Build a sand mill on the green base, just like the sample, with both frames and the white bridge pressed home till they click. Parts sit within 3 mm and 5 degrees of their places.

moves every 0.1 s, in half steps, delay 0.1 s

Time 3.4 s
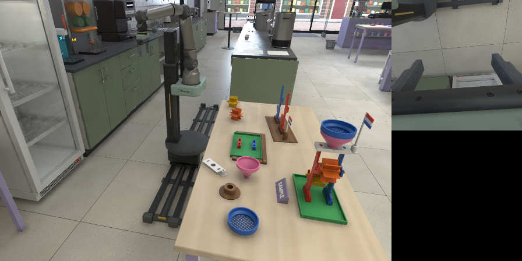C528 R412585683500600500480500402110e477522746

hold
E510502
E534506
E568512
E598517
E617521
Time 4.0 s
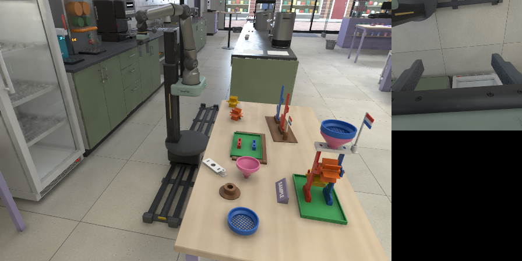C528 R412585683500600500480500402110e477522746

E618521
E602518
E570512
hold
hold
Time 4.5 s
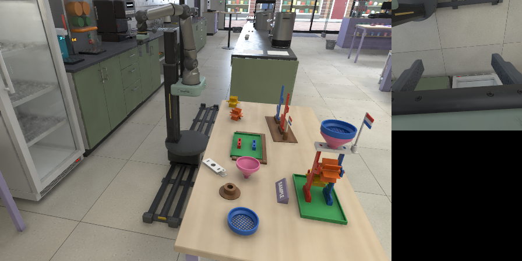C528 R412585683500600500480500402110e477522746

hold
hold
hold
hold
hold
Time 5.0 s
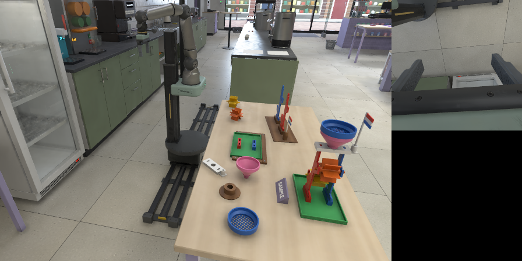C528 R412585683500600500480500402110e477522746

B500498499
B500493497
B500486494
B500479490
B500472487
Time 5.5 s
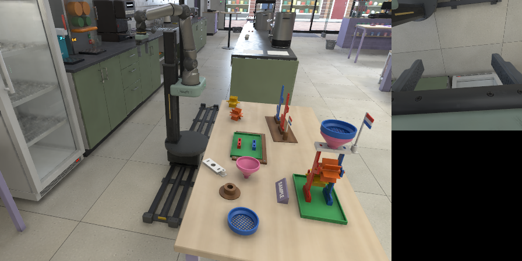C528 R409585679500600500478500402110e476522740

B501466484
B502460481
B502454479
B503449477
B504445475
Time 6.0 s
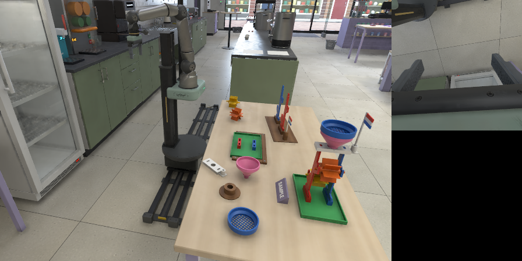C528 R400585662500600500471500404110e470522718

B505441472
B508437470
B510434469
B511432469
B513431469
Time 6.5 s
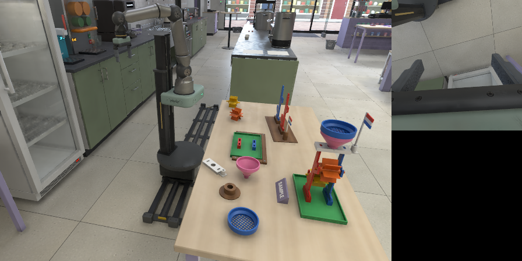C528 R385585636500600500461500408110e462522684

B515430468
B516431467
B518432468
B519434469
B520437470
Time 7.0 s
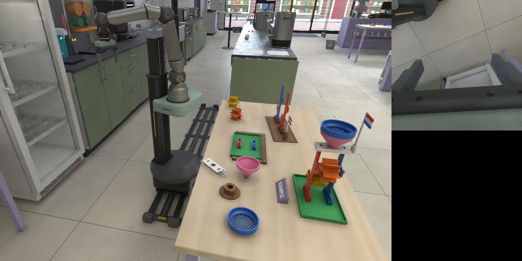C528 R371585608500600500450500414110e453522646

B521440470
B521443472
B521448474
B520453476
B518458479
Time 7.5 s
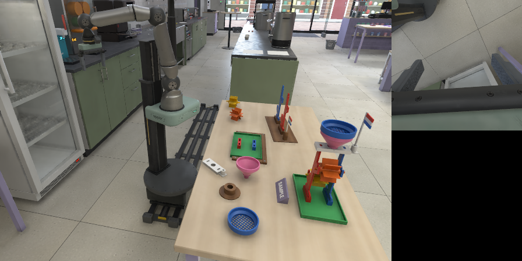C528 R360585585500600500441500419110e445522615

B517464482
B515469484
B512475487
B508485490
B503495493
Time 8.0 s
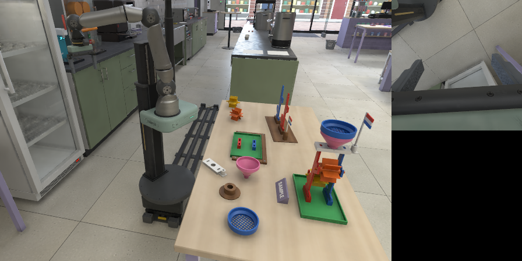C528 R355585574500600500436500423110e441522599

hold
hold
hold
hold
hold
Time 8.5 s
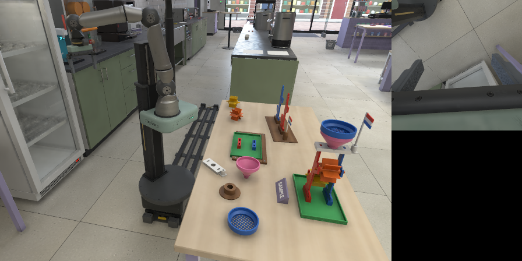C528 R354585575500600500436500423110e441522599

R500490500e500490500
R500474500e500476500
R500460500e500464500
R500452500e500460500
R500452500e500458500
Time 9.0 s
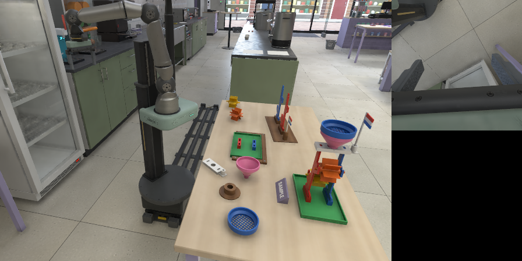C528 R354577575500600500436500423110e442515599

R500456500e500458500
R500460500e500458500
R500460500e500458500
R500466500e500458500
R500478500e500464500
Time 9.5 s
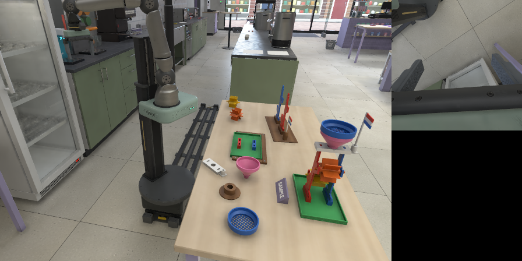C528 R354565575500600500436500423110e442503599

hold
hold
hold
hold
hold
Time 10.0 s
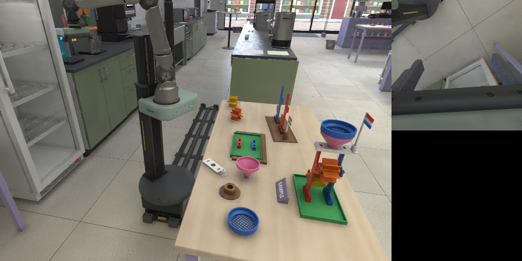C528 R354564575500600500436500423110e441501599

R500500500
hold
R500502500
R499504502
R497506501499500497500
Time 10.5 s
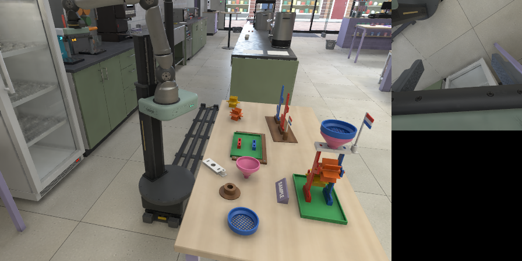C528 R354565575500600500436500423110e441501599

R497506501
R497508501499500497500e495502490
R499508502499500497500e495502485
R499508497501500496500e495502485
R497506501e494502487
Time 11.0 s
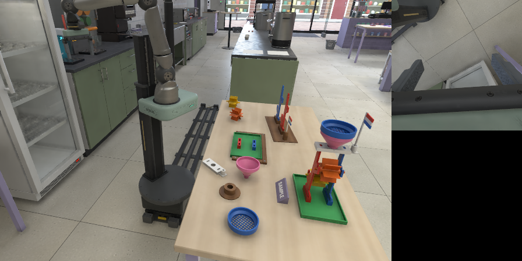C528 R354567575503600500436502423110e440501596

R497506501501500498500e497502486
R497506501e499502485
R498506499e500502483
Re502502484
Re504502482
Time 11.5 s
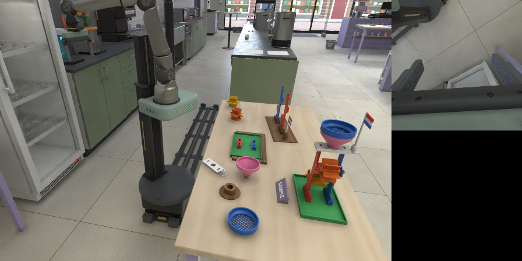C528 R353568575504600500436502423110e440502592

R500496500e504500482
R501494498e506500483
R503494499501500503500e508500484
R503494499e512502485
R503492499501500503500e509502486
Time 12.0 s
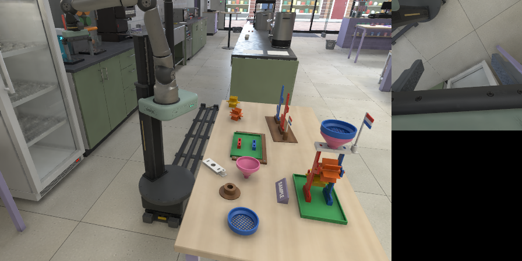C528 R354567575503600500436502423110e442502588

R500490500501500503500e510500489
R503490499e510500489
R503492499499500502500e510500491
R503494499499500502500e508500495
R502496501499500502500e506500496
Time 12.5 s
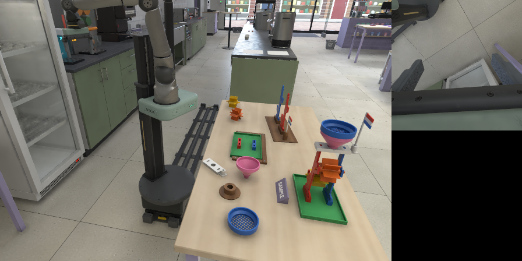C528 R354565575501600500436501423110e444502585

R500498500
hold
hold
hold
Re499498508
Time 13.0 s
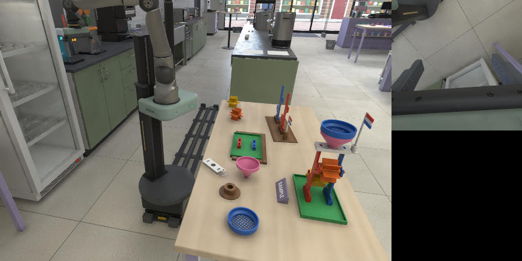C528 R354564575500600500436500423110e444502585

Re497496520
Re497496525
Re498498523
Re497498520
hold
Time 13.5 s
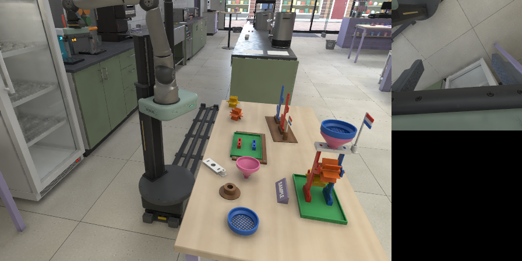C528 R354565575500600500436500423110e443502590

R500500500500500500460e498498516
R509500499500500500460
R523500502500500500460
R551504500500500500489
R579508499
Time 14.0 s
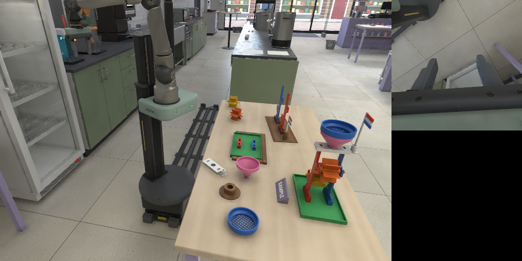C528 R360565574500600500436500423060e447500599

R601508503500502500500
R613508501500506500500e559508613
R616508502500508500500e562516597
R619510501501508498500e570520577
R619510501501510498500e578522554
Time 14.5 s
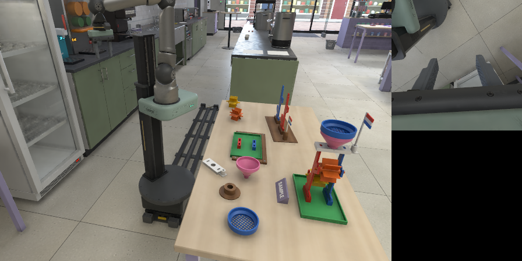C528 R390567575499600500432500427060e464503627

R617510500501514498500e578524548
R619510501499516497500e570530553
R619510501499514497500e564536558
R619508501501514498500e549542563
R619508501501516496500e544544559
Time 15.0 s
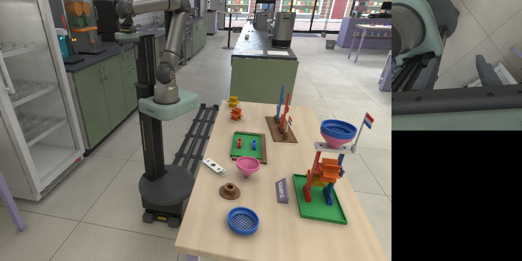C528 R422570575498600500423499436060e483512643

R619510501499516496500e548544549
R620510499499516497500e553546543
R620510499499516497500e550548538
R619508501499516496500e550548533
R621508500499516496500e547548528
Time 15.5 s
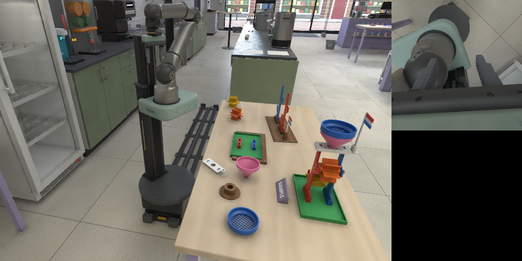C528 R455573576499600500414499449060e497526655

R621508500499514497500e547550524
R621508500499514497500e546552519
R620508499499516496500e546550513
R620508499499516496500e546550508
R622508498499514496500e538544507
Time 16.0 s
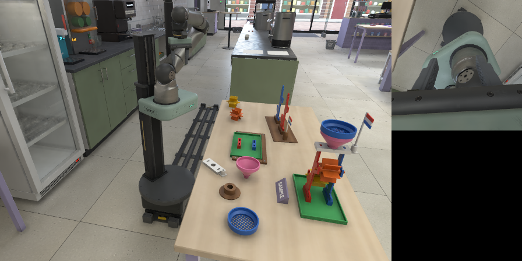C528 R487576576498600500407498462060e510541660

R622508498501514496500e499516515
R621508500501514496500e470492517
R621506502499514496500e471482511
R623506500499516496500e494492498
R622506498499516496500e502490488
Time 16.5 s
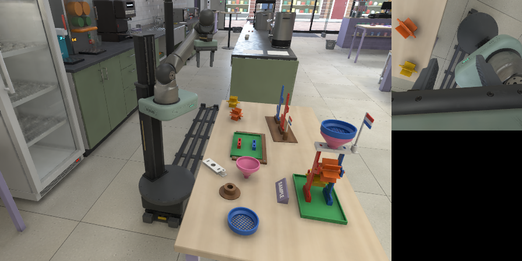C528 R519579576498600500403498476060e509542663

R622506498499514496500
R621506500499514496500e517490476
R623506500501514496500e523492472
R623506500501514496500
R623506500499514496500
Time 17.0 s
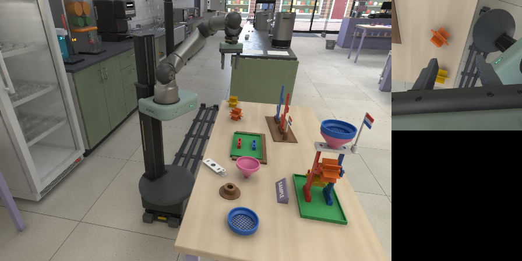C528 R552581576498600500400498491060e516542656

R623506500499514496500e532498459
R621506500501514496500e535498451
R623504500501512496500
R625506501499510496500
R621504500499508496500
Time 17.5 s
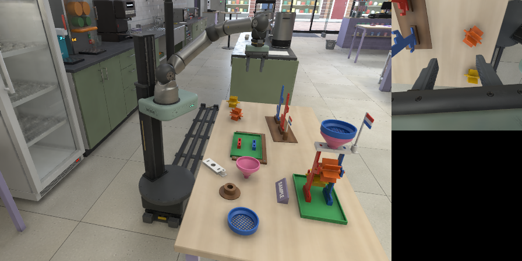C528 R584584577499600499400499504060e528546644

R621506500501506496500e544512427
R615512500501504496500e541512423
R606516502501502496500
R580522504
R546522502
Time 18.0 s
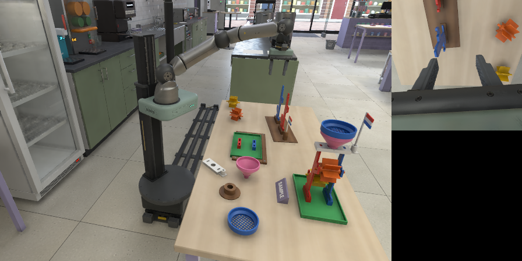C528 R612590577498600500400498508060e539553625

R521512501
hold
hold
hold
hold
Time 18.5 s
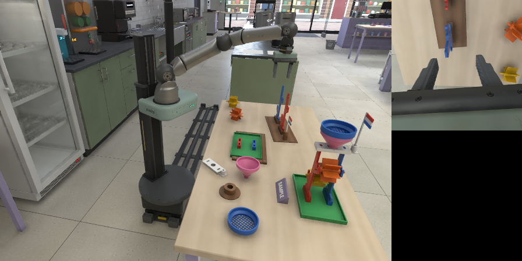C528 R615591577500600500400500507060e540554624

hold
R502498501
hold
hold
R500500500500500500484
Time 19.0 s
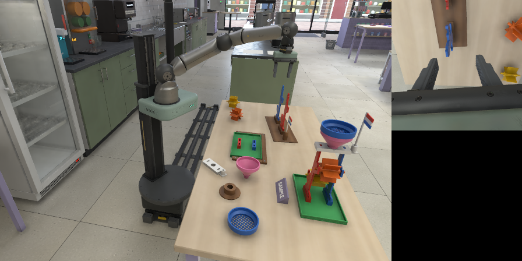C528 R615591577500600500400500507060e541554624

R506508500
R513520500
R518538502500502500500
R522552504
R518562502
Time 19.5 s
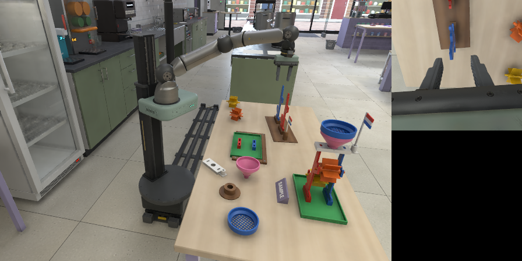C528 R619599578500600500400500508044e543558623

R511564500498500499500
R504564501
R501564503
R500554500
R500542500
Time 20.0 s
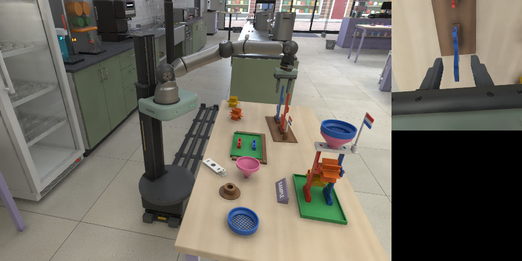C528 R620616578500600499400500508044e544566627

R500530500e499500504
R500522500e498492499
hold
R500502500
hold
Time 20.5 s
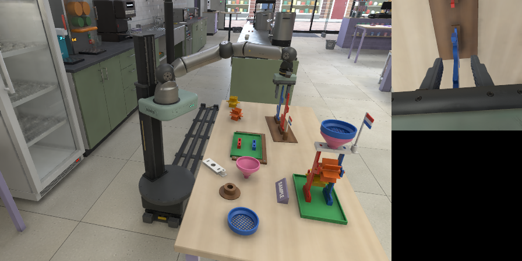C528 R620621578500600499400500508044e544566628

R500500500500500500460
R500500500500500500460
R500500500500500500474
hold
hold
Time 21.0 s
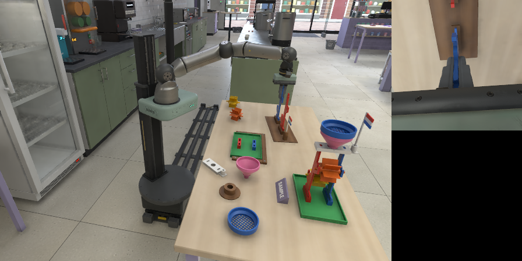C528 R620621578500600499400500508005e544566628

hold
hold
hold
hold
R500502500
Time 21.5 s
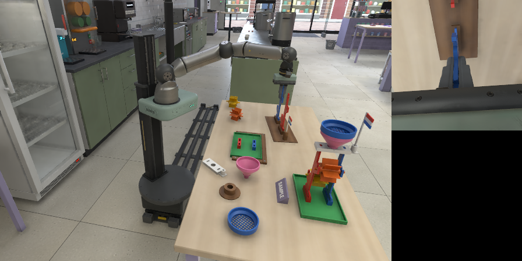C528 R620621578500600499400500508005e544566628

hold
hold
R500488500
R500472500
R498460495
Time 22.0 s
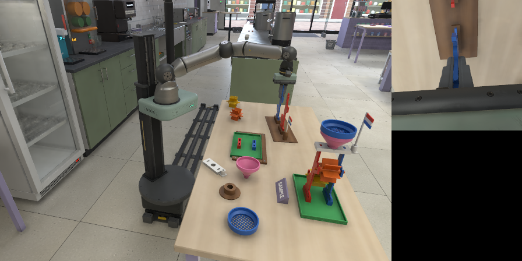C528 R620618578500600499400500508005e544564627

R491458488
R476462466500502500500
R461470439
R446482414502504501500
R438488403
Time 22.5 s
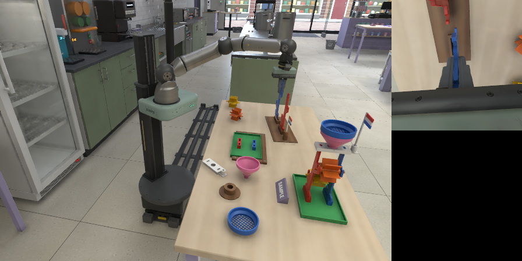C528 R612609565500600500400500510005e543558623

R434492401500506500500
R432494401
R433496399499506502500
R433496397499506502500
R435496399500506500500
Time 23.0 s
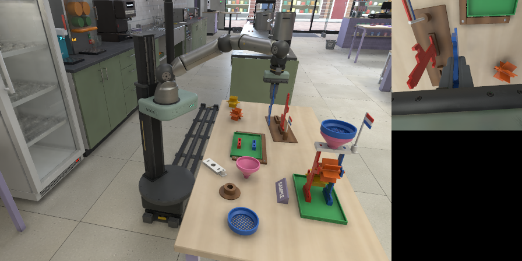C528 R593608537500600500401500515005e542554612

R434496401500506500500
R435498399500504500500
R436500402500504500500
R444510415500504500500e502510443
R456520435
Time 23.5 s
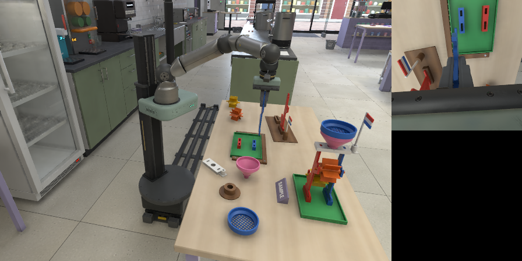C528 R576608511500600501402500519005e542553595

R475528463
R492528486
R501518498
hold
hold
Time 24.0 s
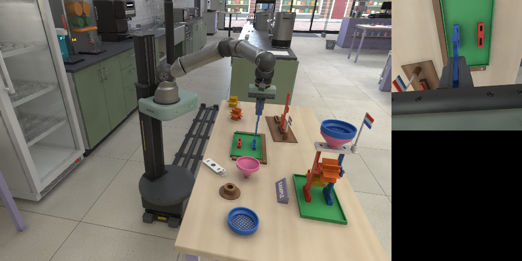C528 R573613506500600500402500519005e543555591

hold
R499504502
R499510502
R499512502497500501500
R499514502
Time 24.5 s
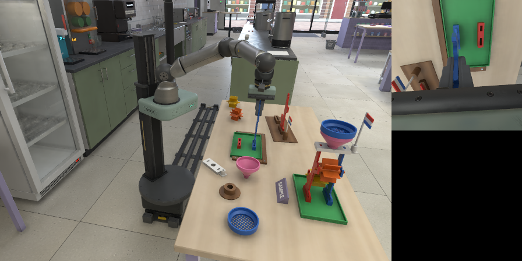C528 R573615506500600500402500519005e543556592

R499516502
R500518500
R502520501
R500518500
R500510500
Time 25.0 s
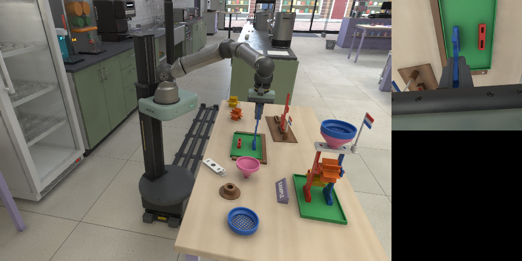C528 R573620507499600499402500519005e544558593

R500504500
hold
hold
R500510500
R500520500
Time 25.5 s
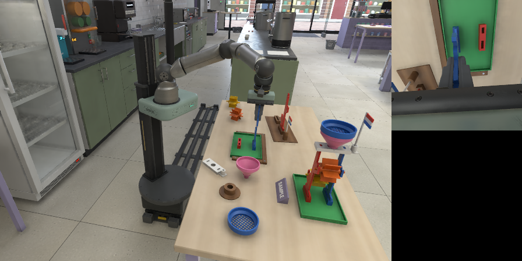C528 R573621507500600499402500519005e545558593

R500526500
R500532500
R500534500
R500532500
R500520500
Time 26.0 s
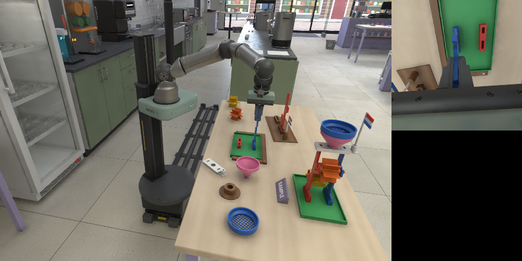C528 R573621507500600499402500519005e545559593

R500506500
R500504500
hold
hold
R500504500500500500531
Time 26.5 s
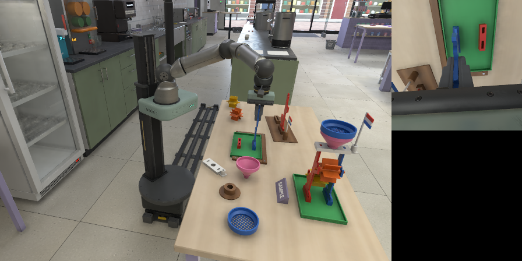C528 R573621507500600499402500519005e544558593

hold
hold
hold
R500492500
R500478500
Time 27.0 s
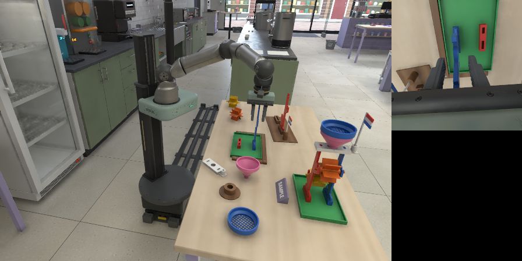C528 R573621507500600499402500519036e544558593

R500464500
R500454500
R500448500
R500446500
R501446503
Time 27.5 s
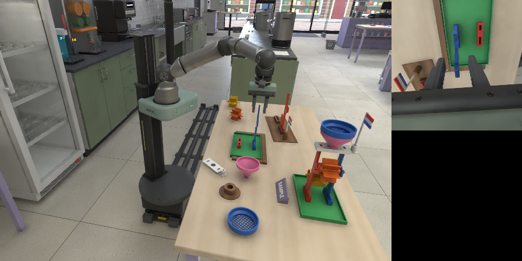C528 R573608507500600499402500519036e542553592

R507450509
R525454526
R545458551500496500500
R562464574500492500508
R571472586500492500500
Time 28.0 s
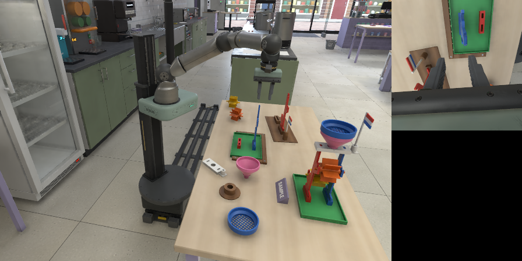C528 R582596517500600499401500516044e540549597

R575476587500492500500
R577478588503492499500
R575484585503492499500
R571494579500494500500
R556506561500496500500
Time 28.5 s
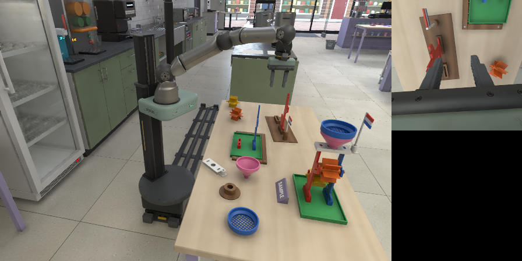C528 R602591541500600499400500510044e541550605

R535518532
R517518511
R508510503
hold
hold
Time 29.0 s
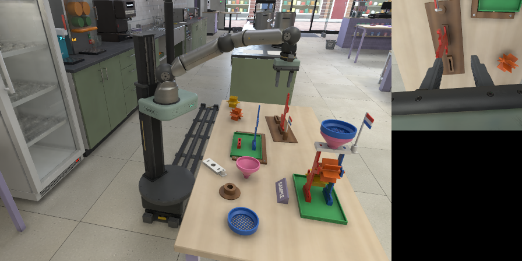C528 R607594545500600500400500509044e542552606

hold
hold
R510504502
R522512504500498500500
R534526506
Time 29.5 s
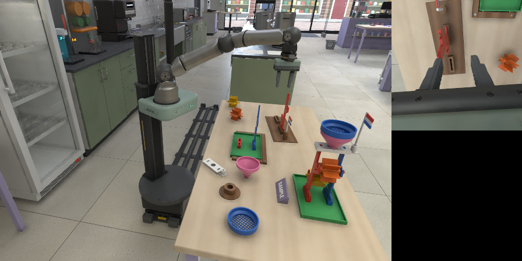C528 R610595545500600500400500508044e543554604

R540540506
R536552507
R524560504
R512562502
R504564499
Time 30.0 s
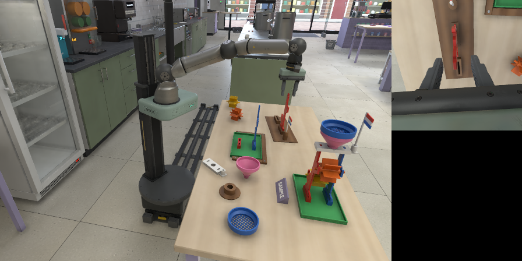C528 R617609547500600500400500508044e546562602

R500554500
R500544500
R500532500
R500524500
R499512502
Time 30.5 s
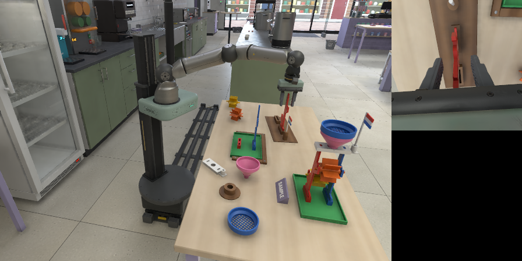C528 R617620547500600500400500508044e548566605

hold
hold
R501498498500500500460
R500498500500500500460
R500500500500500500465
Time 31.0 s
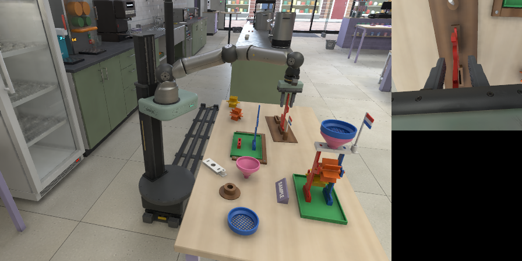C528 R617621547500600500400500508005e548566605

hold
hold
hold
R500486500
R500470500
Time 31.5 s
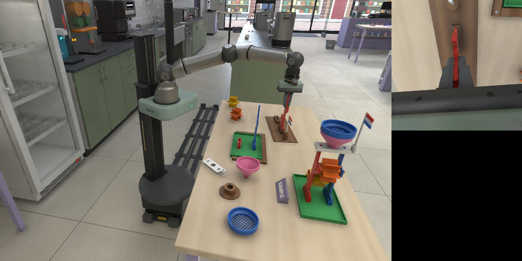C528 R617620547500600500400500508005e548566605

R496460499
R485458499
R457464495
R426470492500502500500e483464553
R400482489500504500500e478464566
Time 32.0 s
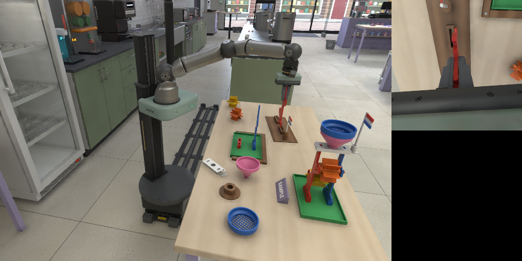C528 R608610546500600500400500508005e545559610

R385492488500504500500
R380496484499506502500
R380496479499506502500
R386498469499506502500
R394496457499506502500
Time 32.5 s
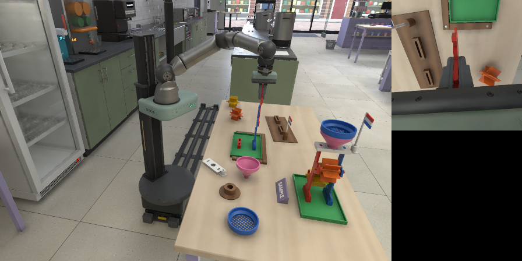C528 R577608540501600500401501513005e538548622

R412496442499506502500
R427498431499504502500e504492455
R447498417500504500500e511500436
R460500406500504500500
R470510412500504500500
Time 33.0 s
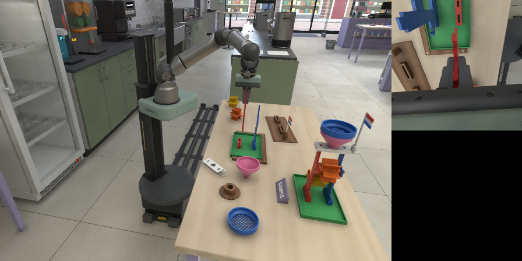C528 R559608520501600500402500518005e538546609

R477522428
R488528457
R495528483
R501518498
hold
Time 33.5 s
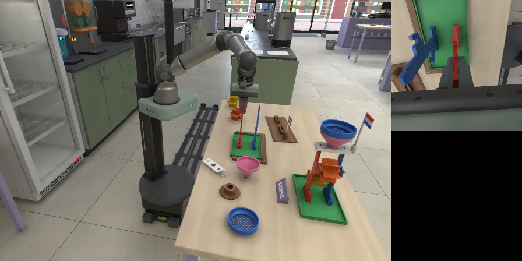C528 R556614510501600500402501519005e540549599

hold
hold
R499504502
R499508502501502503500
R499512502
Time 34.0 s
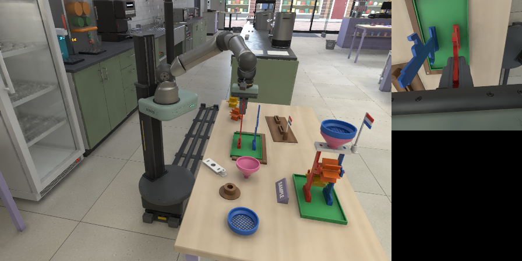C528 R556615510500600500402500519005e541549599

R500512500
R500514500
R500518500
R500518500
R500516500
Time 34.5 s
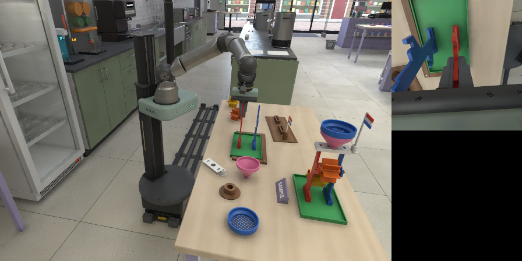C528 R556619510500600500402499520005e541551599

R500510500
hold
hold
R500510500
R500520500
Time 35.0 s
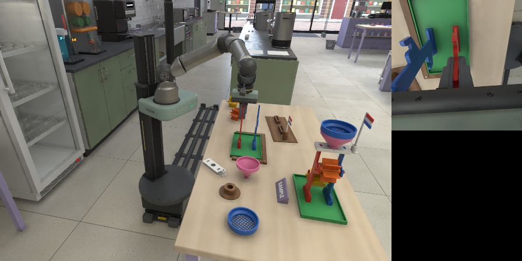C528 R556620510500600500402500520005e542552599

R500528500
R500534500
hold
R500532500
R500520500
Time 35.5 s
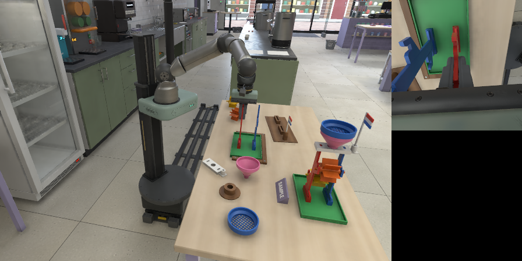C528 R556621510500600500402500520005e542552598

R500508500
R500504500
hold
hold
R500504500500500500531
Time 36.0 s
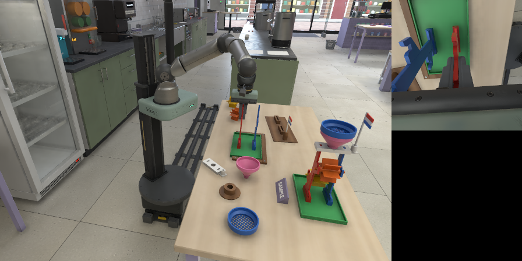C528 R556621510500600500402500520005e542551599

hold
hold
hold
R500492500
R500480500
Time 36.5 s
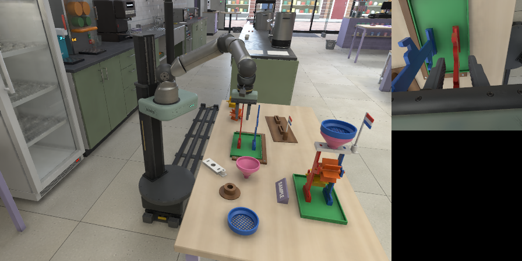C528 R556621510500600500402500520036e542551599

R500466500
R500456500e495490502
R500450500
R500448500
R499440504500500500494
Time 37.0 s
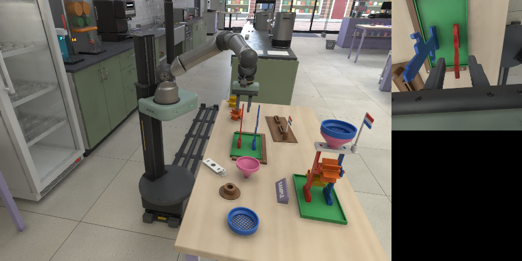C528 R556608510500600500402500520036e539547599

R497430509
R489430524
R478442543
R478460549
R481480540
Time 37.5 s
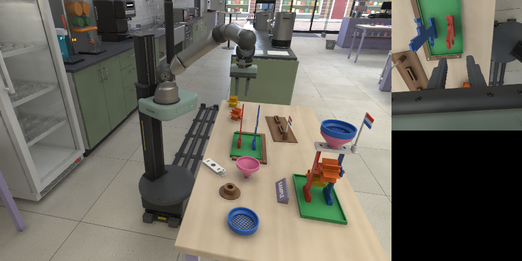C528 R552592518500600500402500520030e534539607

R489494524
R494498511
hold
hold
hold
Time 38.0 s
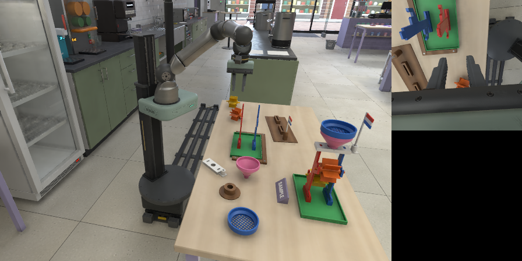C528 R550591522500600500402500520030e532537610

R500500500
R495500502502500501500
R490500505e489486500
R486500510504502501500e478472503
R480500514504502501500e468462501
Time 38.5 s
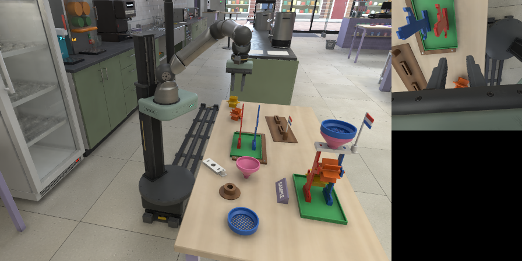C528 R548591523499600502402499520030e530534610

R477500515504500499500e460456500
R473502520506498500500e451450499
R472504524506496502500e443446498
R473504528506494502500e436444496
R474506531506490502500e428444493
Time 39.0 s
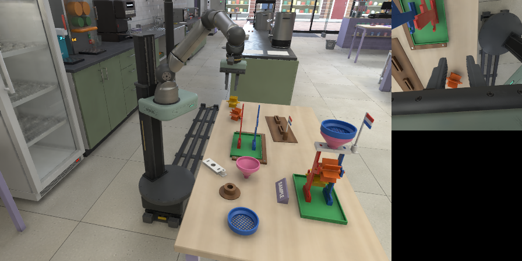C528 R541592529498600507402497518030e516520610

R474506531506488502500e423446489
R475506533504486501500e416448486
R481506535502482501500e412452485
R485504535499480497500e409458482
R488502534498480495500e409464480
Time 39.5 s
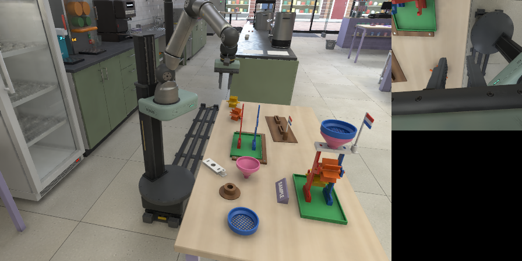C528 R535594538497600509400497502030e492507606

R490500533498478495500e411470476
R495500530496478494500e416476473
R500498528495478492500e420482473
R500496528495478492500
R502494524495480492500
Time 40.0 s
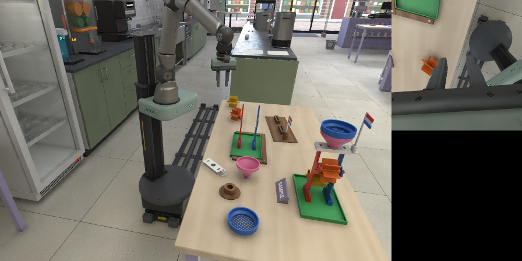C528 R534593546502600504402503481030e470501599

R505494521495484490500
R505494517495486492500
R504494512496490494500
R503496510498494495500
R501498504499496497500
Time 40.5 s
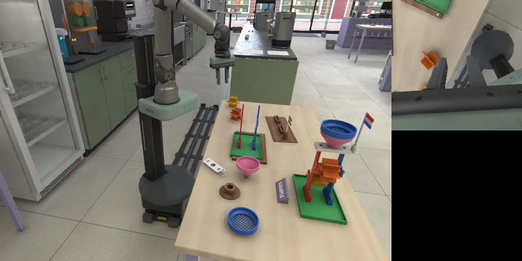C528 R535592550509600500405509470030e458500594

hold
hold
hold
R502500501
hold
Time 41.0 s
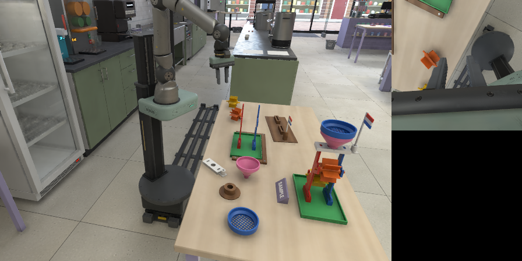C528 R535592550509600500405509469030e458500594

R503498503501498498500
R503496503
R505496504
R507496505500498500500
R508496507501496498500
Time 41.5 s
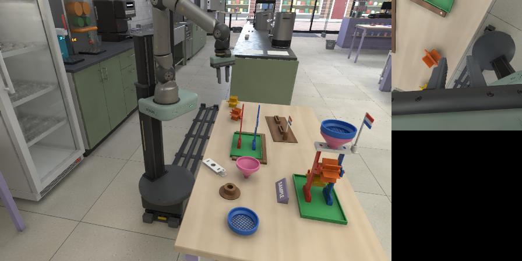C528 R536591551510599501406510468030e457500594

R510494508501496498500
R509492510501496498500e496500492
R511492510501496498500e494502487
R511494510501494498500e496502488
R514494514501494498500e498502489
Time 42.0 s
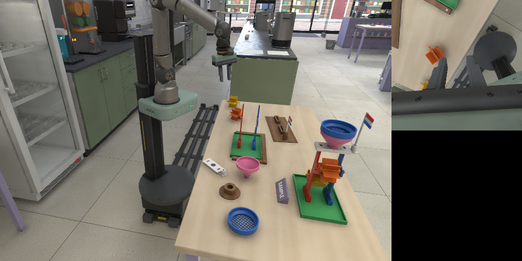C528 R539589554512599502408512463030e456500592

R514492514503494499500e498502489
R514492514503494499500e498502487
R517492517503494499500e499502485
R517492517503494499500e500502483
R517494517503492499500e502502484
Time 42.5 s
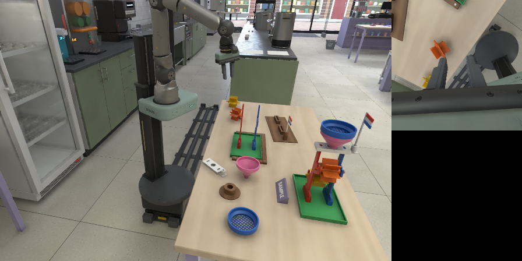C528 R544587558513599505410513458030e456501588

R518496520503492499500e504502482
R520496522503492499500e505504481
R520498522504492501500e508504479
R520500522504492501500e512504479
R521500525504490501500e512504479
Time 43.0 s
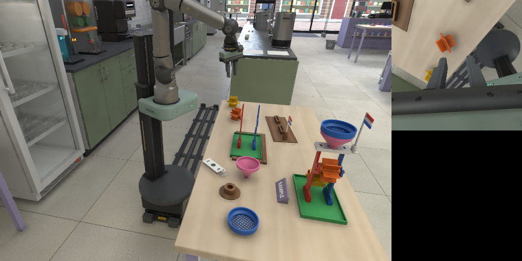C528 R548586564512599508413514453030e458502584

R520502527504490501500e515506478
R522504527504490501500
R523506530503490503500
R523508530503490503500e528506482
R522512532502490505500e531506486
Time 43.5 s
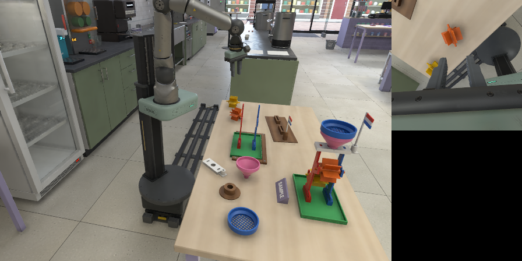C528 R555588572509599513418514444030e464504577

R522514534502490505500e533508486
R521516535502490505500e535508487
R521516535502488507500e538508490
R520518537501488509500e543510494
R522522540501490509500e544510497
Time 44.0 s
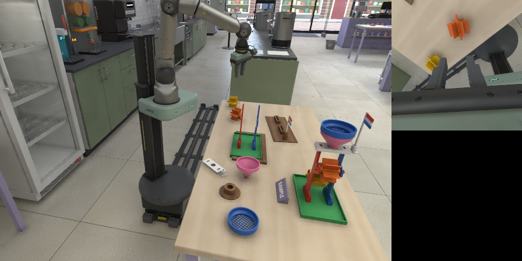C528 R561592582500599515424510436030e475506574

R519524541499490508500e544510501
R518524543497488508500e545510506
R518526545497488508500e545510510
R515528546497488509500e548510515
R515528546497488509500e549512518
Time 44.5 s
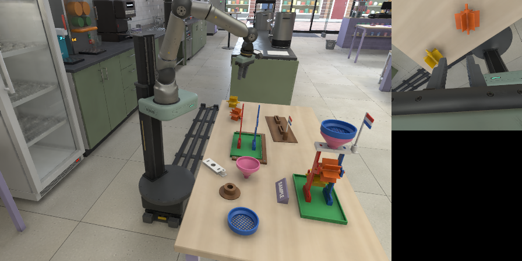C528 R566599594490599512431502428030e487509576

R513528545495488509500e547512524
R511528547492488510500e545512527
R511528547491488507500e544510531
R508528548491488507500e542510537
R504528546491488507500e541512540
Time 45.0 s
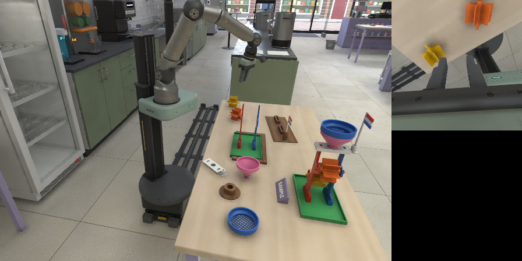C528 R569607607481598504440491421030e500512584

R504528546491488507500e537512543
R502526546489488507500e535512545
R502526546487488506500e531512548
R501524543488488504500e526512550
R499522542488488504500e522512551
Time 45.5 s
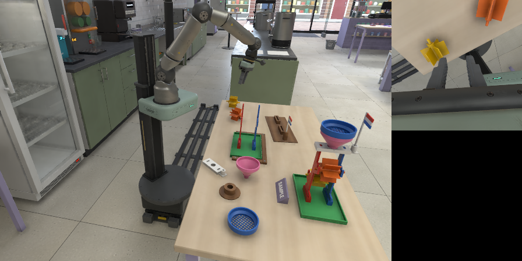C528 R570614619475596491450479416030e509516596

R499520542488488504500e519512552
R500518540489490502500e517510551
R499516538487490502500e513510552
R497514537487490502500e509510550
R495512537487490500500e506510549
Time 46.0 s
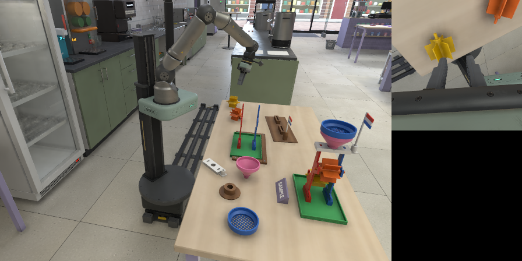C528 R569619630474594477459468415030e514519610

R496512535487490500500e504508548
R497510533489490500500e502510548
R497508531490490498500e499508544
R496506528490492498500e496508541
R496506528490492498500e496508539
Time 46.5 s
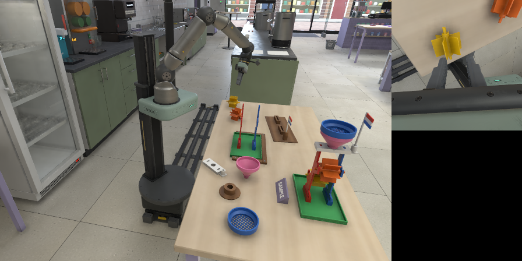C528 R568622639478591465467459415030e514521623

R497506526490492498500e496506535
R496504524492492497500e495506532
R497502520492494497500e492504529
R496502518494494498500e492504527
R496502516494496498500e494504523
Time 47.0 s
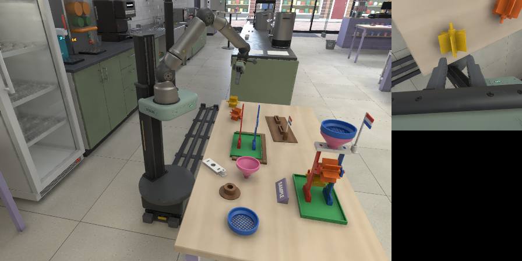C528 R567623645482588456471453416030e512523631

R497502514494496498500e495504519
R500500513496496499500e496504516
R498500510498498499500e495502513
R497500508498498499500
R499500504498498499500
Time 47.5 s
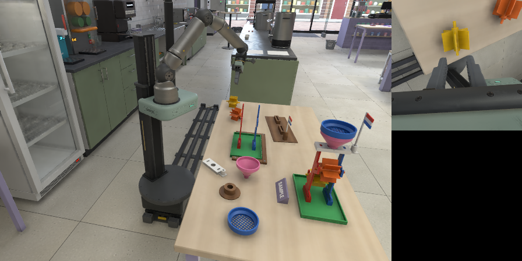C528 R567623648484587453473450417030e511523636

R499500502
hold
hold
hold
R500512494500500500494
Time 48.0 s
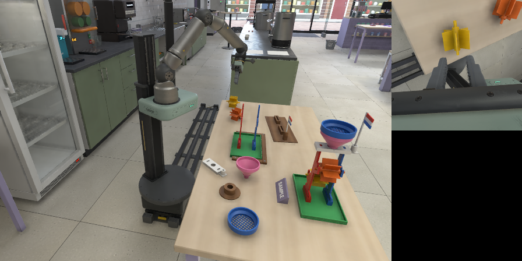C528 R566623648485587452474450418030e511523636

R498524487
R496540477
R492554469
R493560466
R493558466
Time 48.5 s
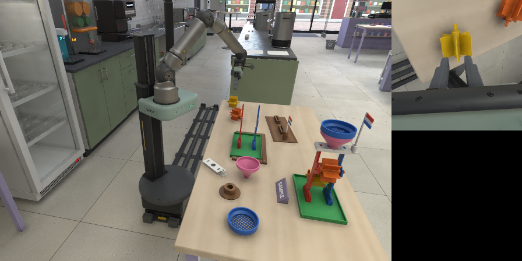C528 R565635642484587452473450418024e514526636

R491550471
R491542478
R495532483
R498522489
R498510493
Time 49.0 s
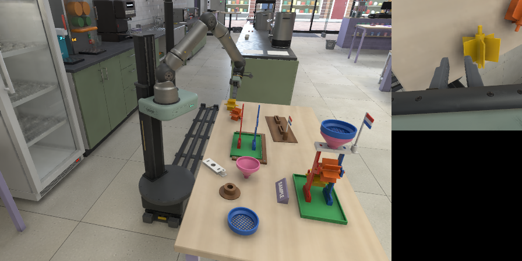C528 R564645636484587452474450418024e517529636

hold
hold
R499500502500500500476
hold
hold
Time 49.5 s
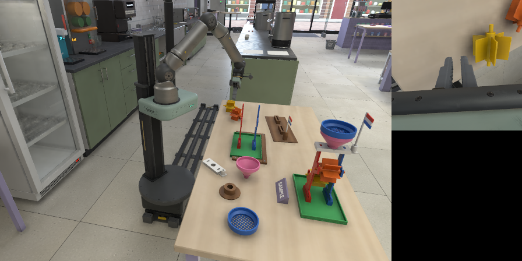C528 R563645636485587452474450418000e517529636

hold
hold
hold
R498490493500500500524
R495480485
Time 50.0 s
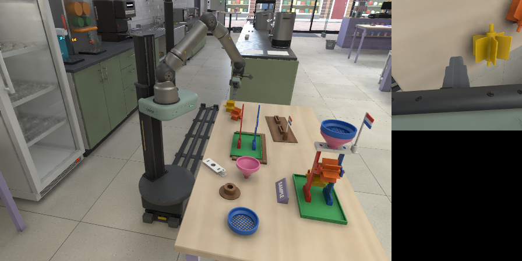C528 R563645635485587452474450418000e517528635

R491464473498498499500
R487450461
R484450458500498500500
R485460458
R490482469
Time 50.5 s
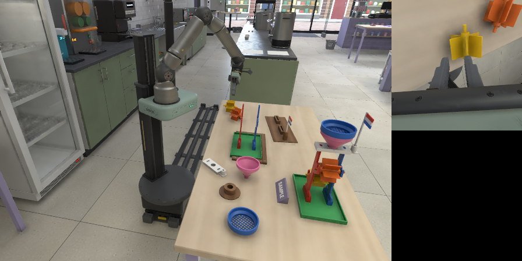C528 R560634626486587452475450417024e509519628

R494498481
R498504493
hold
hold
R499508497
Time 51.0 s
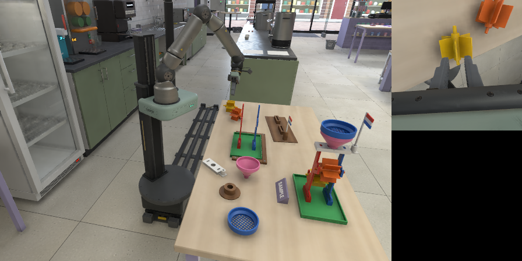C528 R559633623485586452475450417024e508518627

R497520490
R494532483501498498500
R491540478
R492538480500500500500
R497530484
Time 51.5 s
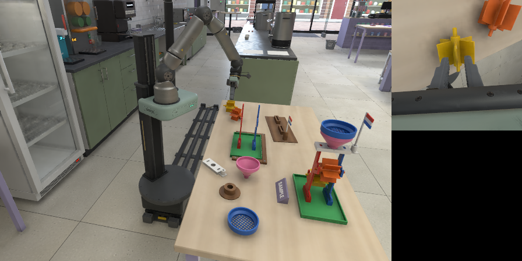C528 R557642619486587452475450417024e511521628

R496522488
R497516490
R498508495
hold
R500500500
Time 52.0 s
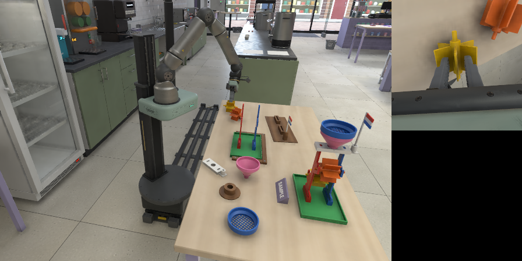C528 R557645617486587452475450417024e513522628

R502500501500500500476
hold
hold
hold
hold
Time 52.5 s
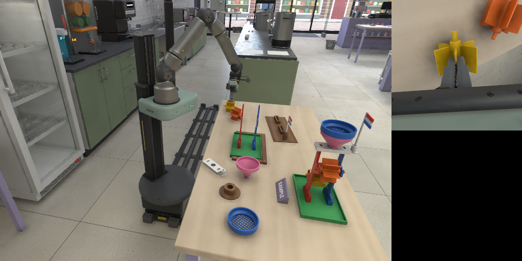C528 R557646617486586452475450417002e513522628

hold
R500486500
R500470500
R501452496
R503440492
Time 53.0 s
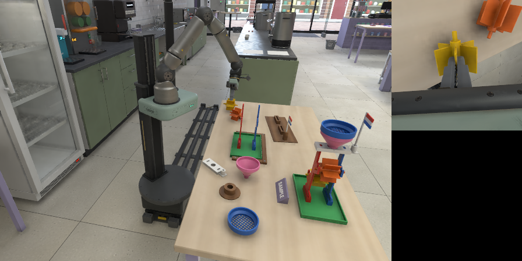C528 R557639617486587452475450417002e510519626

R507434481
R512436468
R518446451500498500500
R520456439
R527468420500498500500
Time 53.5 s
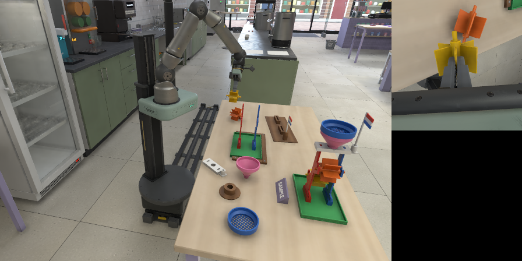C528 R561624606487587452476450417002e502513619

R534478408500496500500
R538490397
R535496392500496500500
R532500388500496500500
R526500388498496499500
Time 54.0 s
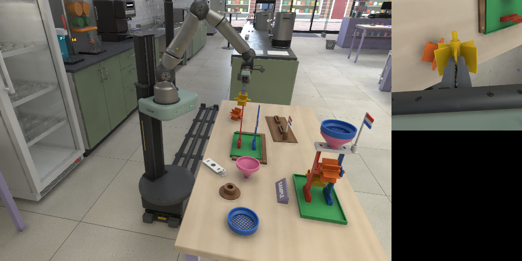C528 R570621578488587452479451416002e506513609

R519500385498496499500
R510500385500496500500
R501500386500496500500
R493500385
R483502383498496499500
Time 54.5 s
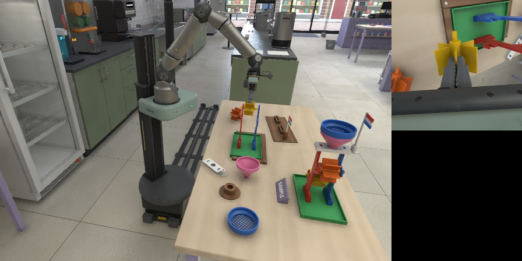C528 R572621546489587452481450415002e510516598

R479502388
R479506401500498500500
R482512417500498500500
R485518441
R492520465
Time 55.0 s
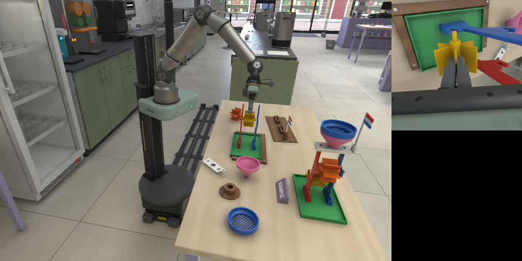C528 R566624521490587451483450415002e511518587

R497522484
R498522495
R500516500
hold
hold
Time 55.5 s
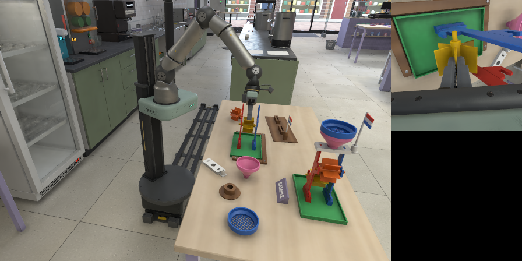C528 R566628519490587451483450415002e513520586

R500498500
hold
R502504501
R504508499
R503512499
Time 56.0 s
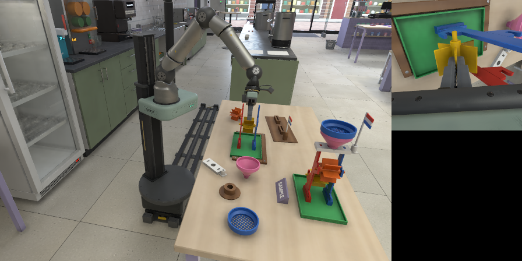C528 R567629519490587451483450415002e514520586

R500516500
R500520500
R500520500
R500520500
R500518500
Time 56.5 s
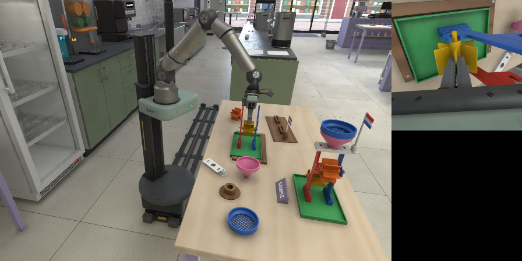C528 R567634519490587451483450415002e517523585

R500510500
hold
hold
hold
R500500500500500500518
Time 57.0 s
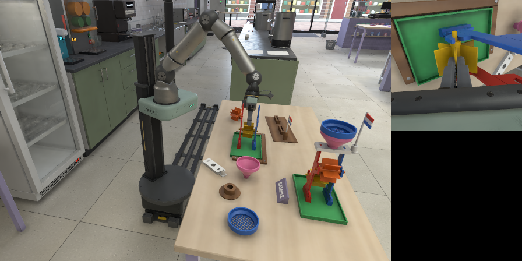C528 R567635519490587451483450415002e517523585

hold
hold
hold
R501494504
R501484509
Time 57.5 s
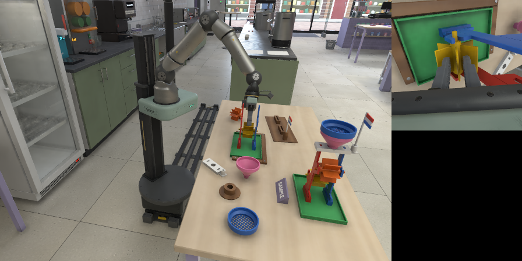C528 R567635519490587451483450415020e517523585

R502472518
R504464523
R505464540500502500500
R504472563501508498500
R504482587501514498504
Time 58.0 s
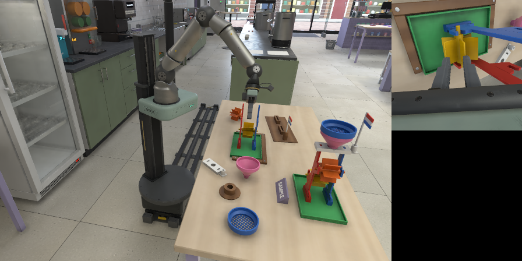C528 R568626529490587451481450415020e512518591

R505494604502522501500
R503502614504530501500
R502506616502532501500
R502506616502532501500
R502508616500532500500
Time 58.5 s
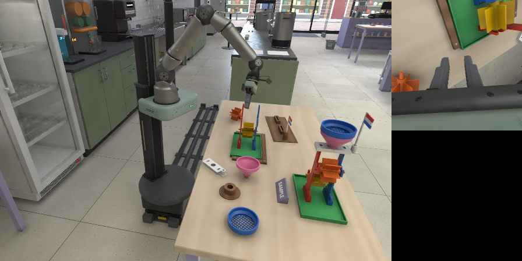C528 R568626560478588457459452423024e513518602

R500508615499532502500
R500508615499530502500
R500512604499526502500
R496518586499516502500
R495524556500508500500
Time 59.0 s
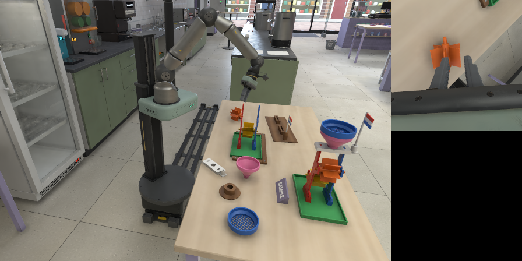C528 R568630588467587463442450436024e517522613

R493524525500504500500
R494518504
hold
hold
R500500500
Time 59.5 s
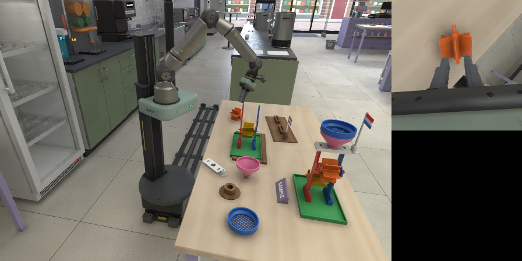C528 R567633592466587463441450437024e519523615

hold
R499504497
R498512495
R493526489
R487540484502498501500
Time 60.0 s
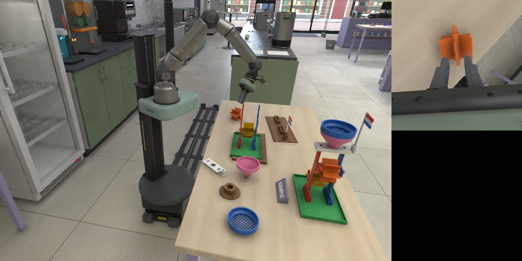C528 R566636590466587463441450437024e520524614

R485542484
R487534484
R490524488
R493518491
R496512494
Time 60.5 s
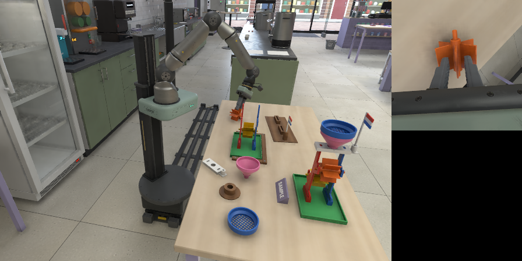C528 R563645587466587464442450436024e523527613

hold
hold
R499500502500500500476
hold
hold
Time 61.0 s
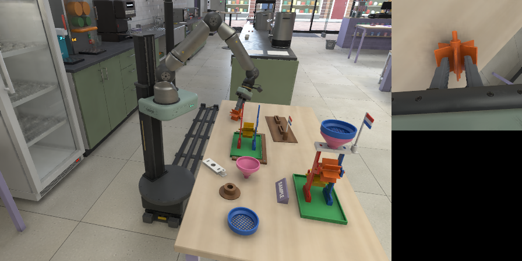C528 R563645587466587464442450436002e523527613

hold
hold
hold
R500486500
R501470498
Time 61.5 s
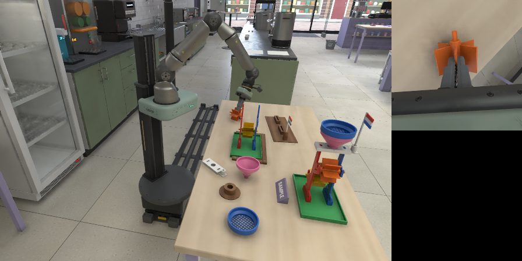C528 R563644587466587464442450436002e522526613

R499448496
R500430489500498500500
R501420475500494500500
R501416458500492500500
R501414439501488498500
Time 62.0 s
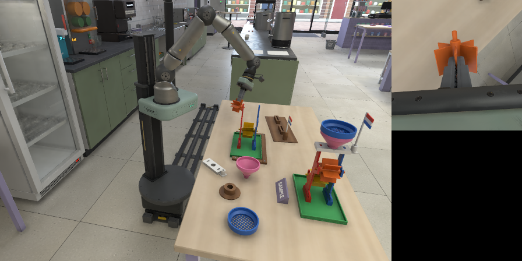C528 R563626581468587463444451433002e512517610

R501414422501482498500
R501418411500480500500
R501426404500480500500
R500432400500478500500
R500436396498478499500
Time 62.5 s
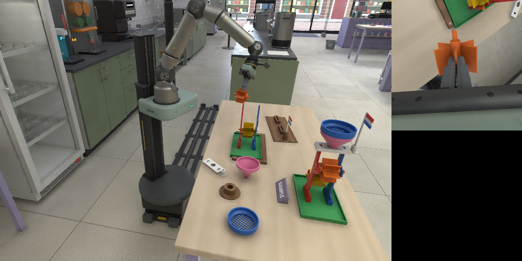C528 R563604557476588458457452423002e500510601

R502438394498480499500
R501442394498480499500
R501444392498480499500
R501446392498480499500
R501456394497480501500
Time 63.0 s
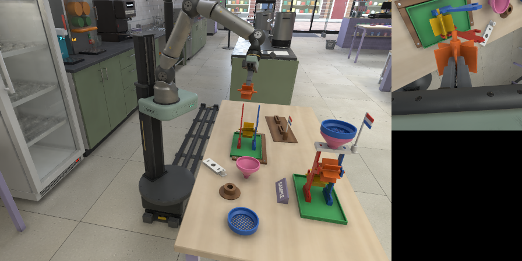C528 R563588527485587454472452417002e495508593

R499468397497482501500
R502488413498486499500
R502506430498490499500
R501528451e522514487
R499546468498498499500
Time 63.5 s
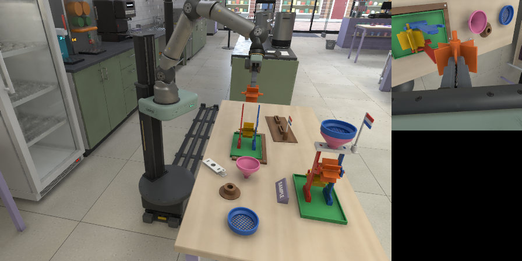C528 R563587505490587452482451415002e499511586

R500560483
R498566493
R501568498
R500564500
R499552502
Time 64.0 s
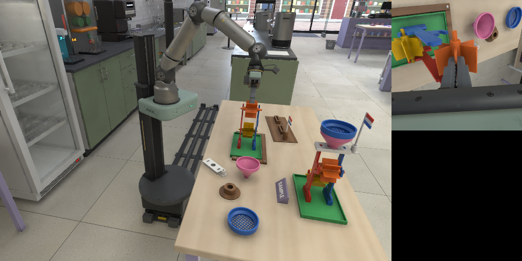C528 R563604503490587451483450415002e505515583

R499538502
R499520502
R500506500
hold
hold
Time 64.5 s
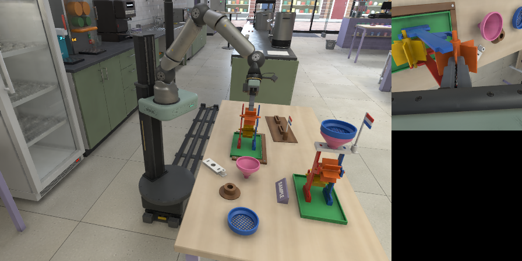C528 R563609503490587451482450415002e507516583

R502504501499498502500
R502508501
R500512500499500502500
R498516499
R500520500
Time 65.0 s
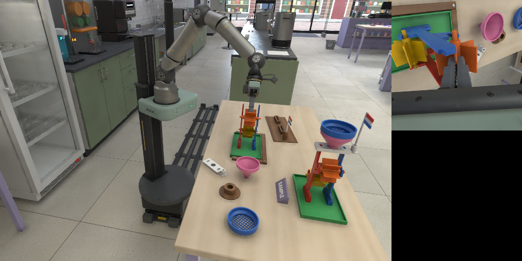C528 R563612503490586450484449415002e509517583

R502520501
R500518500
R500516500
R500510500
hold
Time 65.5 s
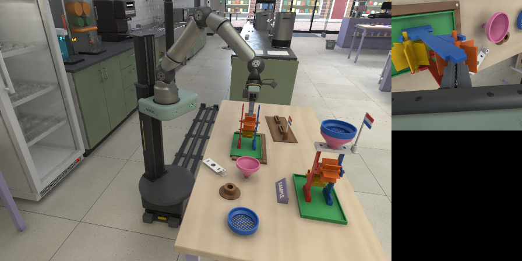C528 R563617503490586450484449415002e511519582

hold
R500500500500500500518
hold
hold
hold
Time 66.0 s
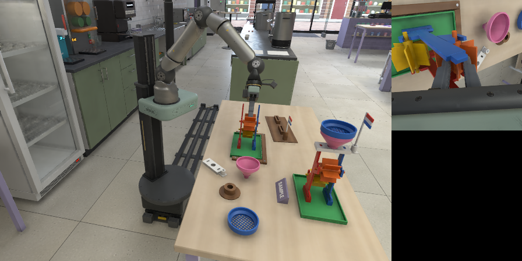C528 R563617503490586450484449415020e511519582

R499498502
R502488507
R503474514
R505460521
R504446525
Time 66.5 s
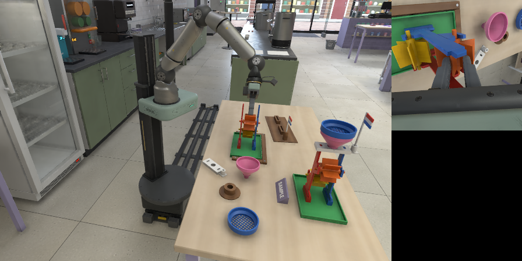C528 R564611506490586450484449415020e508517584

R504432518503504499500
R502424507506506496500
R494438483507508494500
R483460460507512492540
R473488428512518490540
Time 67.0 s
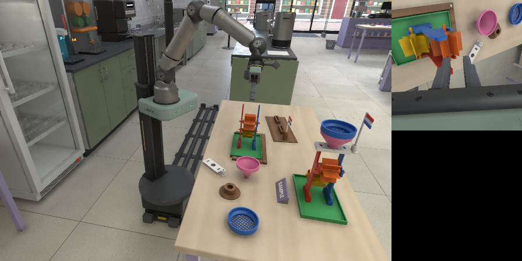C528 R563595504491589455476454415020e501513584

R464510406516522487540
R454526398518526485518
R446530404518528485500
R434532414518526485500
R423534425517526487500
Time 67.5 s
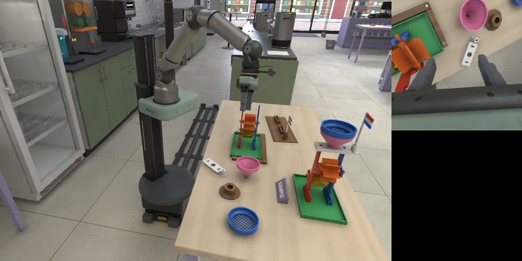C528 R549601479494596473451473417068e501520565

R412536442517526489500
R411538457516526491500
R421548471516526491500
R435562480515524493500
R452580487517522495500
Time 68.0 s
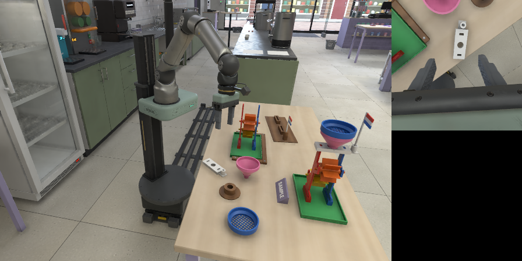C528 R527614468498599489430491429068e495524552

R463594491517522495500
R477602494512518496500
R486598497507512498500
R496574501504506499500
R497546501
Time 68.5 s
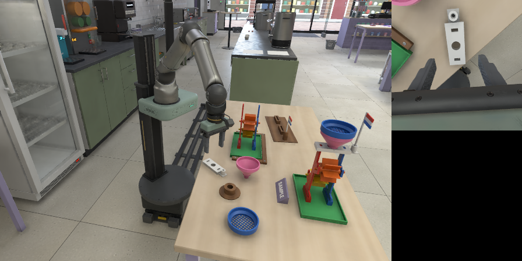C528 R521639466500600500420500439068e496535540

R500520500
R500506500
hold
hold
R502510501
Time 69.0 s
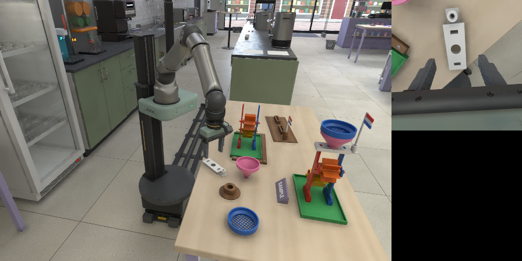C528 R521641466500600500420500439068e496536540

R502524501
R503544499
R503554499
R502552501
R500540500
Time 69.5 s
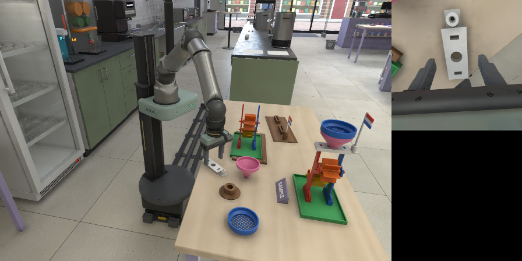C528 R522651466500600500420500439068e498540537

R500530500
R500522500
hold
hold
R500500500500500500460
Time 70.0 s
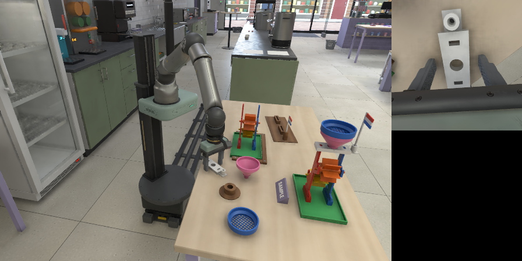C528 R522657466500600500420500439068e499544534

R500500500500500500460
R500500500500500500460
R500500500500500500490
R500500500500500500490
R500500500500500500490
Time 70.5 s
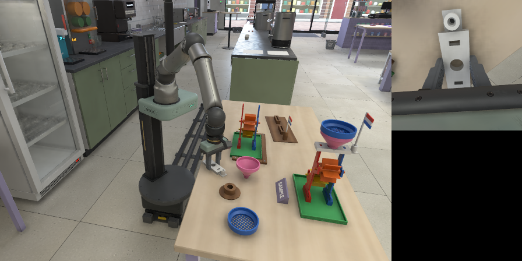C528 R522657466500600500420500439039e499544534

hold
hold
hold
hold
R500486500
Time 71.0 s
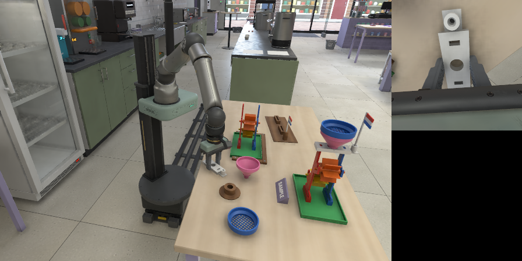C528 R522657466500600500421500439039e499544534

R500468500
R503446503500498500500
R508428507500496500500
R517410517500488500500
R529400530500478500500e497450548
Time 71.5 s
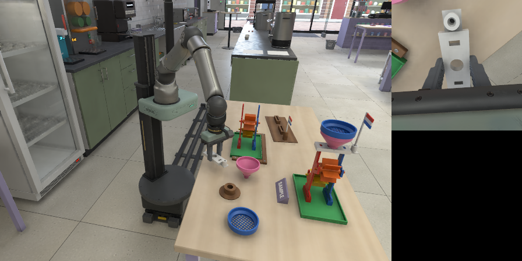C528 R524641468500600500423500436039e497535540

R542402543500472500500
R550406550502468501500
R555410554502466501500
R560416558500466500500
R562420563500466500500
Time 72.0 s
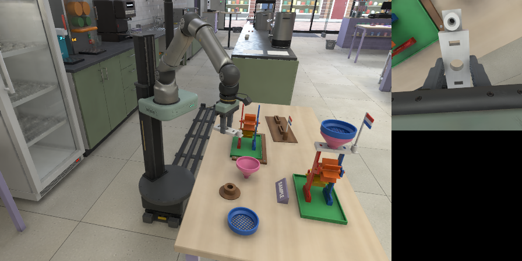C528 R537616482500600500446500416039e496523555

R565424566500466500500
R569428568500466500500
R571432569500468500500
R567442567500472500500
R562458563502478501500
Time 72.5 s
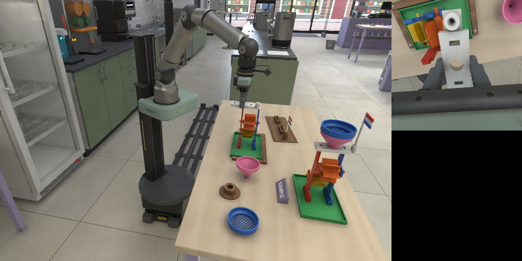C528 R556596500500600499474499403039e496517566

R550486550502486501500
R536512535500492500500
R519528518
R506532507
R502520501
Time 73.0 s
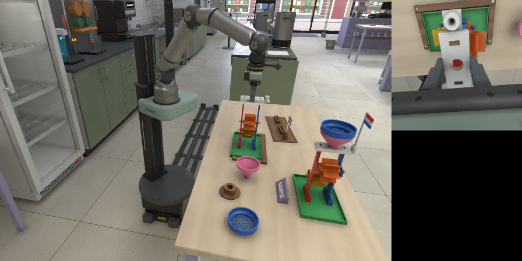C528 R564599509500600500481500402039e500517568

R500506500
hold
hold
R498506499
R498512499501502498500
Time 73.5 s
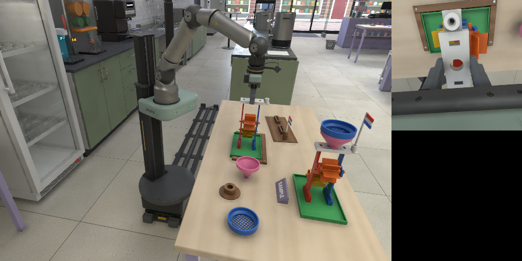C528 R564600509500600500481500402039e500518568

R498514499
R500514500
R500518500
R500520500
R500512500
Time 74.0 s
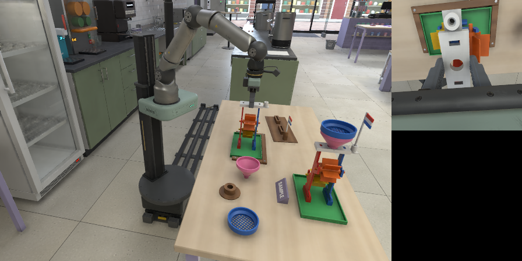C528 R564605509501600500480500402039e500518567

hold
hold
R500514500
R500524500
R500532500
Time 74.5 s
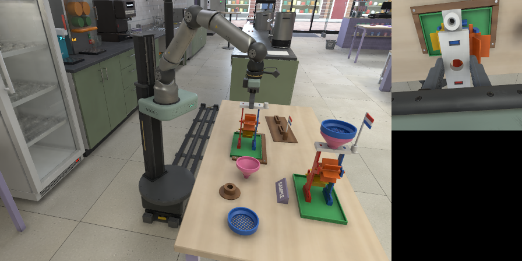C528 R564605509501600500480500402039e500518567

R500536500
R498538499
R498536499
R498522499
R498510499
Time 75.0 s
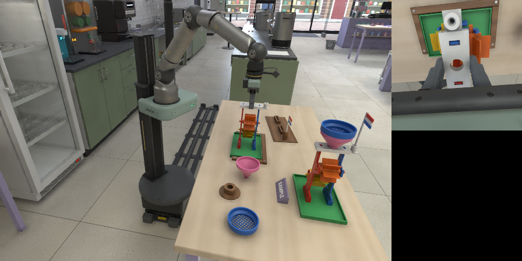C528 R564605508501600500480500402039e500518567

R498508499501500503500
R498506499
hold
hold
R498506499501500503523
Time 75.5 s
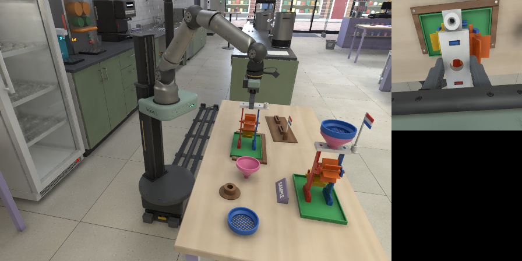C528 R564605508501600500480500402039e500518567

hold
R500506500
hold
R500492500
R500480500
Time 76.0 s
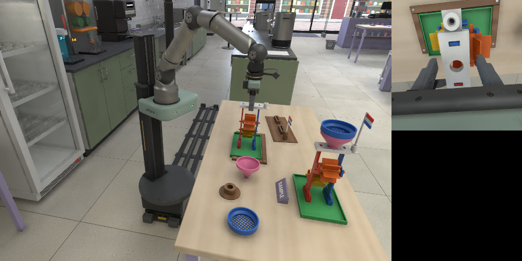C528 R564606508500600500480500402062e501519567

R499468497
R497462490
R491466467501498498500
R483478436501496496500
R477492411500494494540
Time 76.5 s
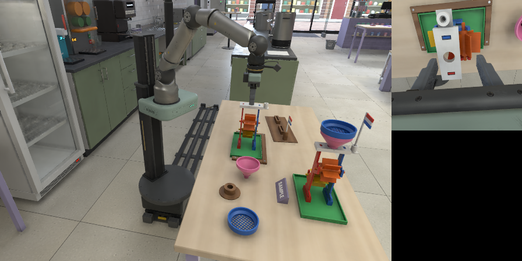C528 R562597501502600501482501402062e499519564

R476502396500490489540
R474508390500488487539
R472512390498488487500
R476516397498488487500
R477522406498490489500
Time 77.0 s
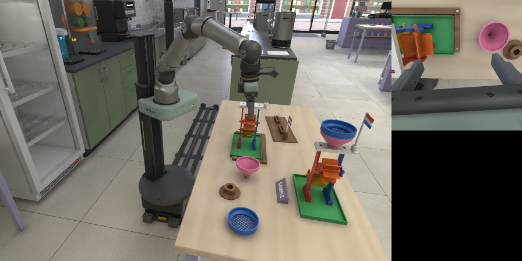C528 R555599472513599501492502400110e497530546

R482538415498490489500
R486550422498490489500
R488564434498490489500
R493572450498490489500
R495578466497492490500
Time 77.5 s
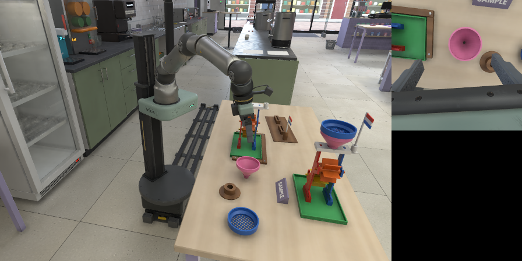C528 R551614453523597502502501400110e494546530

R500582477498496493500
R502574488499498496500
R502552494
R500528500
R500510500
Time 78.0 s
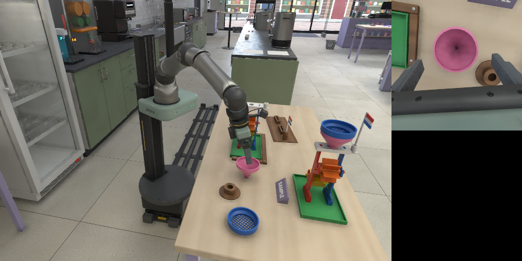C528 R551630449526597502505501400110e494553526

R500502500
hold
hold
R504508501500498500500
R509522503
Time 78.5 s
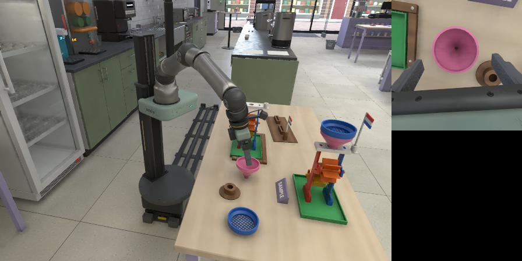C528 R551631449526597502505500400110e494553526

R513538505
R514550503497498501500
R513546500
R510536502500500500500
R508526501
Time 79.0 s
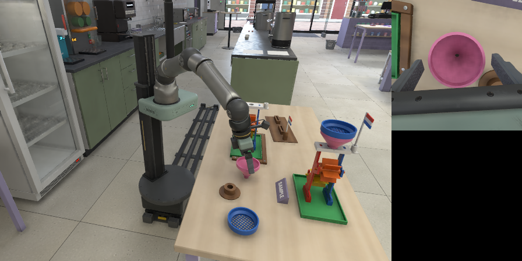C528 R555642450526597501506500400110e497559524

R506520500
hold
R500502500
R500500500500500500478
hold
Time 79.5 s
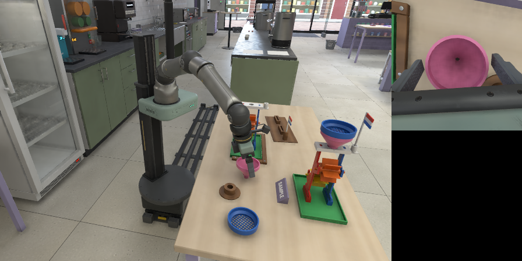C528 R556645450526597502506500400104e497560524

hold
hold
hold
R500500500500500500497
hold
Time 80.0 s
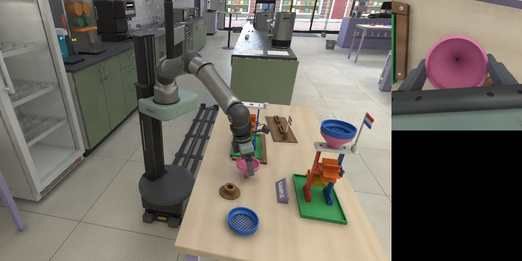C528 R556645450526597502506500400090e497560524

hold
R500484500
R500468500
R499450502
R501436504
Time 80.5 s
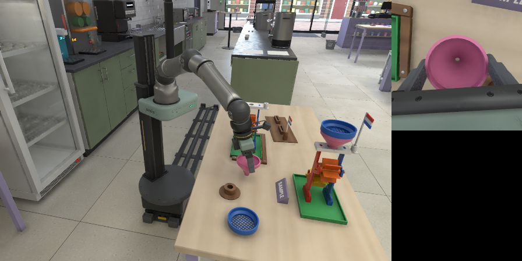C528 R556639450526597502506500400089e497557525

R502414511
R503402520
R505400534e499438538
R507406545
R512410560
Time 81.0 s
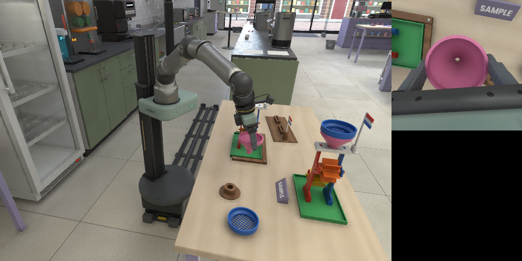C528 R557613458526597501506500400089e496542533

R512418572
R515426586
R515432597
R517440604
R516446606500500500500
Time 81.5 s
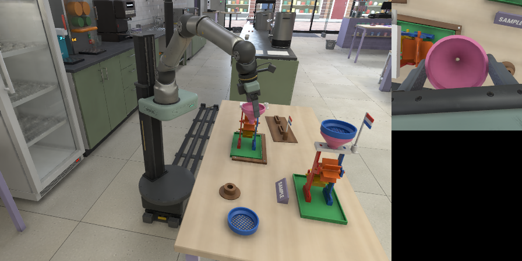C528 R561593482526597501506500400089e492522552

R518450609
R517454604
R515472586
R511492564
R506512536
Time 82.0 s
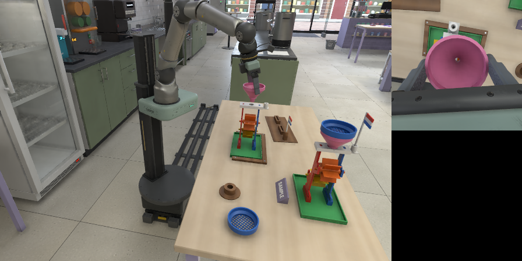C528 R565584507526597501506499400089e487511569

R502522513
R501518503
hold
R500500500
hold
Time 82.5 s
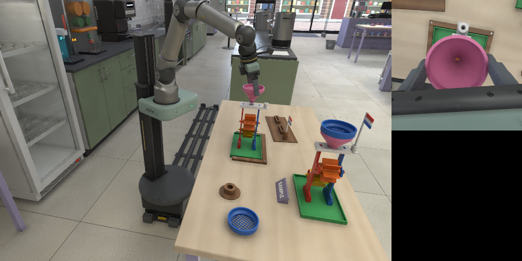C528 R565588509526597501506500400089e487511570

hold
R498504499
R498510499
R498512499
R500512500
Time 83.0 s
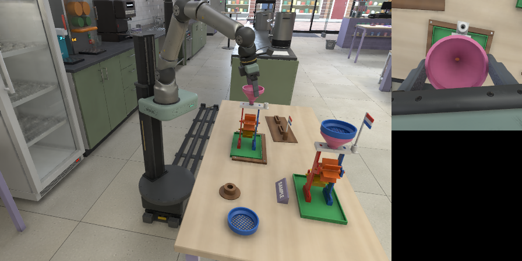C528 R565589508526597501506500400089e487511569

R500516500
R500518500
R500518500
R500516500
R500510500
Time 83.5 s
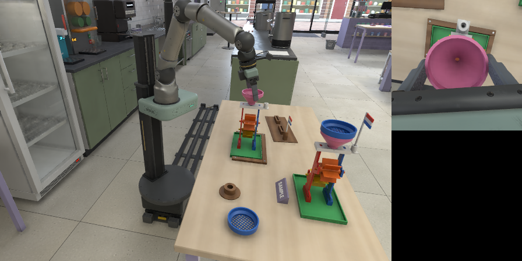C528 R565594509526597501506500400089e488512568

hold
hold
R500500500500500500521
hold
hold
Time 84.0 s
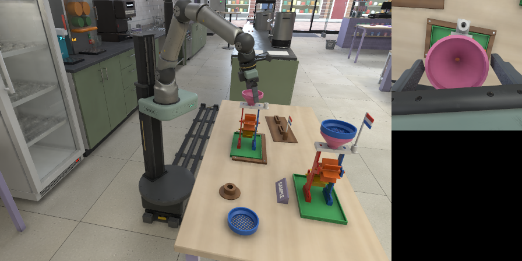C528 R565594509526597501506500400110e488512568

hold
R500498500
R498488499
R496474499
R492460497
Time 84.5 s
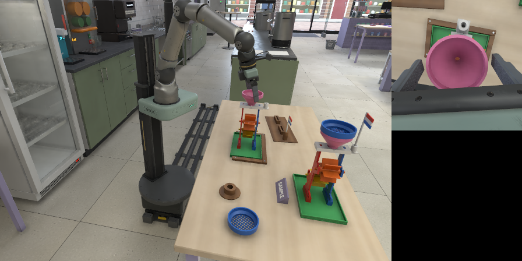C528 R565591508526597501506500400110e487511569

R491452495
R488454481
R483464464
R479480441
R475496423
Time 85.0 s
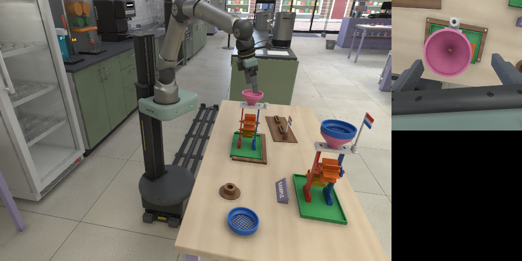C528 R561581501526597501506500400110e486512567

R473512405
R473522394
R474530390
R473534392
R473536392498498499500
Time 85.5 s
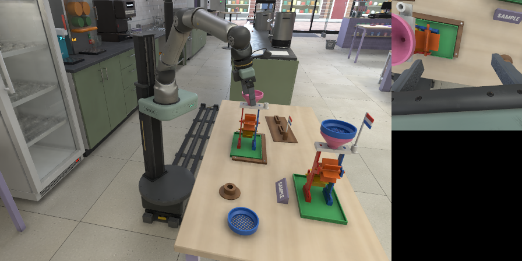C528 R553587472526597502506500400110e490524548

R473536392494492500500
R473536394480478501500
R476534397467466503500
R481530408460456505500
R482528415457452508500
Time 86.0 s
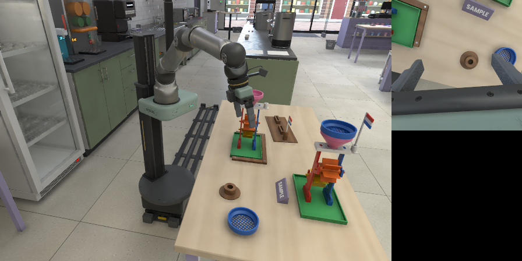C528 R546597444525596488530481407110e490541532

R484526422456452509500
R486528422457452512500
R484532422458452516500
R484536426457454518500
R487538431456456520500
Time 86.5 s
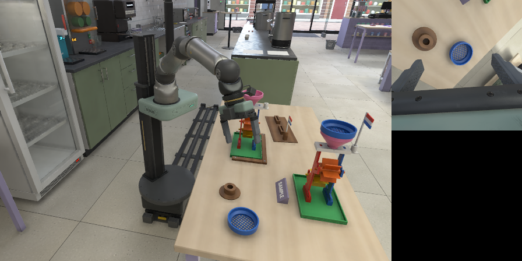C528 R541605423524589462570457443110e488547527

R486542433457456525500
R489550438456456527500
R492556446457458529500
R494562459459462532500
R498568471459464532500
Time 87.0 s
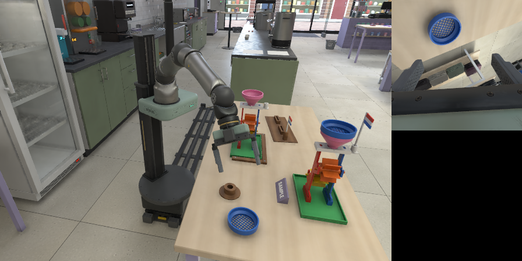C528 R538620407522576439594467492110e488554523

R500574483460466534500
R502580488461468537500
R504582489467474531500
R502580488477482521500
R503560486487492512500
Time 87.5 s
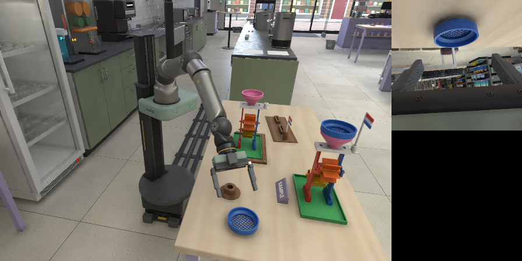C528 R538641403521560423597498524110e499564523

R506536485
R503514491
hold
hold
R500500500
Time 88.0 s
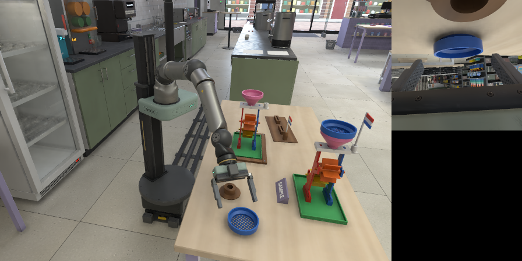C528 R539646401520559422597500525110e501569522

R501502498
R505508493
R507514486502498501500
R510524472
R510530461
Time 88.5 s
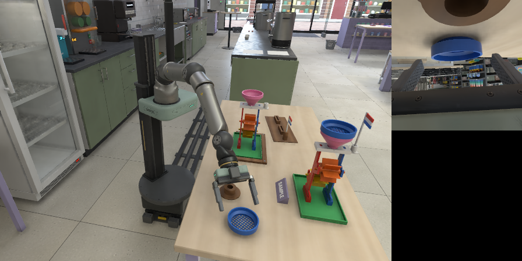C528 R540649397521559422597500526110e499576519

R511532464
R508522471
R506514479
R504510484
R501506492
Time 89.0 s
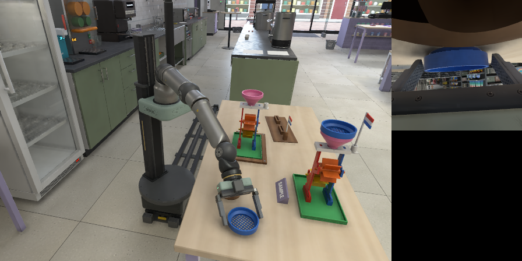C528 R542655390520560422597500526110e495596515

R501502498
hold
R500500500500500500483
hold
hold
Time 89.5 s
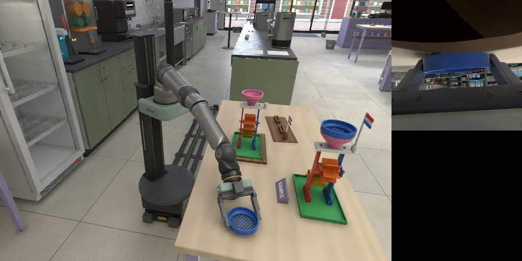C528 R542655389521559422597500526097e495597515

hold
R500500500500500500494
hold
hold
R502486501
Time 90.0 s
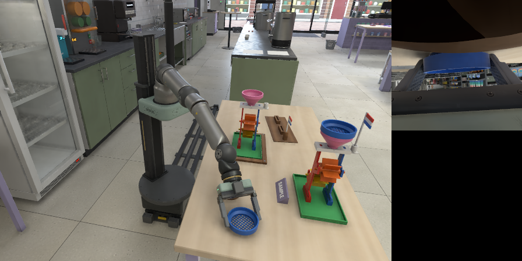C528 R542655389521559422597500526097e495597515

R502470501
R502450507
R505436515
R515422533
R522416551e532378541
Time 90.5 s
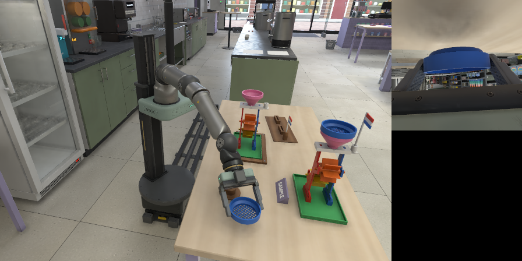C528 R544641393521559422597500526097e496579518

R527416565499504502500
R530422575501506503500
R534428583502506501500
R533430584500506500500
R534434587500506500500
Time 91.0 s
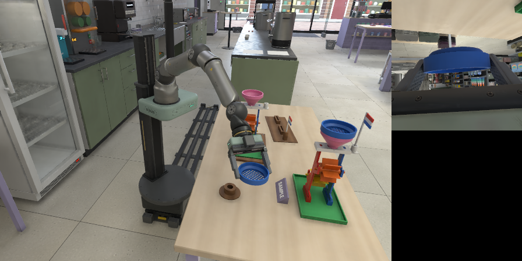C528 R552620414518559421598500522097e509550537

R533438591502506501500
R528440593502506501500
R527440595499506502500
R523442596499506502500
R519444599502506501500
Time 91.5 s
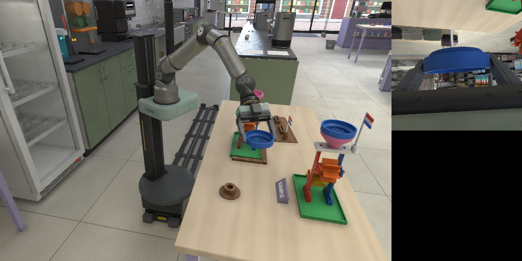C528 R559603439513559420599500517097e516533562

R517446600502506501500
R516446602499506502500e503460597
R514448601499506502500e498464597
R512448602499506502500
R507450603499506502500
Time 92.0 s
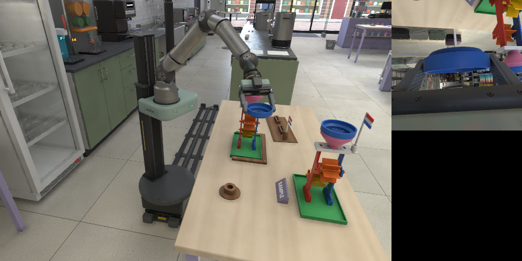C528 R562588467509559420599500511097e515521588

R508452605499506502500
R508454605
R508458605499504502500
R507472598e467482567
R508486588500502500500
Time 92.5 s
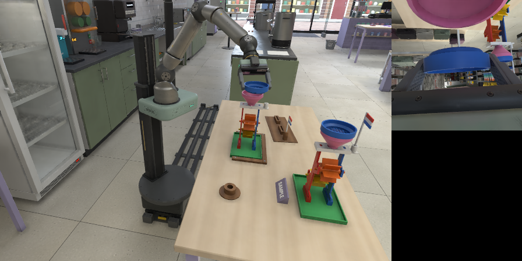C528 R563577495506559420600500507097e505513608

R508506567
R504524546499502502500
R504534523
R503530510
R501518503
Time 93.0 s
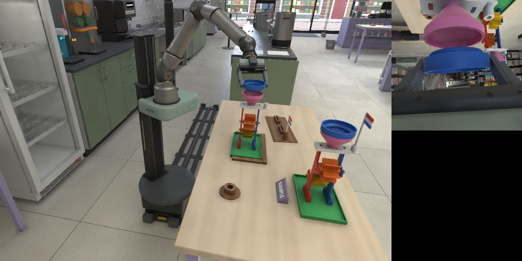C528 R564582506504559419600501506097e505514615

R502506501
hold
hold
R500504500
R500510500499500497500
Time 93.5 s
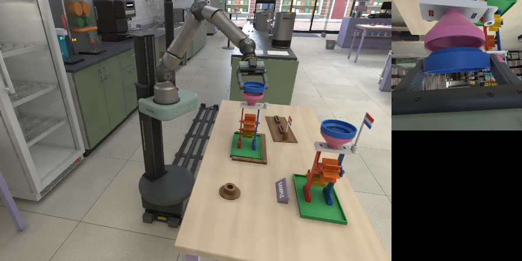C528 R564584506505559419600500506097e506514616

R500512500
R499514502
R500516500
R502516501
R500510500
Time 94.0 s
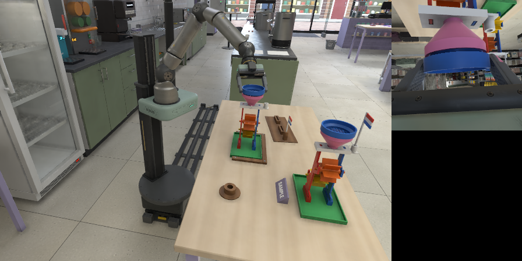C528 R564588506505559419600500506097e508516617

hold
hold
hold
R500500500500500500513
hold
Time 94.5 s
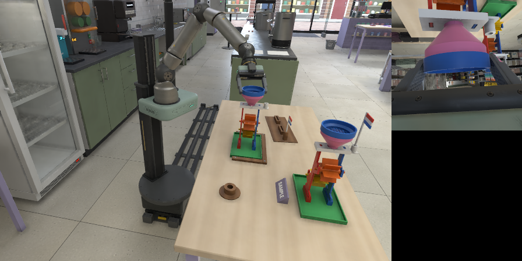C528 R564588506505559419600500506109e508516617

hold
hold
R500496506
R501490515
R499482525
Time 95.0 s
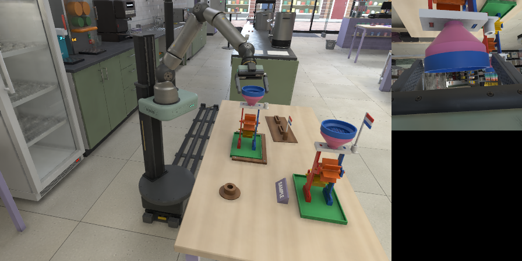C528 R564587508505559419600499506110e507515617

R497476533
R499482544503500499500e471488521
R502496558504500499500
R505514568511502500500
R510532572519504501500
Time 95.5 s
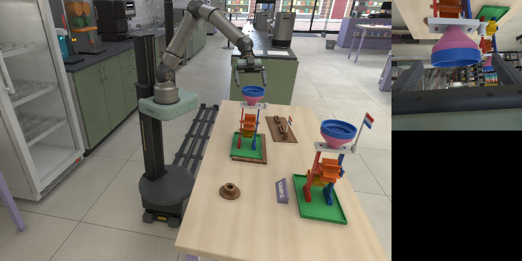C528 R565585522505562422600499506110e499512622

R520542567523504500460
R535544555524504498460
R554542539526506499460
R573542527530506500462
R588542515534506500500
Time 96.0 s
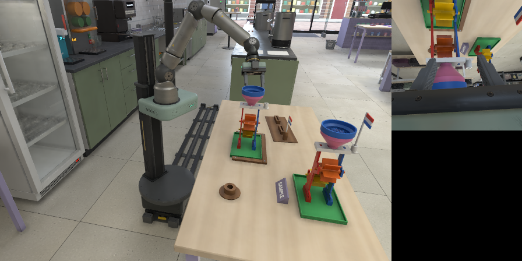C528 R577596535502579438600498500036e506514617

R598538506537506499500e582548445
R603536497539508499500
R606536494538508501500
R598536487532506501500
R585538482523504500500
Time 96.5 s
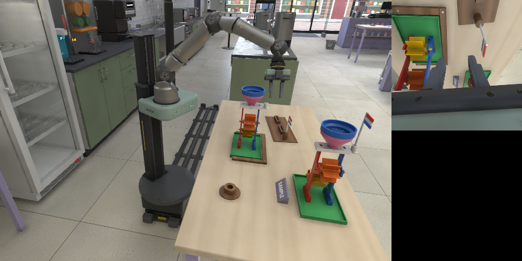C528 R601605535498594466600499493036e524527603

R563536480513502498500
R535530481
R513518488501500498500
hold
hold
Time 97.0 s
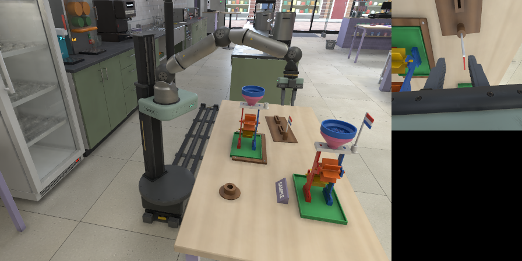C528 R613613531498597474600500491036e536543590

hold
R502502488
R504508476
R507520462
R509528452
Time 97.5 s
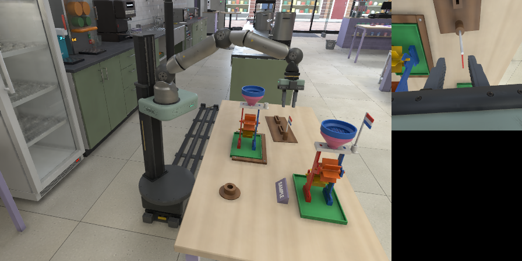C528 R614615527498597474600499491036e537546586

R510540455
R506548466
R502546482
R503538492500498500500
R501528498
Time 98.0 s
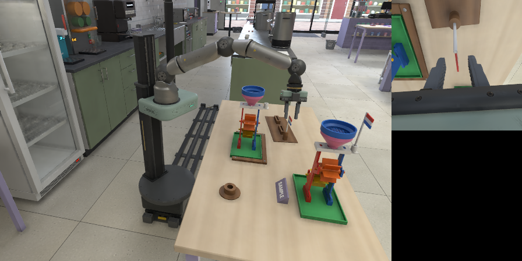C528 R615626519498597474600500492036e540554580

R500520500e509510505
R500510500
hold
hold
R499500502500500500464
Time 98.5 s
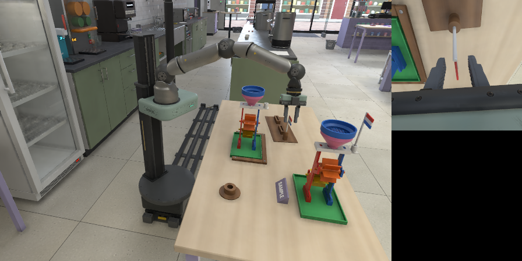C528 R615629519498597474600500492036e541556581

hold
R500500500
hold
hold
hold
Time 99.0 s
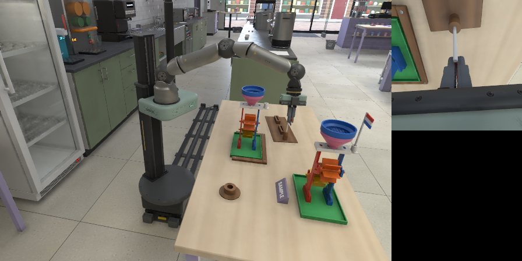C528 R615629519498597474600500492002e541555581

R500486500
R500472500
R500458500
R500452500
R500444500
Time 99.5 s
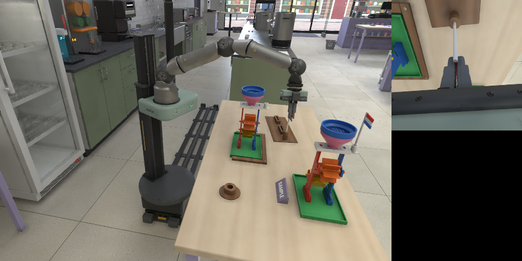C528 R615621519498597474600500492002e540553581

R496440499
R491426495502502501500
R483410489502504501500
R468404482500506500500
R456404475500506500500
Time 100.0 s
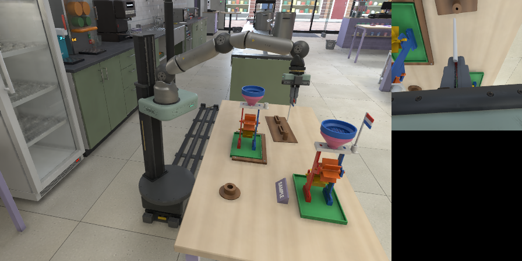C528 R611599517497597475599500490002e535546578

R441406468500508500500
R433412463500508500500
R423420459499506502500e463454497
R420428456499506502500
R423434459500506500500
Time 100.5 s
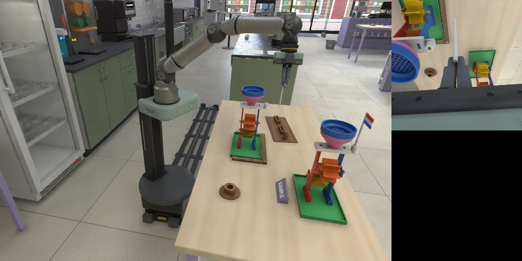C528 R592576506496597475599500483002e525533576

R427440461500506500500
R441462468
R460486477
R477510487
R491520495
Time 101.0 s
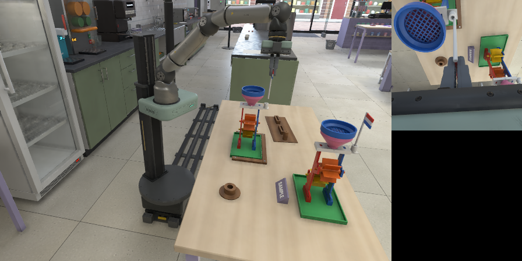C528 R578568499495597475598500481002e517526575

R500516500
hold
hold
hold
R500504500499502502500
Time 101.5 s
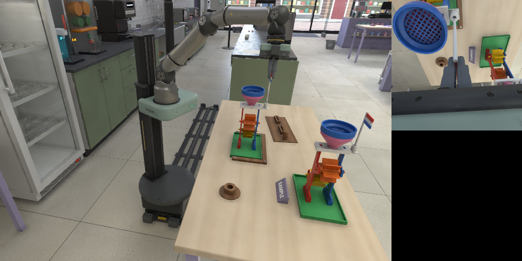C528 R578570499495597475598500481002e517526576

R499510502497502501500
R501514503
R499514502
R500518500
R500520500
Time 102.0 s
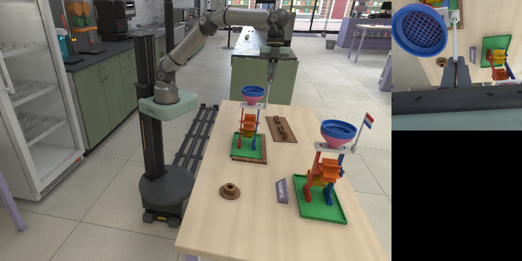C528 R578574499494596474598500480002e517525577

R500520500
R500518500
R502510501
R500504500
hold
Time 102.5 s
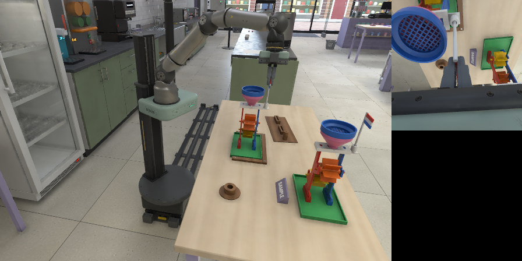C528 R578577499494596474598500480002e517525578

R500504500
R500504500500500500524
hold
hold
hold
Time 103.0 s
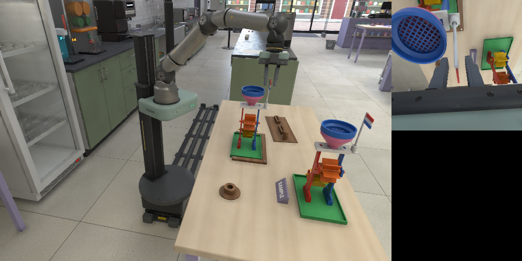C528 R578578499494596474598500480026e517525578

R500496500
R501488503
R502476507
R502464511
R500456513
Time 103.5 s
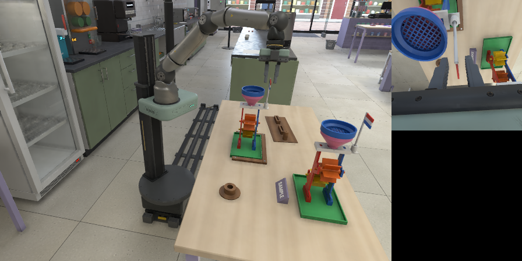C528 R579573500494596474598500480026e516525578

R489456519e493488514
R476456525
R462456535
R451458540
R459468532
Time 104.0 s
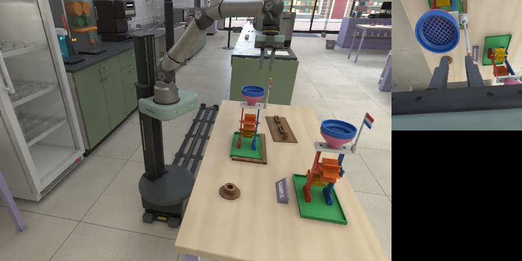C528 R571561508495596474598500480026e508517585

R474482518
R488494509
hold
hold
hold
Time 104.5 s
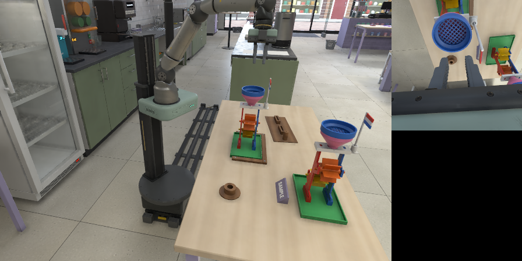C528 R567558511494596474598500480026e505514587

hold
hold
hold
hold
hold
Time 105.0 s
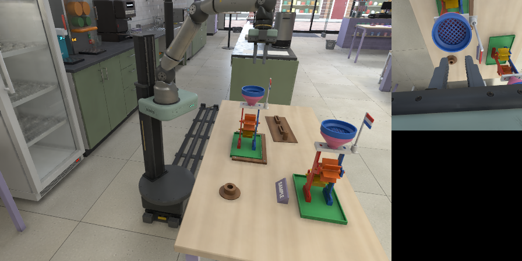C528 R567558511494596474598500480026e505514587

hold
hold
hold
hold
hold
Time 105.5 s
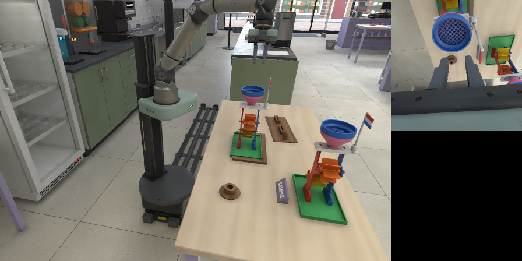C528 R567558511494596474598500480026e505514587

hold
hold
hold
hold
hold
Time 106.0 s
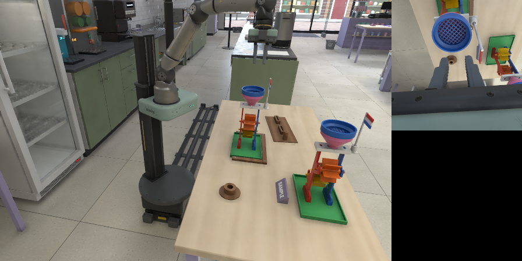C528 R567558511494596474598500480026e505514587

done
